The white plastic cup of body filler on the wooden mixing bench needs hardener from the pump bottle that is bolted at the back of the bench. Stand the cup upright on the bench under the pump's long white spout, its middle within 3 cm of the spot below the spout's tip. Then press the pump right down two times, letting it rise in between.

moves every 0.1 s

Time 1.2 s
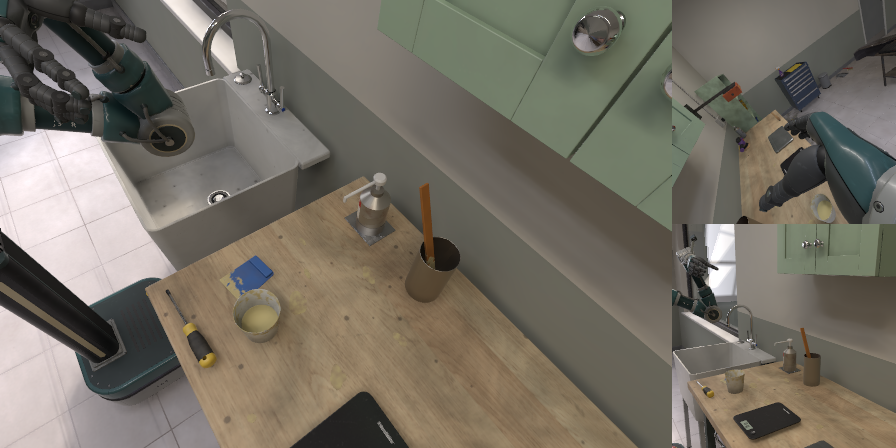C553 R444558344591539485484500401096t515488623i521606624m504606625r487607622l472604602e426617392

R498499500
Rt500499499i500502499
Rt500492497i500509496m500505498r500503499
Rt498485492i500516491m500513492r500510495l499505497
Rt499480487i500522485m500519487r500516490l499511492
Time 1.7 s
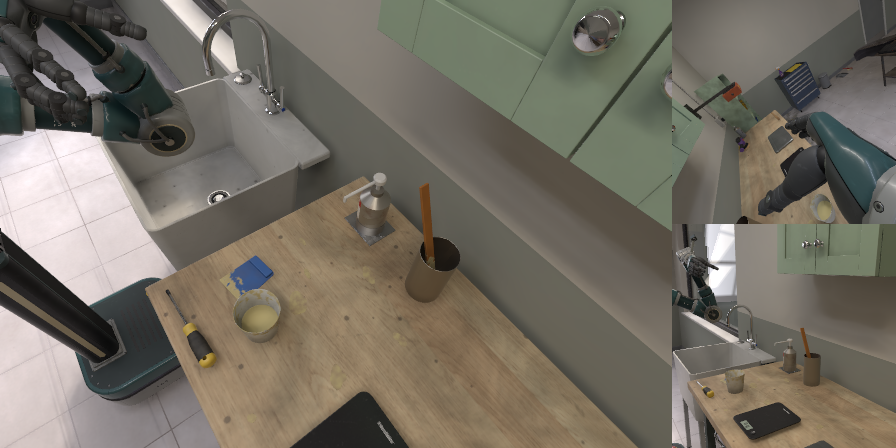C553 R444557344591539485484500401096t515484622i521608623m504609624r487608621l472604602e426616392

Rt500483487i500515488m500518486r500517488l498518484
Rt500490491i500511489m500513490r500511491l499514487
Rt501496495r500507493
Rr500506495l499504495
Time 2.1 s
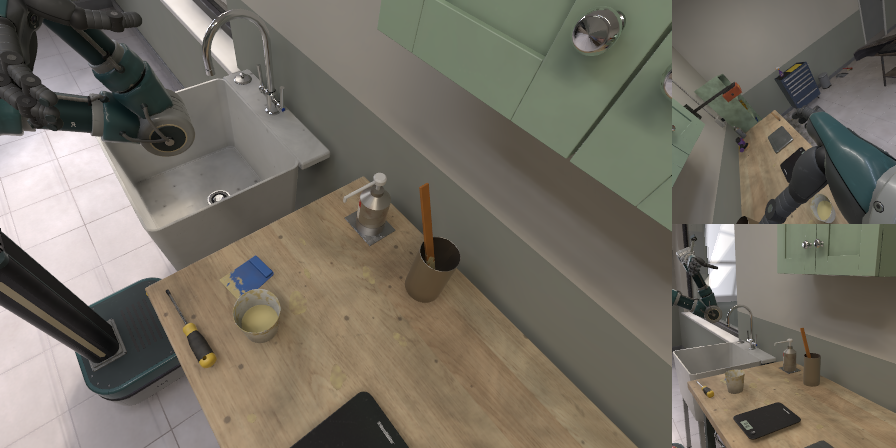C553 R444557343591539485484500401096t514465608i521629608m504630609r487626608l470622587e426616392

Rl499503496
R499502500
R500506500500500501500
R504514498500501503500
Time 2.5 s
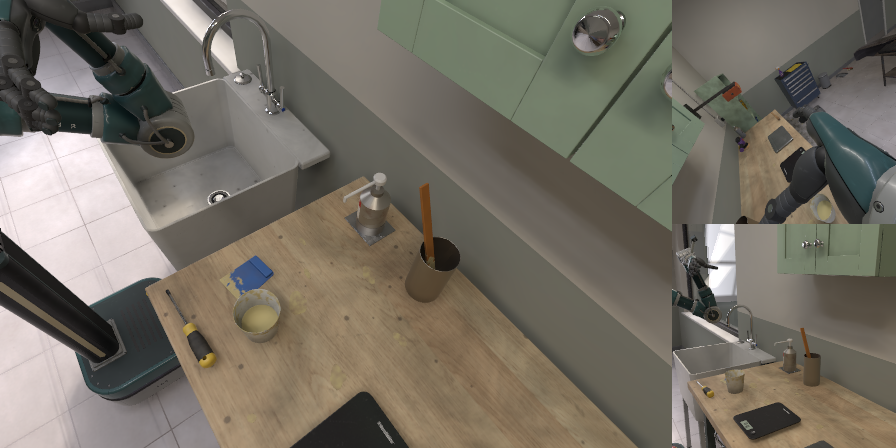C553 R445559343591539485484500401096t515464607i521630607m504631609r487631605l470623585e425618391

R508522496500501504500
R513531495500501505500
R516538494500501507500
R517543493500502508500
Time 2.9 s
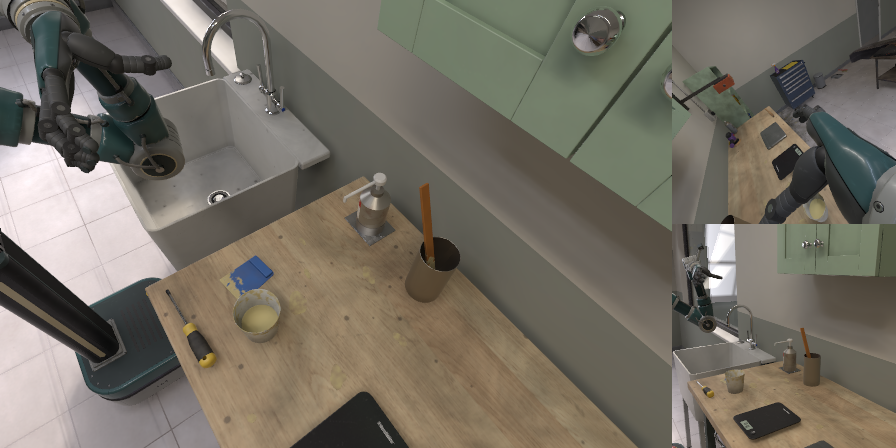C553 R451572341587547484482498402096t515464607i521630607m504631609r487631605l470623585e418631387

R518545493500502508500
R517546493500502509500e469534484
R515547493500502509500e469530485
R513548493500502508500e468527488
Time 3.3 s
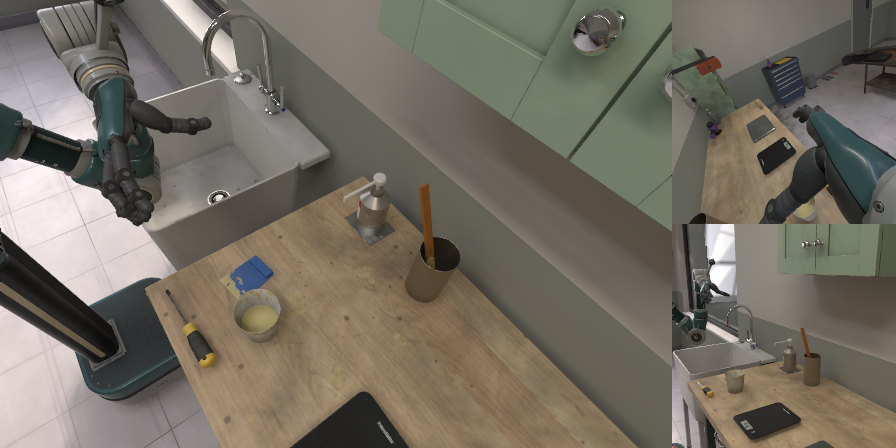C553 R458593337580557481480496402096t515464607i521630607m504631609r487631605l470623585e404646381

R511549494500502508500e467524490
R508549495500502507500e467520491
R505549496500501507500e466518491
R502550497500501507500e467516488
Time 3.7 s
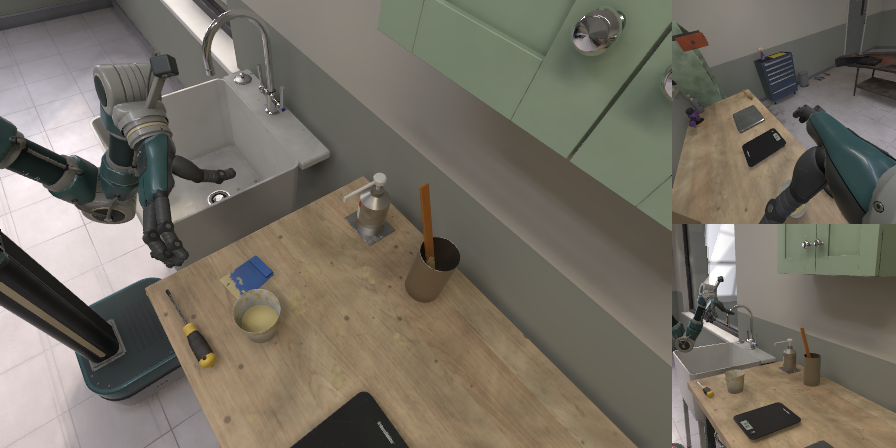C553 R462616335572566479478494403096t515464607i521630607m504631609r487631605l470623585e389656377

R500551497500501507500e469516477
R498551497500502507500e470514478
R497550496500502507500e471510483
R496550498501501506500e473508478
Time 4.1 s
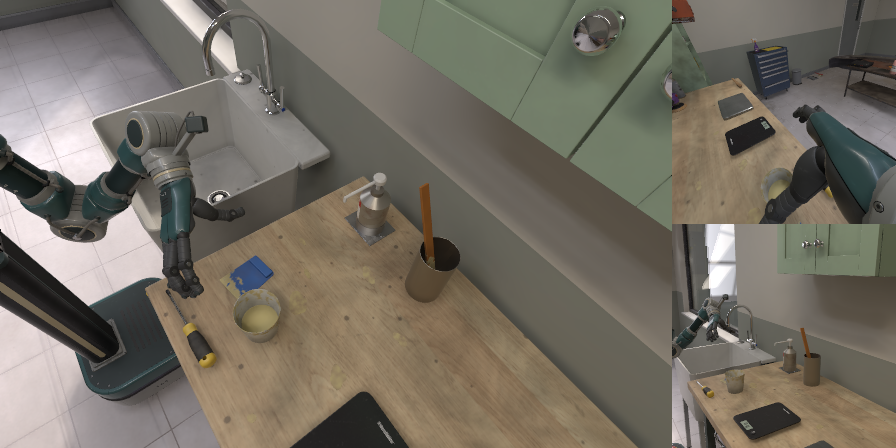C553 R462638333564573478476491403096t515464607i521630607m504631609r487631605l470623585e375661369

R496549498500501506500e476507479
R496544498500501506500e481504489
R497537499500501505500e486502492
R497526499500500503500e491502487
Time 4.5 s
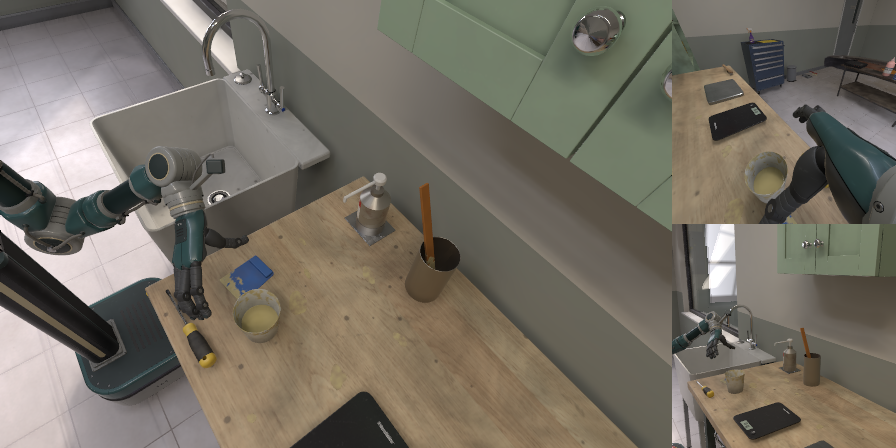C553 R460658332558578477475490404096t515464607i521630607m504631609r487631605l470623585e366664363

R498516499500500502500e496501486
R498508500e500500490
hold
R498500501
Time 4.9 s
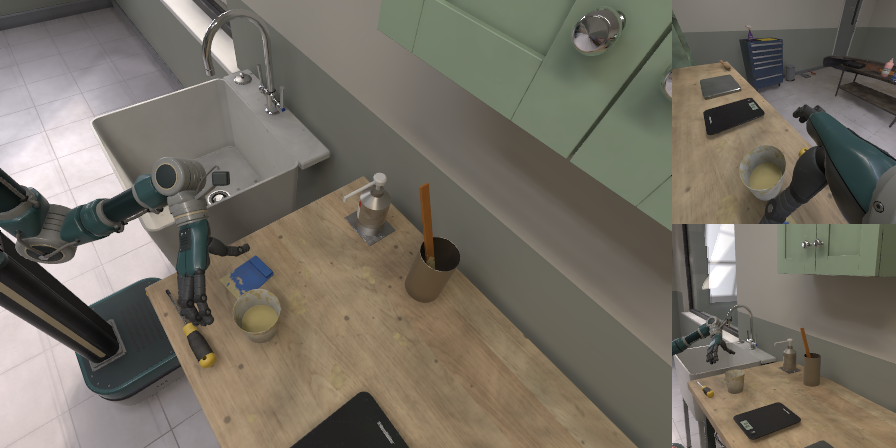C553 R460663332556579477475489404096t515464607i521630607m504631609r487631605l470623585e365664359

hold
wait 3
R497499500
hold
R498499500
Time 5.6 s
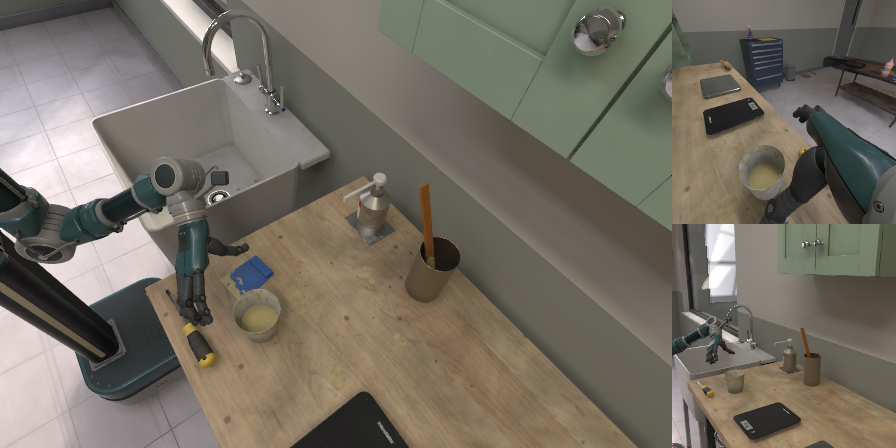C553 R460663332556579477475489404096t515464607i521630607m504631609r487631605l470623585e364664359

hold
hold
R501502499t500503503i500496503m500496503r500495504l501496504
R504507498499500500500t500509508i500490508m500490508r500490508l502491509
R509514496498500501500t500512509i500487510m500487510r500487510l502490510
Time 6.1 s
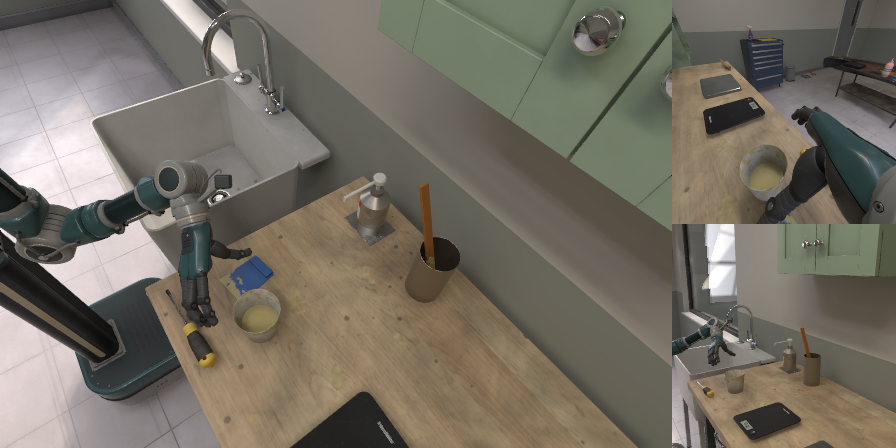C553 R461665331556579476476488404096t515469611i521624612m504625614r487624610l472616594e365664359

R513520494498500501500t500510508i500488509m500488509r500489508e508499486
R516523492497500500500t500507505i500495504m500495504r500494504e510499477
R516524491497500500500i500499500m500499500r500497502e511498480
R515523493497500501500t500506502i500493503m500496501e512497480
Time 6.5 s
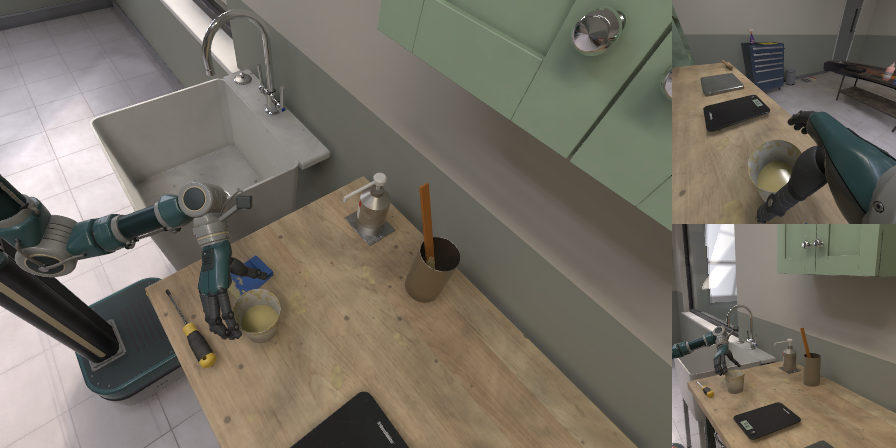C553 R469676327555579473475484404096t515479618i521616618m504617619r487616616l472612597e369663352

R514521494497500501500t500496497i500498501m500498501e513496482
R510516495t500499499m500499501
R506510497499500500500t500505502i500500499m500499500
R502504499t500519506i500493502m500496501
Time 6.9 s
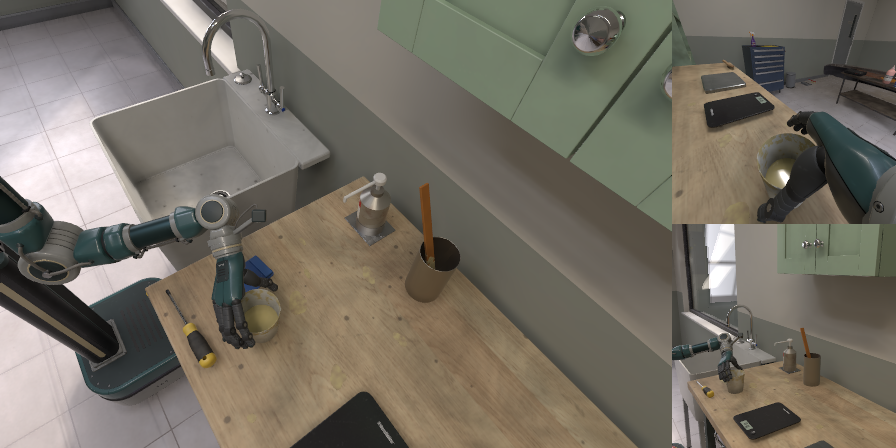C553 R473682325554578470475481405096t515481619i521613619m504614620r487616617l472612597e372662347

Rt500500499i500501500m500501500
Rt500501500i500500501m500499500
Rt500489496i500505498m500503499
Rt500496499i500500501m500498501r500497502l500498502
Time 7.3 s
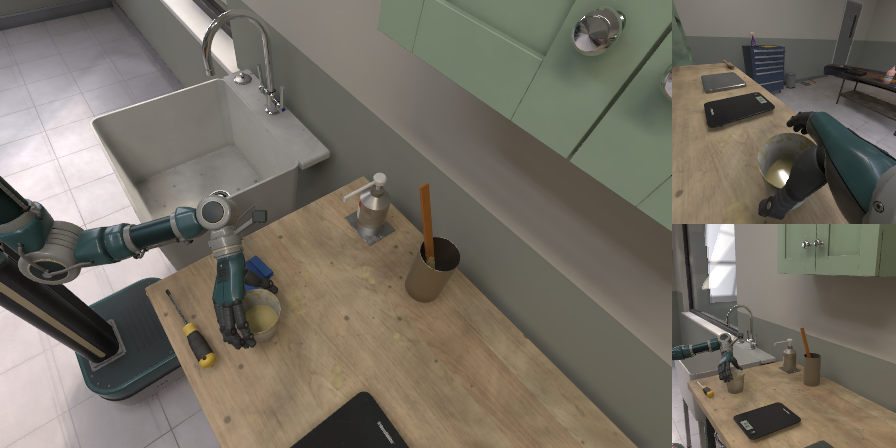C553 R473682325554578470475481405096t515482619i521613619m504614620r487616617l472612597e373662347

Rt500499501i500498502m500497503r500495503l500496503
Rr500495503
Rt500503502i500494504m500496503r500495503l500496503
Rt500505503i500494503m500495503r500495502l500493504
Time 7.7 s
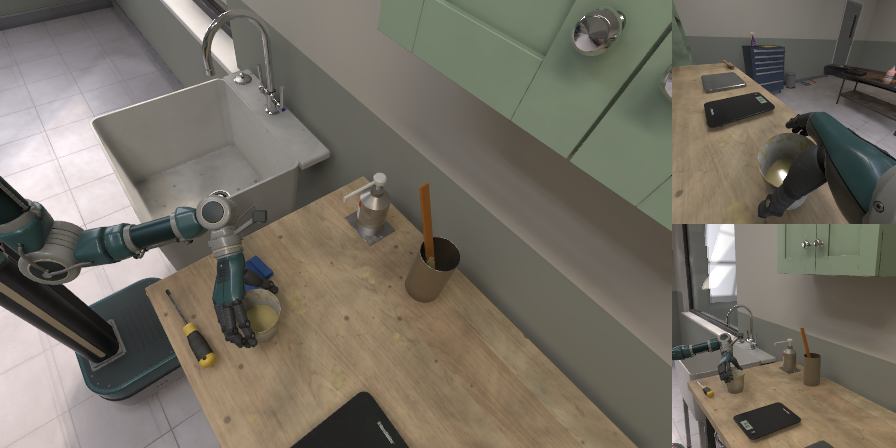C553 R473682325554578470475481405096t515483621i521609623m504610624r488610620l472608600e373662347

Rt500505503i500494503m500495502r500495502l500494504
Rt500505502i500495502m500495501r500495501
Rt500501500i500496501m500495500r500495500
Ri500496501m500495500r500495500l500498501
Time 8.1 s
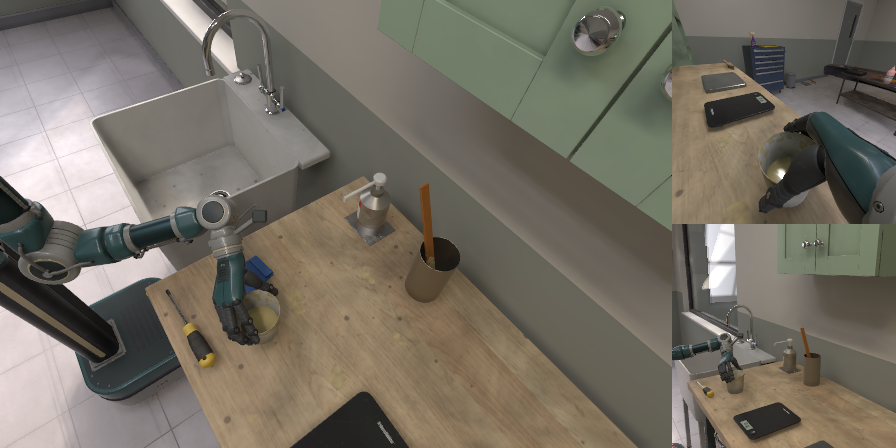C553 R473682325554578470475481405096t515487622i521603625m504604625r488604622l472603603e373662347

Ri500496500m500495500r500495500l500497502
Ri500503499m500495500r500495500
Rt500502501m500495500r500495500l501500500
Rm500495500r500495500l500497502
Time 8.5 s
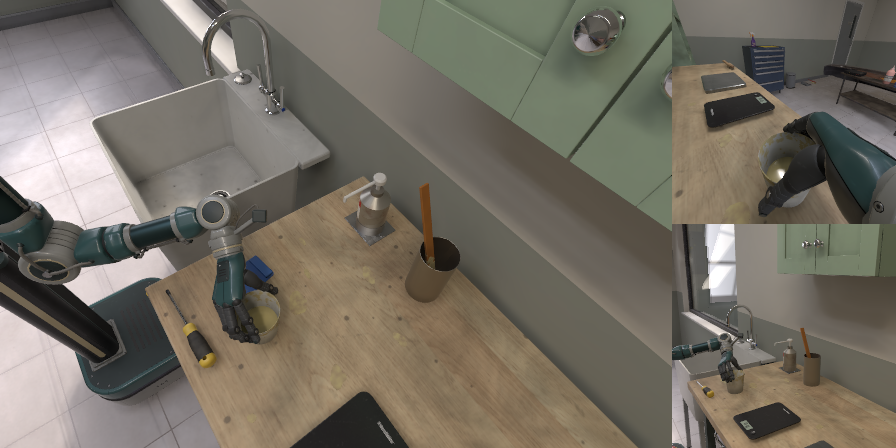C553 R473682325554578470475481405096t515484621i521601626m504599625r488597621l472599605e373662347

Rt500509503i500501500m500499500r500498500
Rt500516504i500496501m500497500
Rt499522505i500492502m500494501
Rt499521503i500490502m500491500
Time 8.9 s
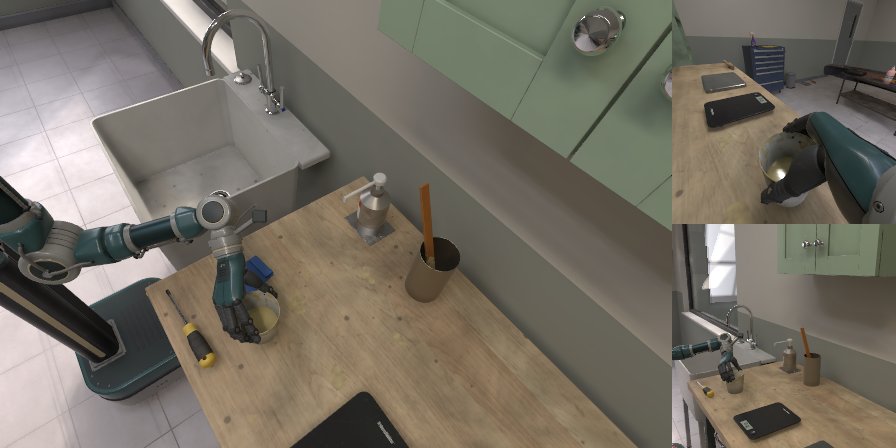C553 R473682325554578470475481405089t515495625i521600626m504598625r488596621l472597606e373662347

R498496500t500519503i499489502m500487500r500494501l500499501
R498491500t500517502r500494501l500498501
R499483500r500494501
R499478500
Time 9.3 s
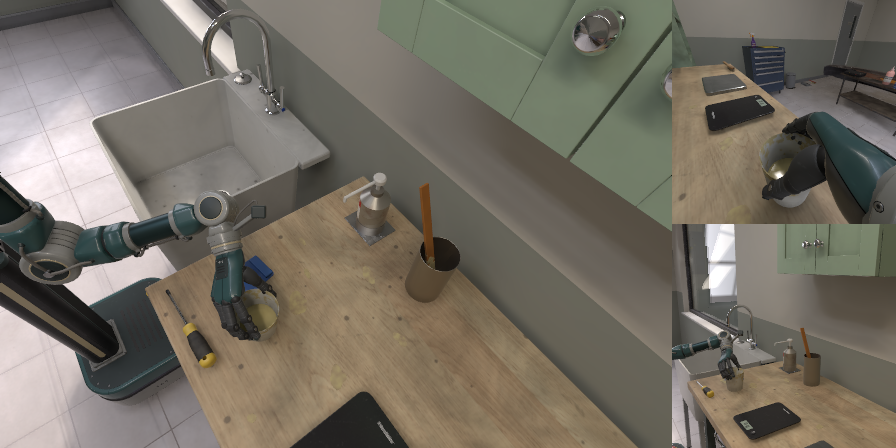C553 R473678325554578470475481405082t515500626i521597627m503597626r487594622l472595607e373662347

R498481500
R498487500
R498493500
hold
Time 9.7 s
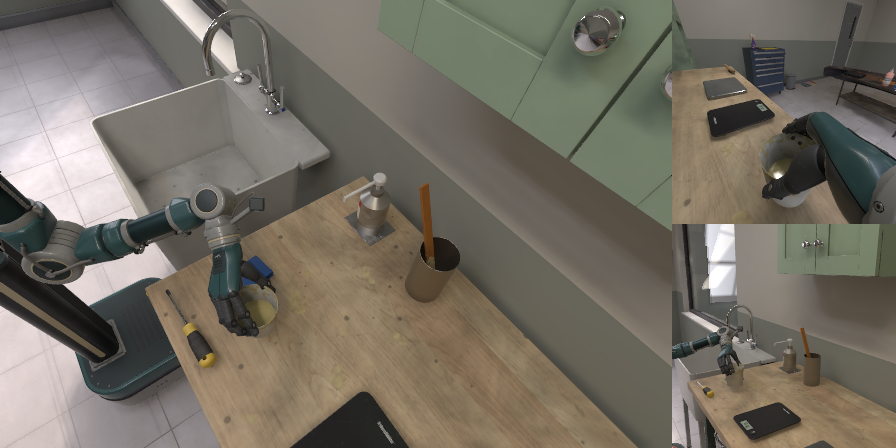C553 R473673325554578470475481405082t515500626i521597627m503597626r487594622l472595607e374662347

Rt499512501m501488499r501496500
hold
R499499502
R501499504500499500500
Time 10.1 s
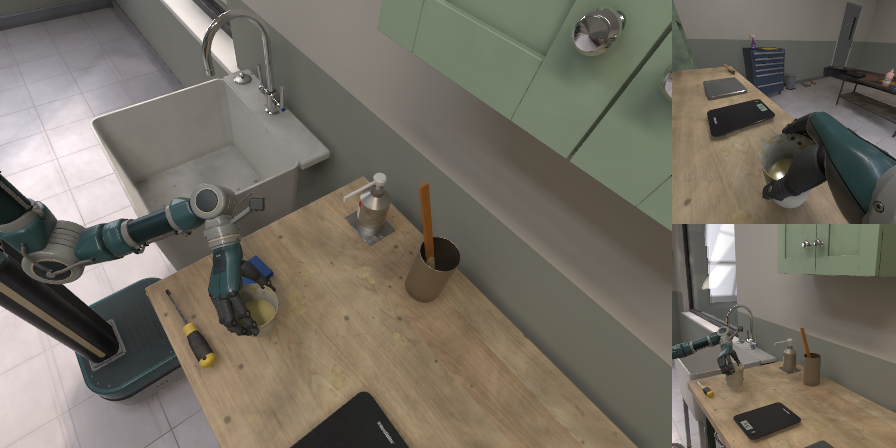C553 R473673325555578470476481405081t515500626i521596627m503596626r487593622l472595607e374662348

R503499508500498500500
R507499515500496500500t499512502m501489500r501495500
R511499523500495500500e509498504
R515499531500493500500
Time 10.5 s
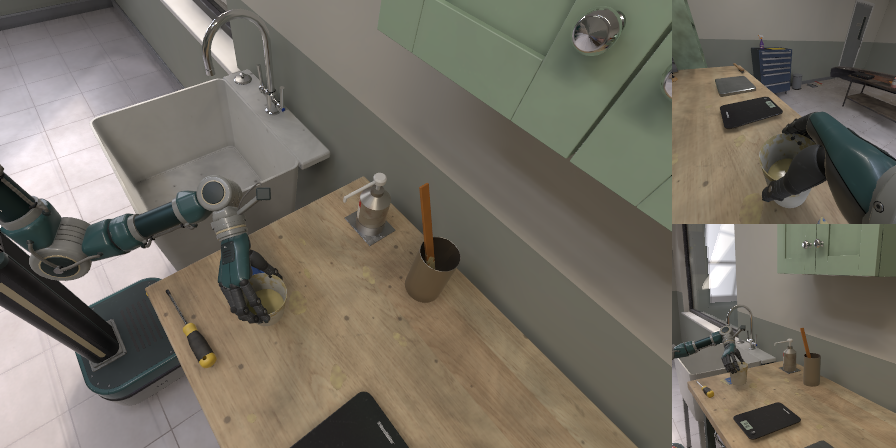C553 R478674333556578473482481404084t514497625i521596627m503596626r487593622l472595607e377662349

R519500536500491500500
R521500540500490500500e518496508
R522500542500490500500e522494503
R522500541500490500500e522493506
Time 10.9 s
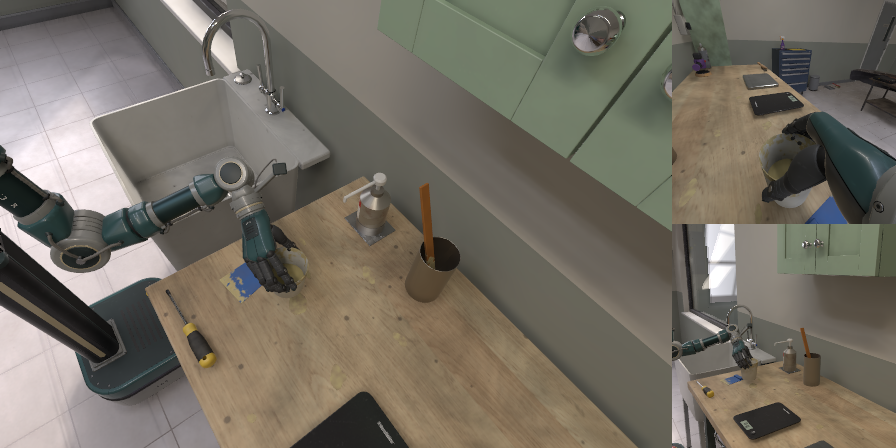C553 R488675351559578482496480402084t514497625i521596627m503596626r487593622l472595607e384660353

R521500541500490500500e519493513
R521500541501490500500e518493516
R521499541501490500500
R522499541500490499500
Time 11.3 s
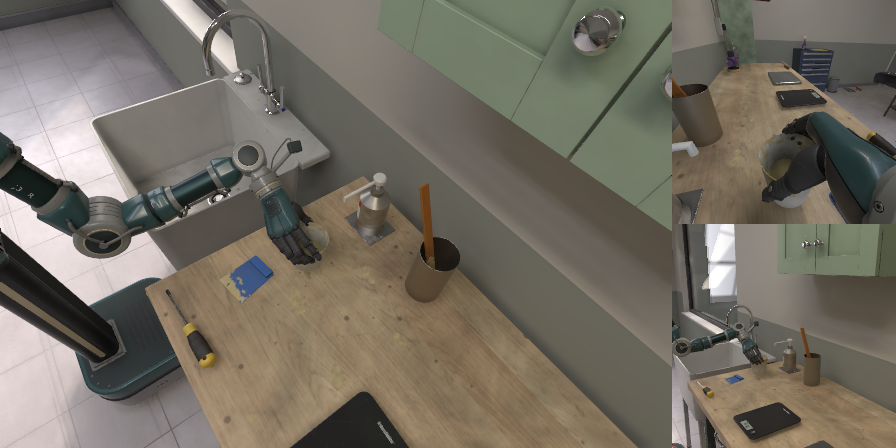C553 R497675367561579490508481402084t514497625i521596627m503596626r487593622l472595607e392657359

R521500539500491499500
R520502531500493500500
R519504522500495500500
R520507514500497500500t500514502i499491502
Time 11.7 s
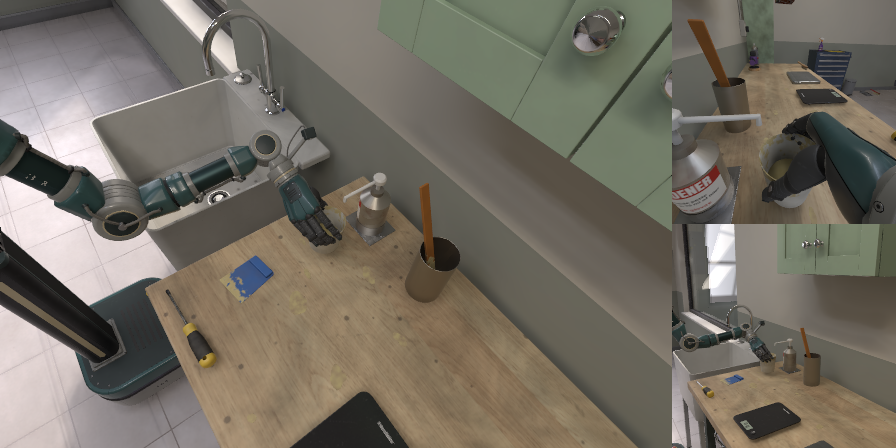C553 R507677381562578496519480404084t514497625i521596627m503596626r487593622l472595607e399653367

R520509508501498500500
R517509504
R513509503
R508507502
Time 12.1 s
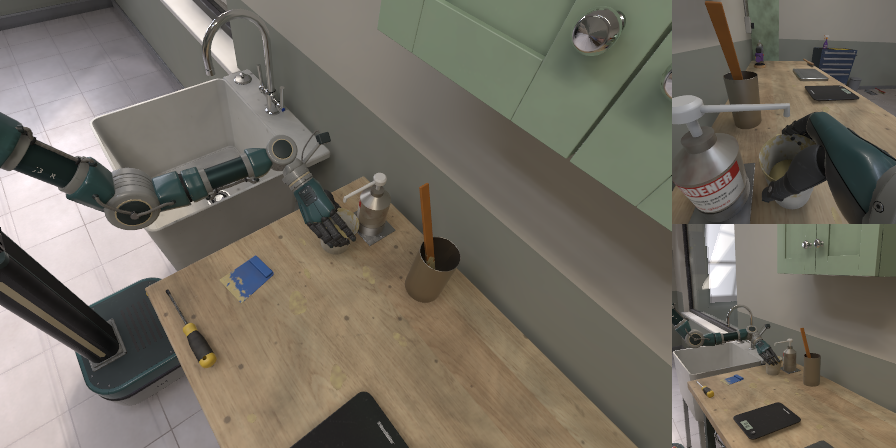C553 R515682384562578498520481404083t515497625i521596627m503595626r487593622l472595607e405648371

R503505501
R500506500
hold
hold
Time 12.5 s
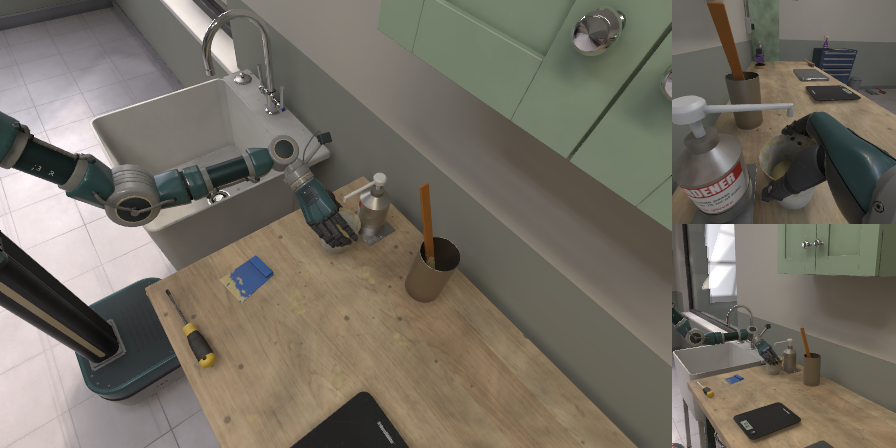C553 R516682384562578498520481404083t515497626i521596627m503595626r488593622l472595607e407647372

hold
Rt499511502i499494501m501492500
Rt500503500i499498500m500497500r500499500
Rt499500500i500501500m500501500r500501500
Rt500501500i500501500m500501500r500501500l500501499
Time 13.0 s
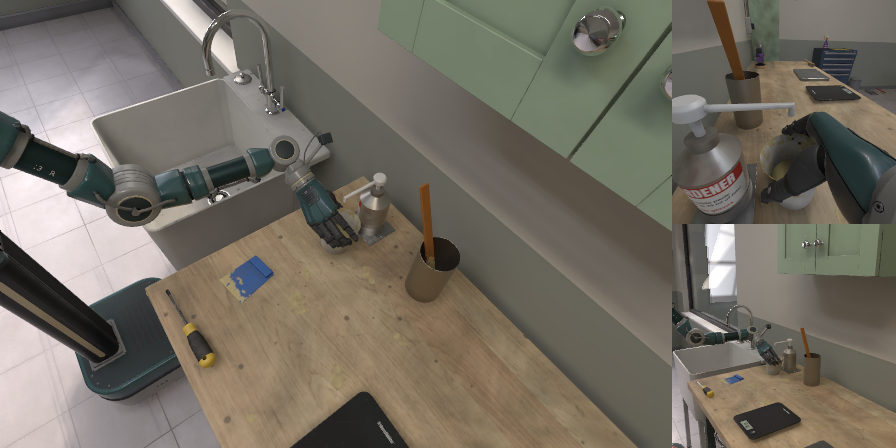C553 R516682384562578498520481404085t515496625i522596627m503596626r488593622l472595607e407647372

Rt500499500i500502499m500502500r500502500l500502499
Rt500499500i500502499m500503500r500502500l500503499
R497502500500500500500t499495499i499509497m500508500r500508500l501503499
Rt499487494i499517491m500515496r500517496l499516490
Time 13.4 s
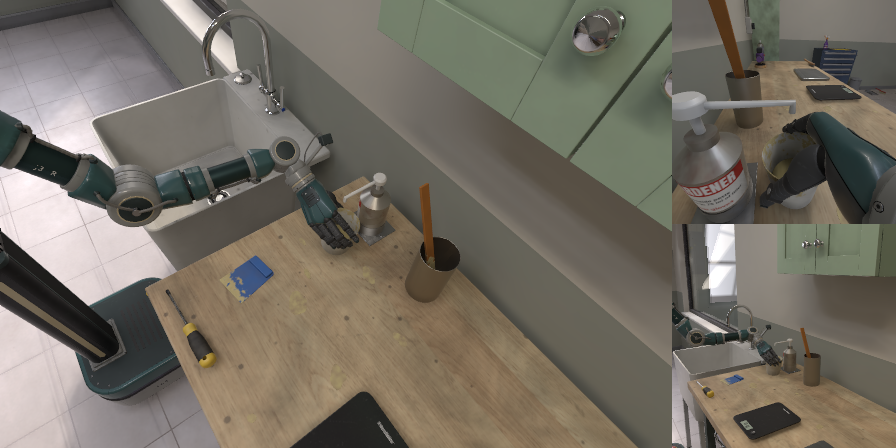C553 R516683384562578497520481404096t515490624i522602625m503602626r487600622l472597606e407647372

Rt499484492i498519488m500514495r500517496l500513492
Rt500486492i499511493l500513491
Rt500493496i500502499l500506496
R498498500t500501501i501496504
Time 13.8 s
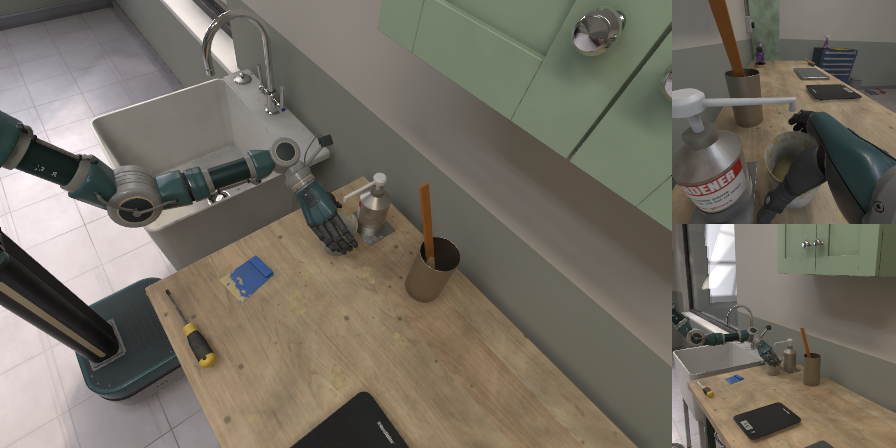C553 R516684384562578498520481404096t515475617i521616618m503614621r487614618l473609599e407647372

Rt500504502m501500500l499503498
Rt502504502
Rt500503501
hold
R498498500
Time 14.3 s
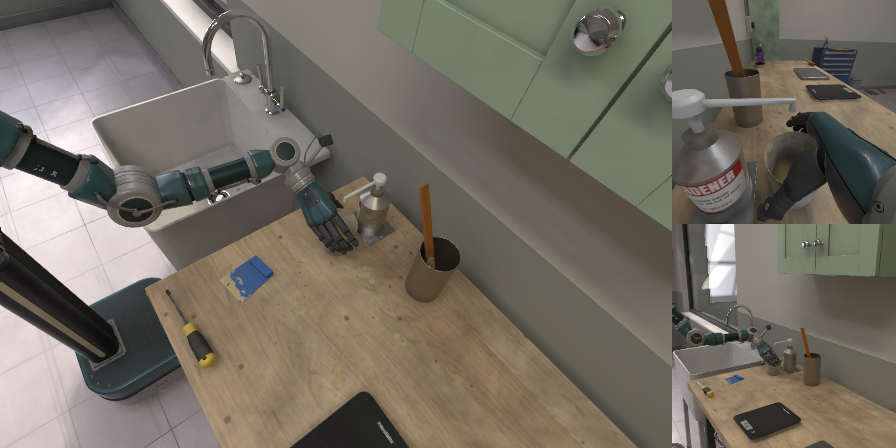C553 R516684384562578498520481404096t515480619i521613620m504614621r487614618l472611597e407647372

R495496499
R492493499
R486487498e494506492
R481482497
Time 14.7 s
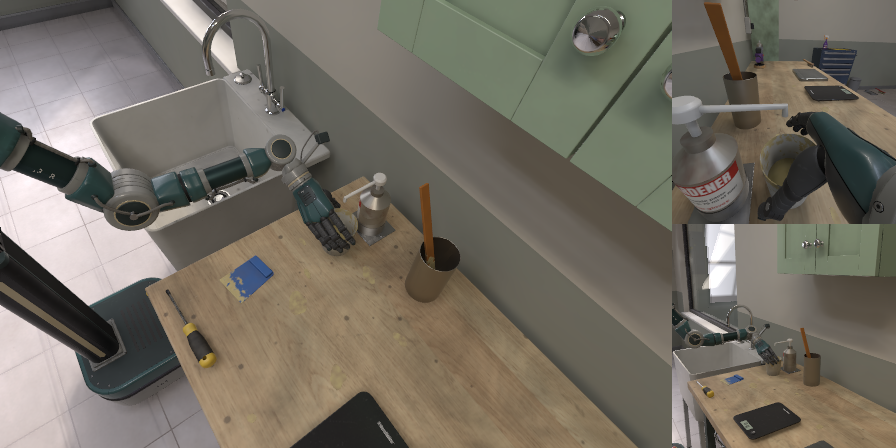C553 R513681383562578498520481404096t515481619i521613620m504614621r487614618l472611597e404649370

R479478496
R480475496
R483470497
R486466498
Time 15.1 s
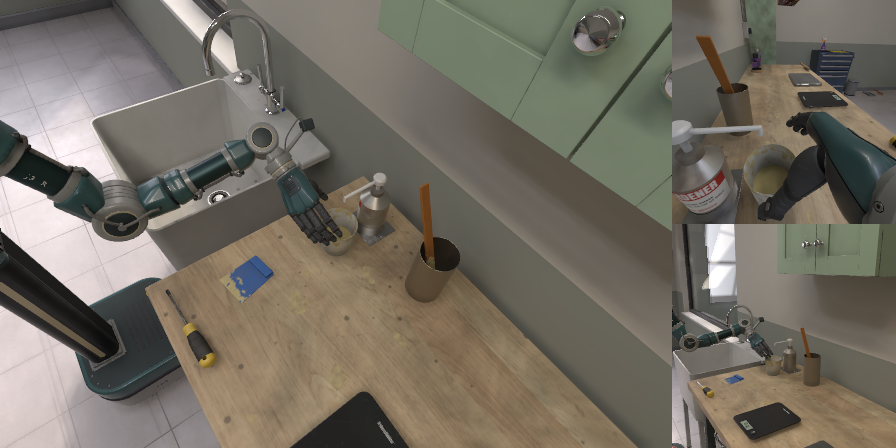C553 R505670381562578498520481404096t515481619i521613620m504614621r487614618l472611597e399653367

R490467499
R493471499e506497499
R495478499
R497486499
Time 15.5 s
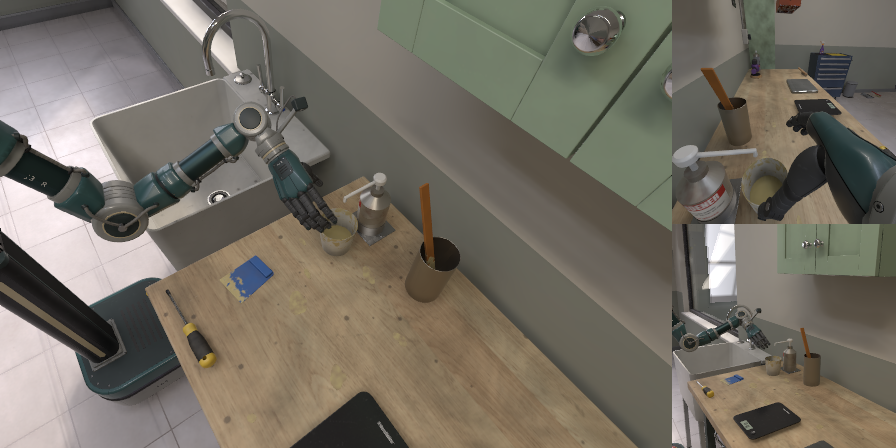C553 R503658381562578498520481404096t515481619i521613620m504614621r487614618l472611597e400652366

R498494500
hold
hold
Rt505503501i500502499
Rt534525504i501511494m500507499r500502499
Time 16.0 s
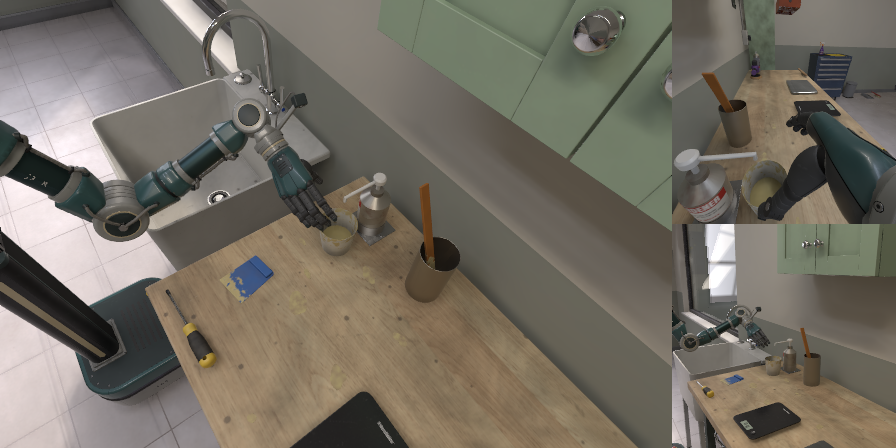C553 R503656381562578497520481404096t515481619i521613620m504614621r487614618l472611597e400652366

R498499500t558557493i503517489m500520495r499511495l497502498
Rt556586473i505526480m500530488r497518491l494506495
Rt519595455i504519484m500528485r496520488l491509492
Rt485574460i502511490m500517488r496516488l491510490
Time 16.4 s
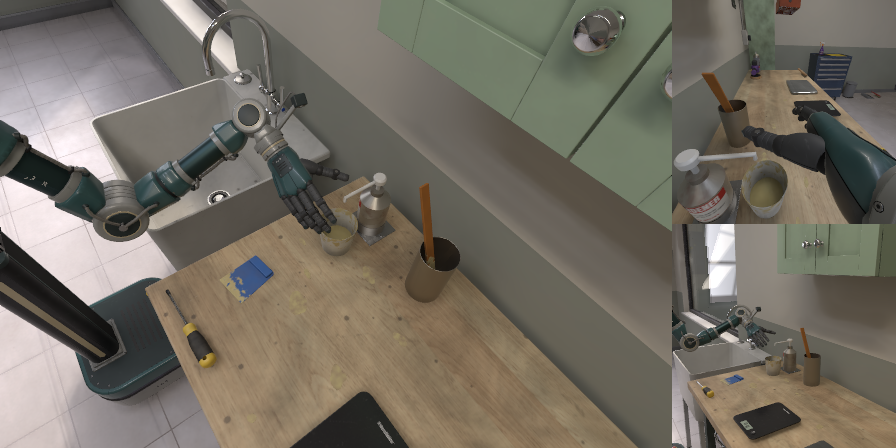C553 R503656381562578497520481404076t580546606i525635606m504638614r486628612l468614595e400652366

Ri501505494m500508494r498510491l494505494
Rt485513494i499499501m500501499l497504495
Rt495495506i494479518m499482512r500493506l498500499
Rt494479512i490446530m500429517r502453519l501479514
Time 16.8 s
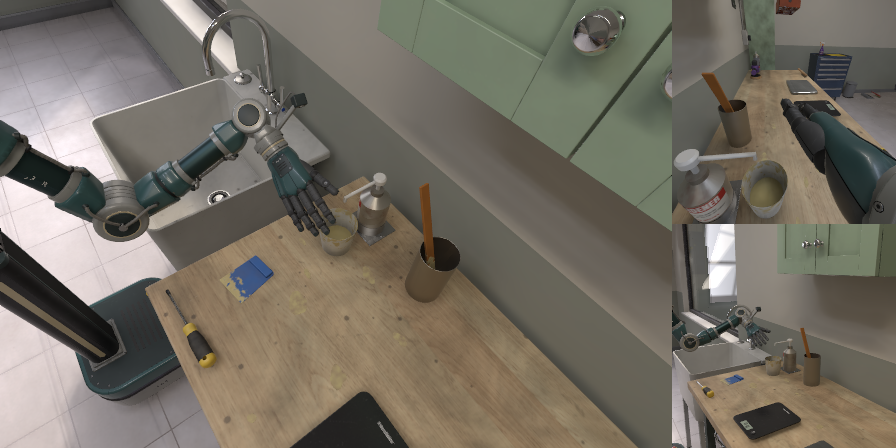C553 R503656381562578497520481404026t558601577i525638603m504646608r483640602l461622586e400652366

Rt485466512i492418524m501400484r506411499l510437513
Rt472456502i497428509m503417456r507411461l516421484
Rt472463495i500459499m502461454r504446451l514441460
Rt480475493l509477461
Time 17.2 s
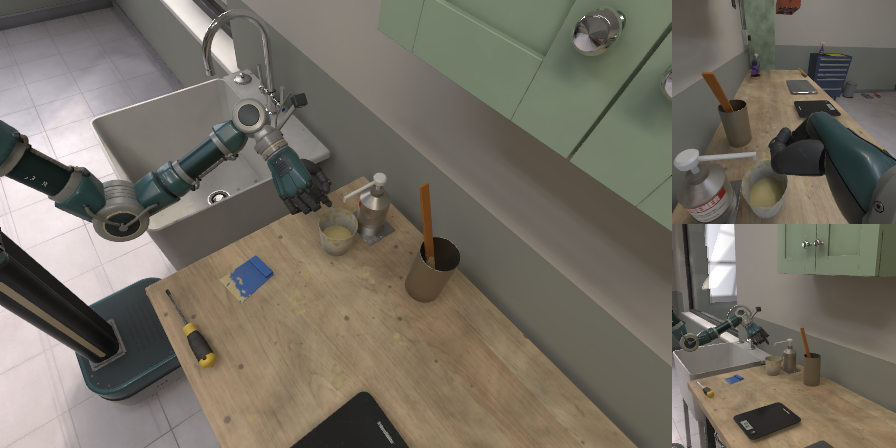C553 R503656381562578497520481404000t533558586i517553626m506544581r489541580l474541579e400652366

Rt490489496i500496499m500499494
Rt495497497m500500498r501500494l501500494
R500497501500499500500t498498499
R502493502501496500500t498498499i500497499r500501496
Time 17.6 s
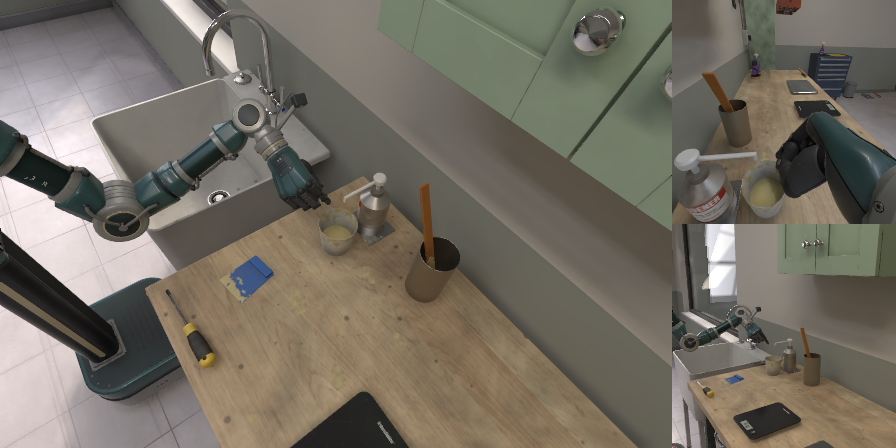C553 R503656381562578498521481404000t523546582i517550625m506544575r490540567l478539560e400652366

R505487503502492500500
R509481504503488500500t498499498
R515476508503486500500
R522476511503485500500t499500499
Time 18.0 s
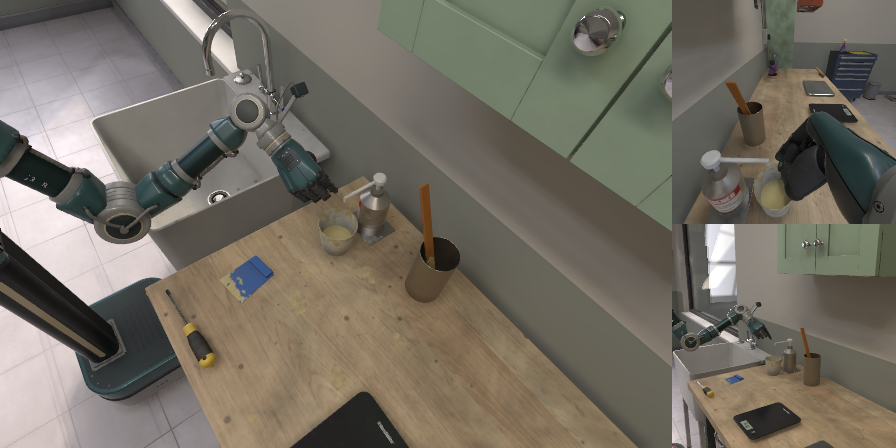C553 R508649384561579511536485408000t521544580i517548625m506544575r490540566l478539560e403650364

R530482516503488500500
R535491520502493500500
R537498522
R535501522
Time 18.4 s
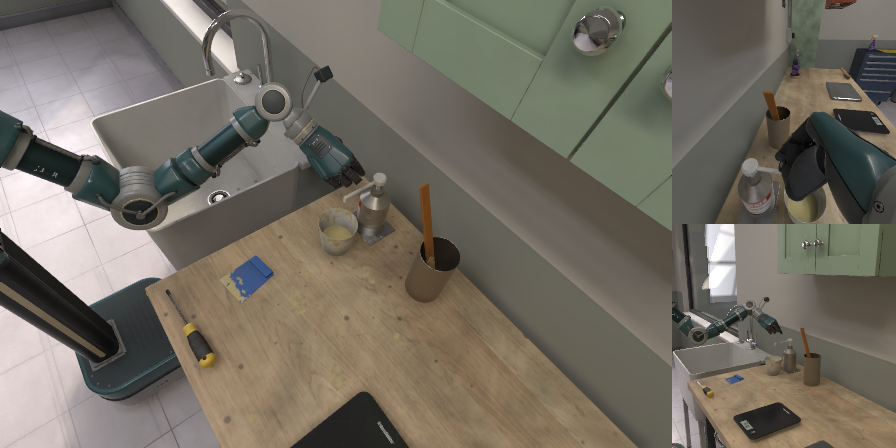C553 R523645392559578520546488412000t521544580i517548625m506544575r490540566l478539560e414642369

R529504518
R519509512
R509514507
R502516503e502498499
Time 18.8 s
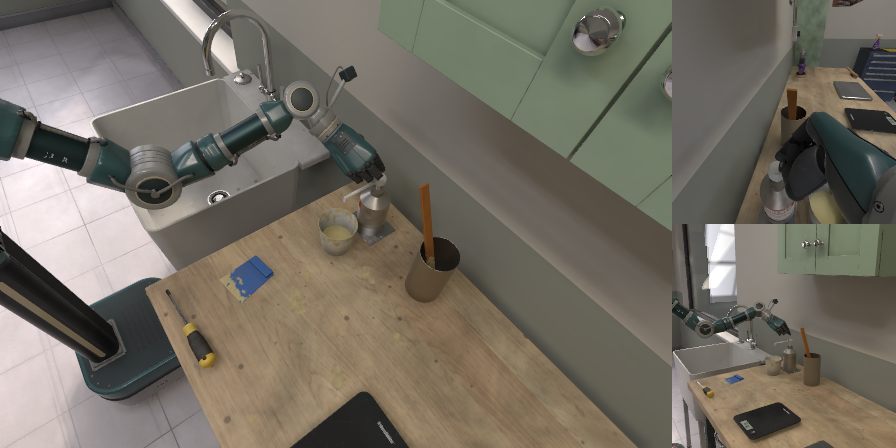C553 R533649398559578520546488412000t521544580i517548625m506544575r490540566l478539560e419635375

R499516500
R498515499
R498513500
R498512501
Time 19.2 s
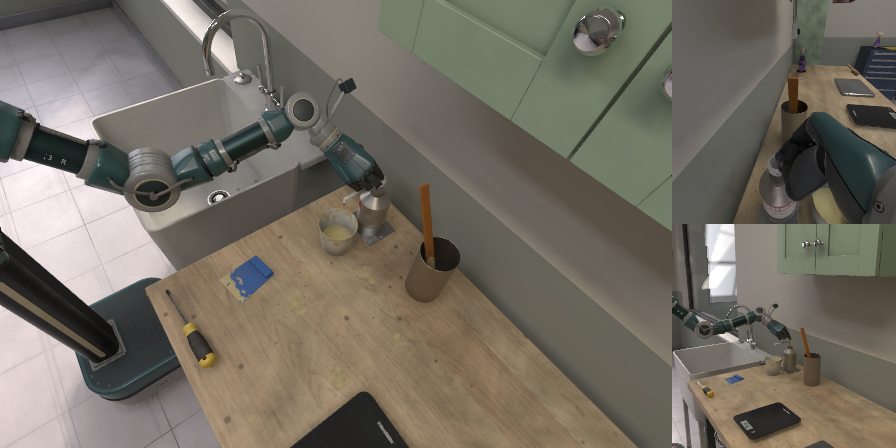C553 R533655397559578520546487412000t521544580i517548625m506544575r490540566l478539560e418636374

R498514501
R498515501
R498514501
hold
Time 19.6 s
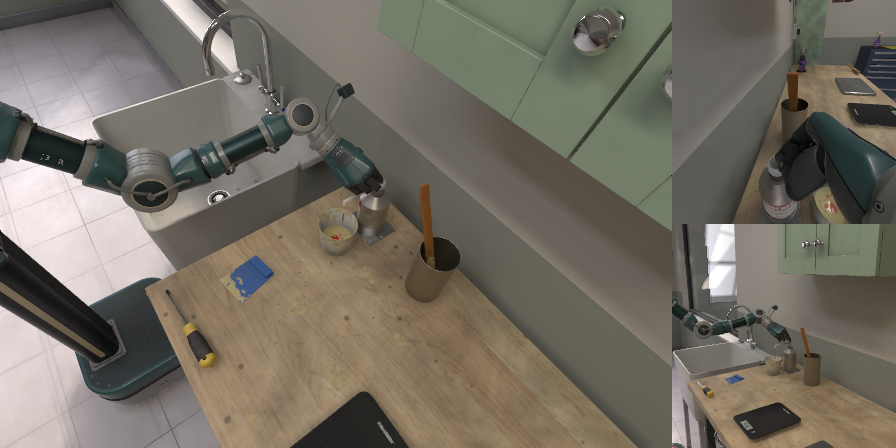C553 R533657397560577520546487412000t521544580i517547624m506544575r490540566l478539560e418636374

hold
R498508501
R498503501
R498495501
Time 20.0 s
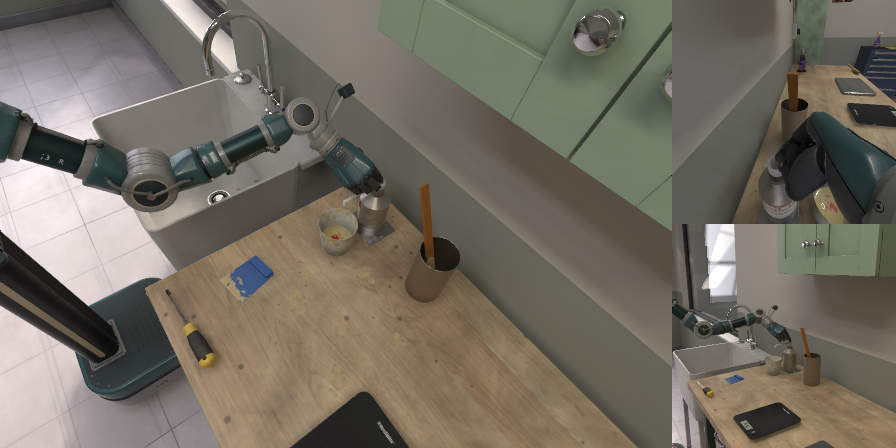C553 R533656397560578520546487412000t521544580i517547624m506544575r490540566l478539560e418636374

R497488502
R497488502i500502501
R498489501
R498492500
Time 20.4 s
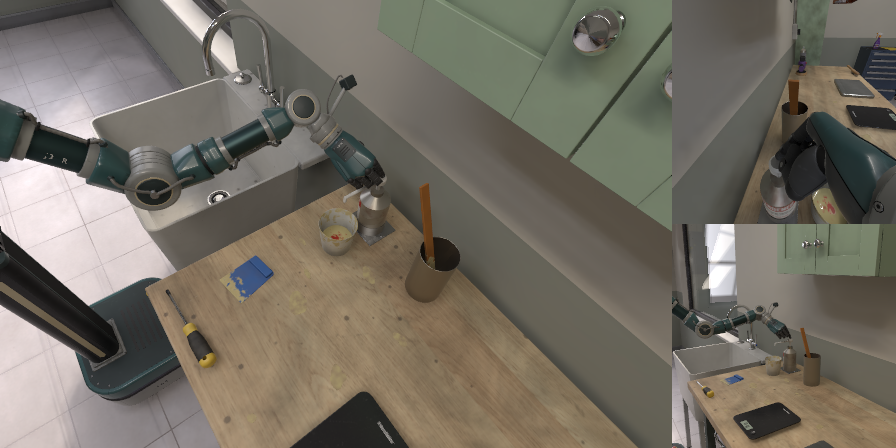C553 R533652398559578520546488412000t521544580i517549625m506544575r490540566l478539560e419636374

R497495499i500499500
hold
R498499500
R499502500
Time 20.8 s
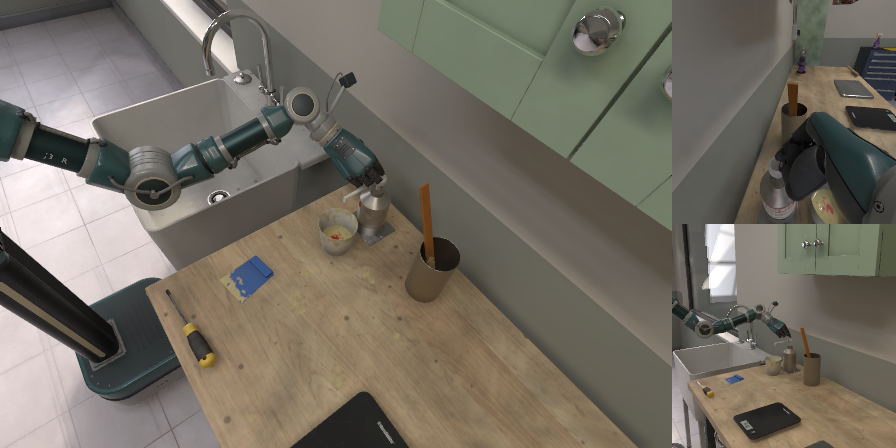C553 R533651398559578520546488412000t521544580i517548624m506544575r490540566l478539560e419636374

R499505500
R498508500
R498510501
R498512501
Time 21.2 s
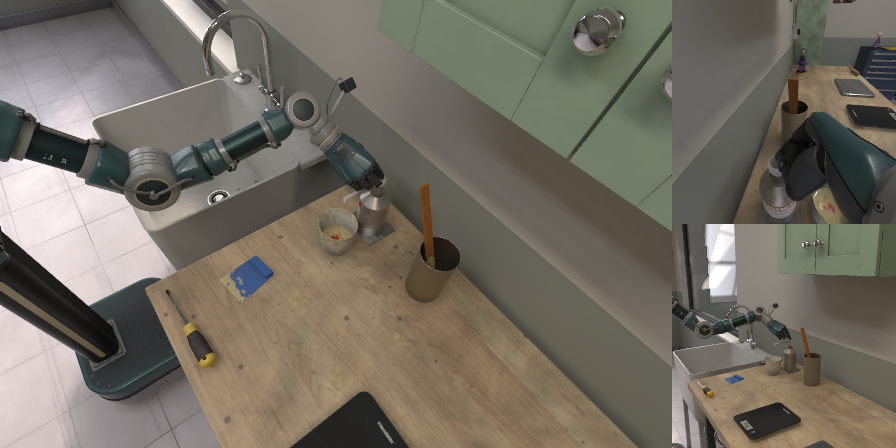C553 R533654398559578520546487412000t521544580i517547624m506544575r490540566l478539560e418636374

R498514501
R498514500
R498513501
R498512501
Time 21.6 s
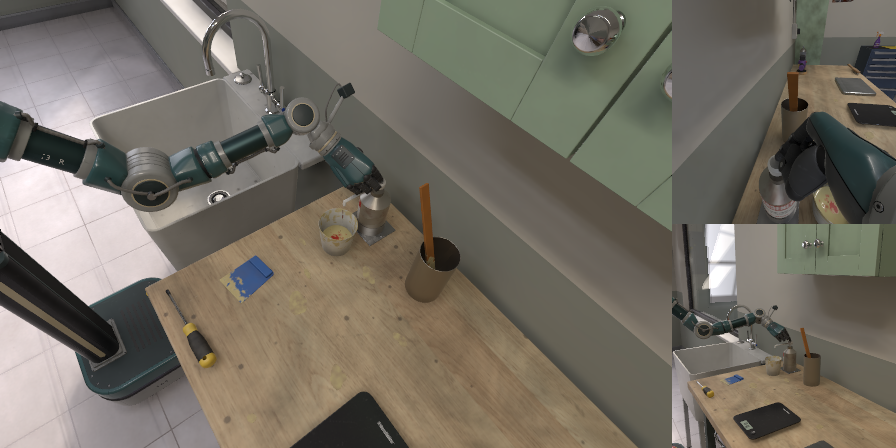C553 R533657397560577520546487412000t521544580i518547624m506544575r490540566l478539560e418637374

R498511501
hold
hold
R498507501i499502501
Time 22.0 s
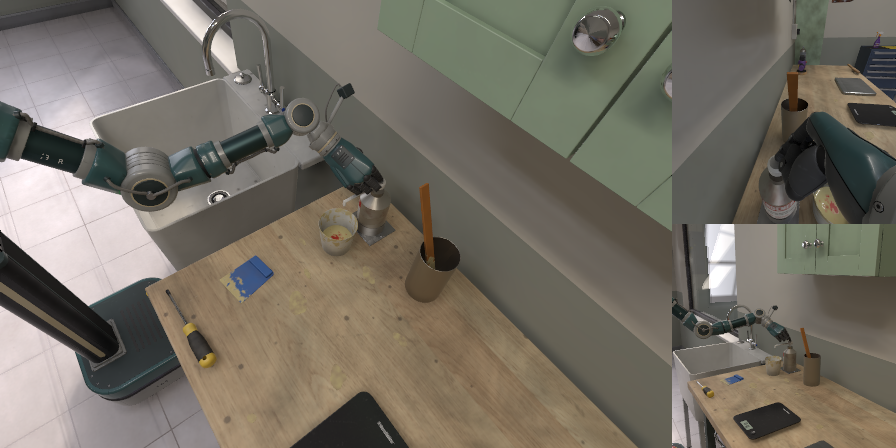C553 R533657397560577520546487412000t521544580i518546624m506544575r490540566l478539560e418636374

R498501501
R498491501i499503501e504497498
R497481501i499503501e505495498
R495473500
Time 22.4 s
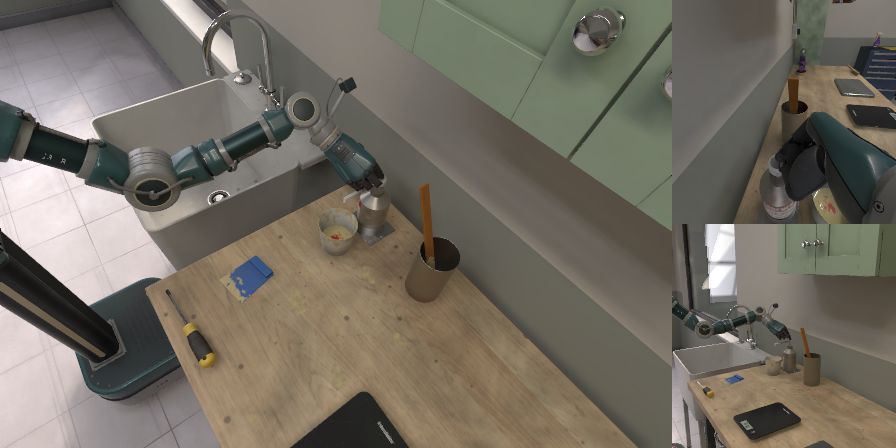C553 R533653398559578520546488412000t521544580i517548625m506544575r490540566l478539560e419636374

R492467500500501500500
R484467498499504500500i500499500
R476470497498506500500
R468474495498508500500
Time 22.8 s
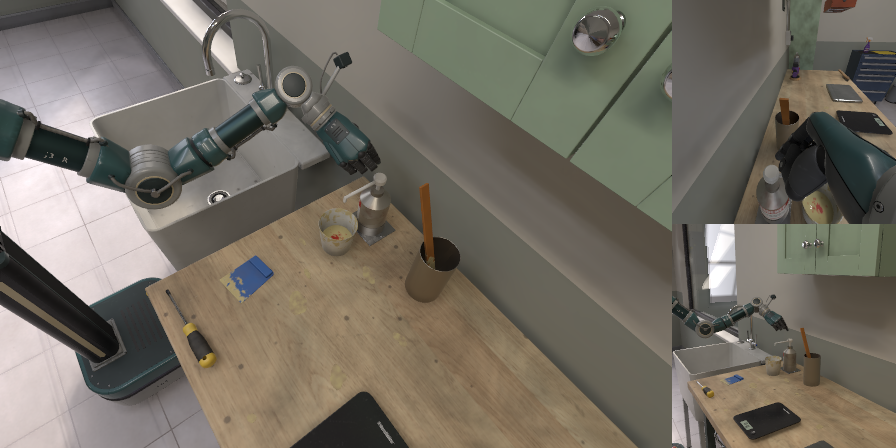C553 R527640397560578516542486410000t521544580i517548625m506544575r490540566l478539560e419636375

R463477494498510500500
R461478494497511499500
R462479494497510499500e494505502
R466481495498509500500e497503501
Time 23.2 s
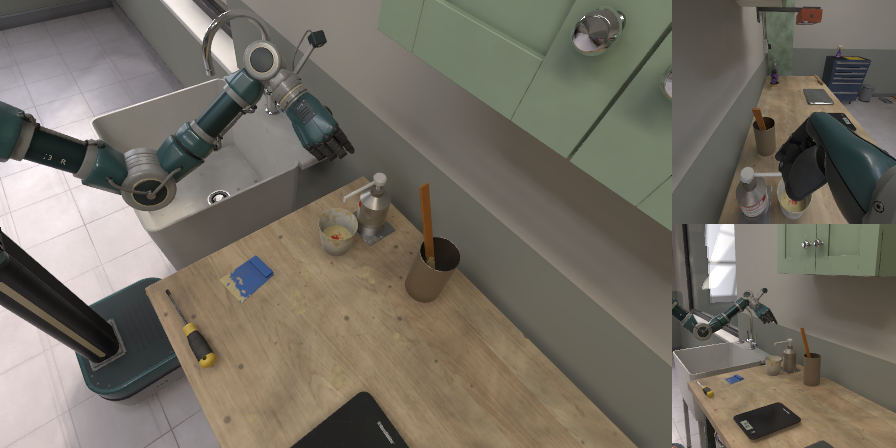C553 R512630394562578505529483406000t521544580i517548625m506544575r490540566l478539560e414639376

R472484495498508500500
R481490498498506501500
R488494499
R493496499
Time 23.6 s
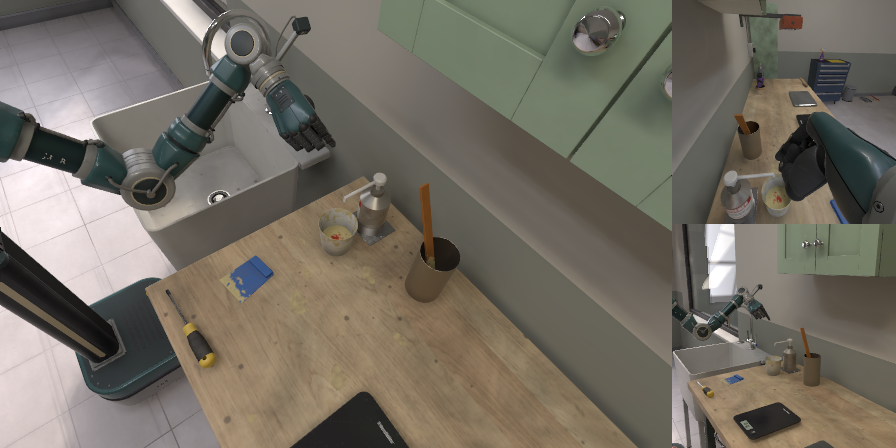C553 R504625392562579498521481404000t521544580i517548625m506544575r490540566l478539560e414640377

R496499500500501500500
R498499500
hold
hold
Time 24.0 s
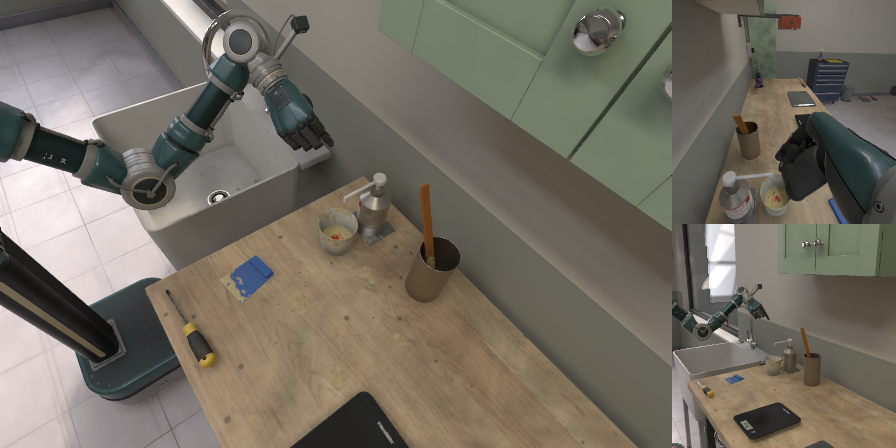C553 R503625392562579497520481404000t521544580i517548625m506544575r490540566l478539560e413640377

Rt500500508i499509502m500500504r500500501
Rt498492529i499527504m499501520r500498514l500498505
Rt496467543i502545503m498522542r499507538l500500526
Rt495449535i503543499m498555545r498544554l496525546
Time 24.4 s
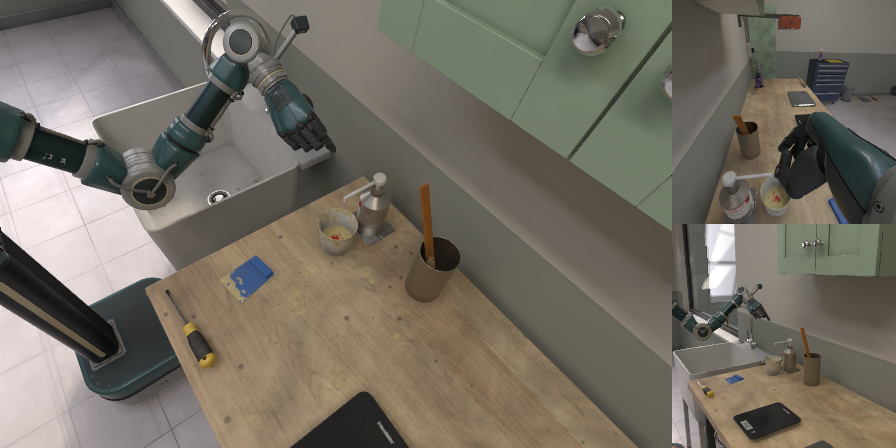C553 R503625392562579497520481404000t520542598i516564628m506543587r490538574l478537563e413640377

Rt497453517i505533496m499554530r498561542l493559539
Rt498471500m500538509r499553518l494561518
Rt499488497m500519500r500527501l498543497
Rr500514498l501516495
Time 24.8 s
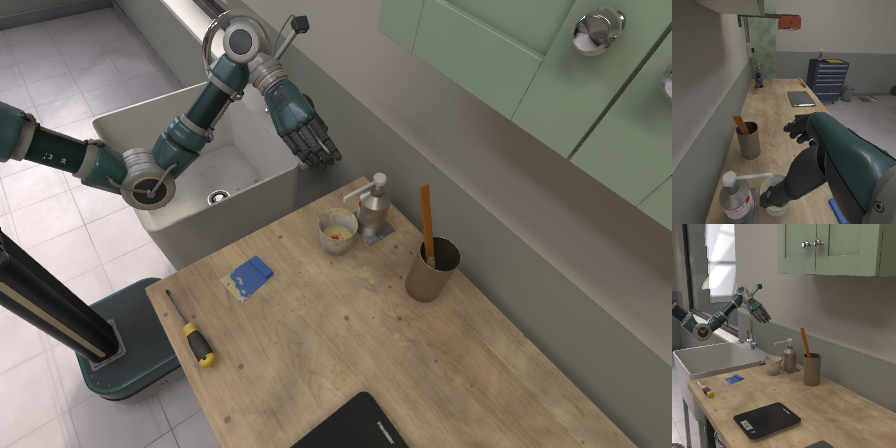C553 R503625392562579497520481404096t515490623i521603625m504601626r488599623l471598606e413640377

hold
Rt500499500l500503499
hold
hold
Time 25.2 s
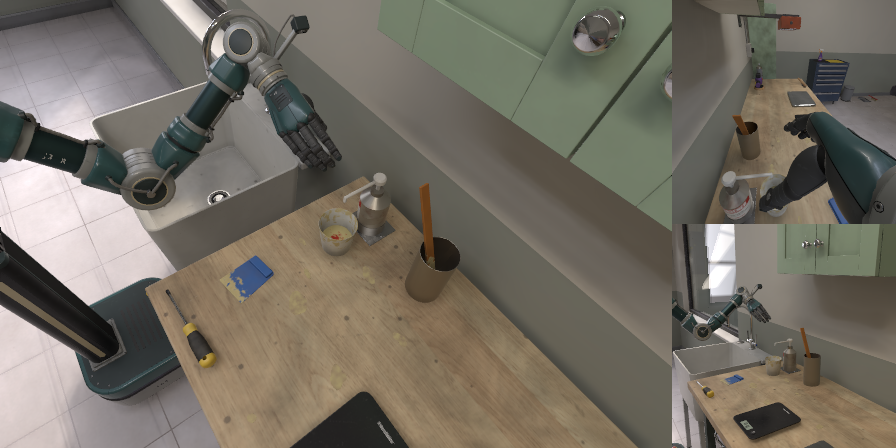C553 R503625392562579497520481404096t515488623i521604625m504606626r488607622l472603603e413640377

hold
hold
Rl500499501
hold
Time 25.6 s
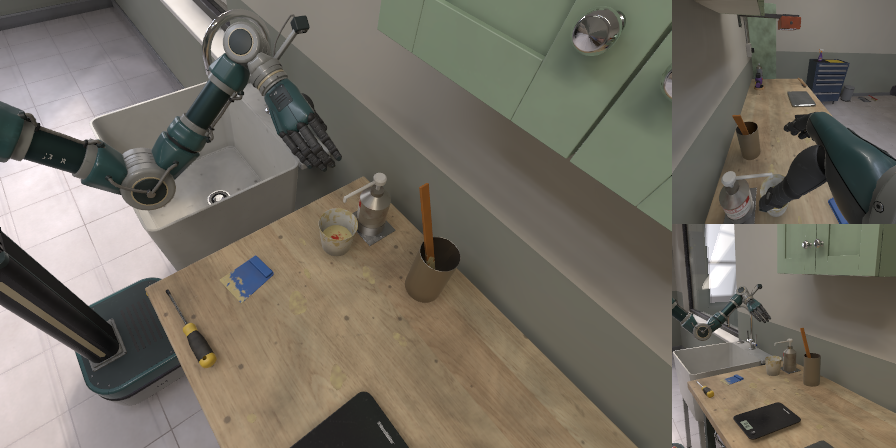C553 R503625392562579497520481404096t515488623i521604625m504606626r488607622l472604602e413640377

Rl501500500
hold
Rl500501500
hold
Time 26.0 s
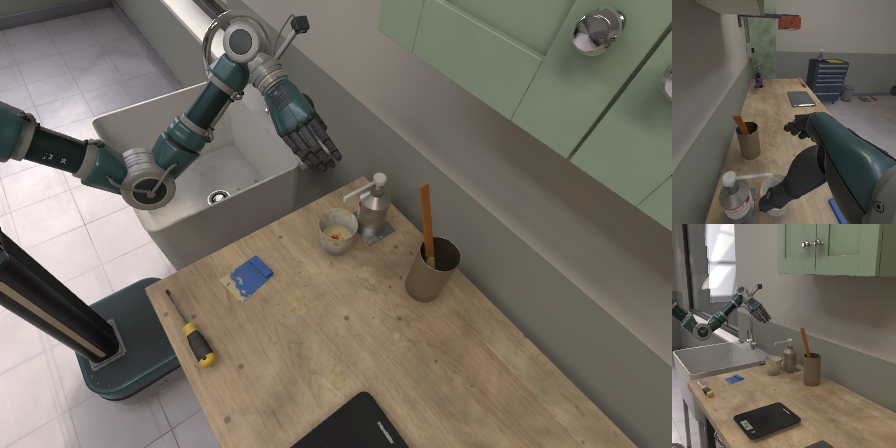C553 R503625392562579497520481404096t515488623i521604625m504606626r488607622l473603603e413640377

done
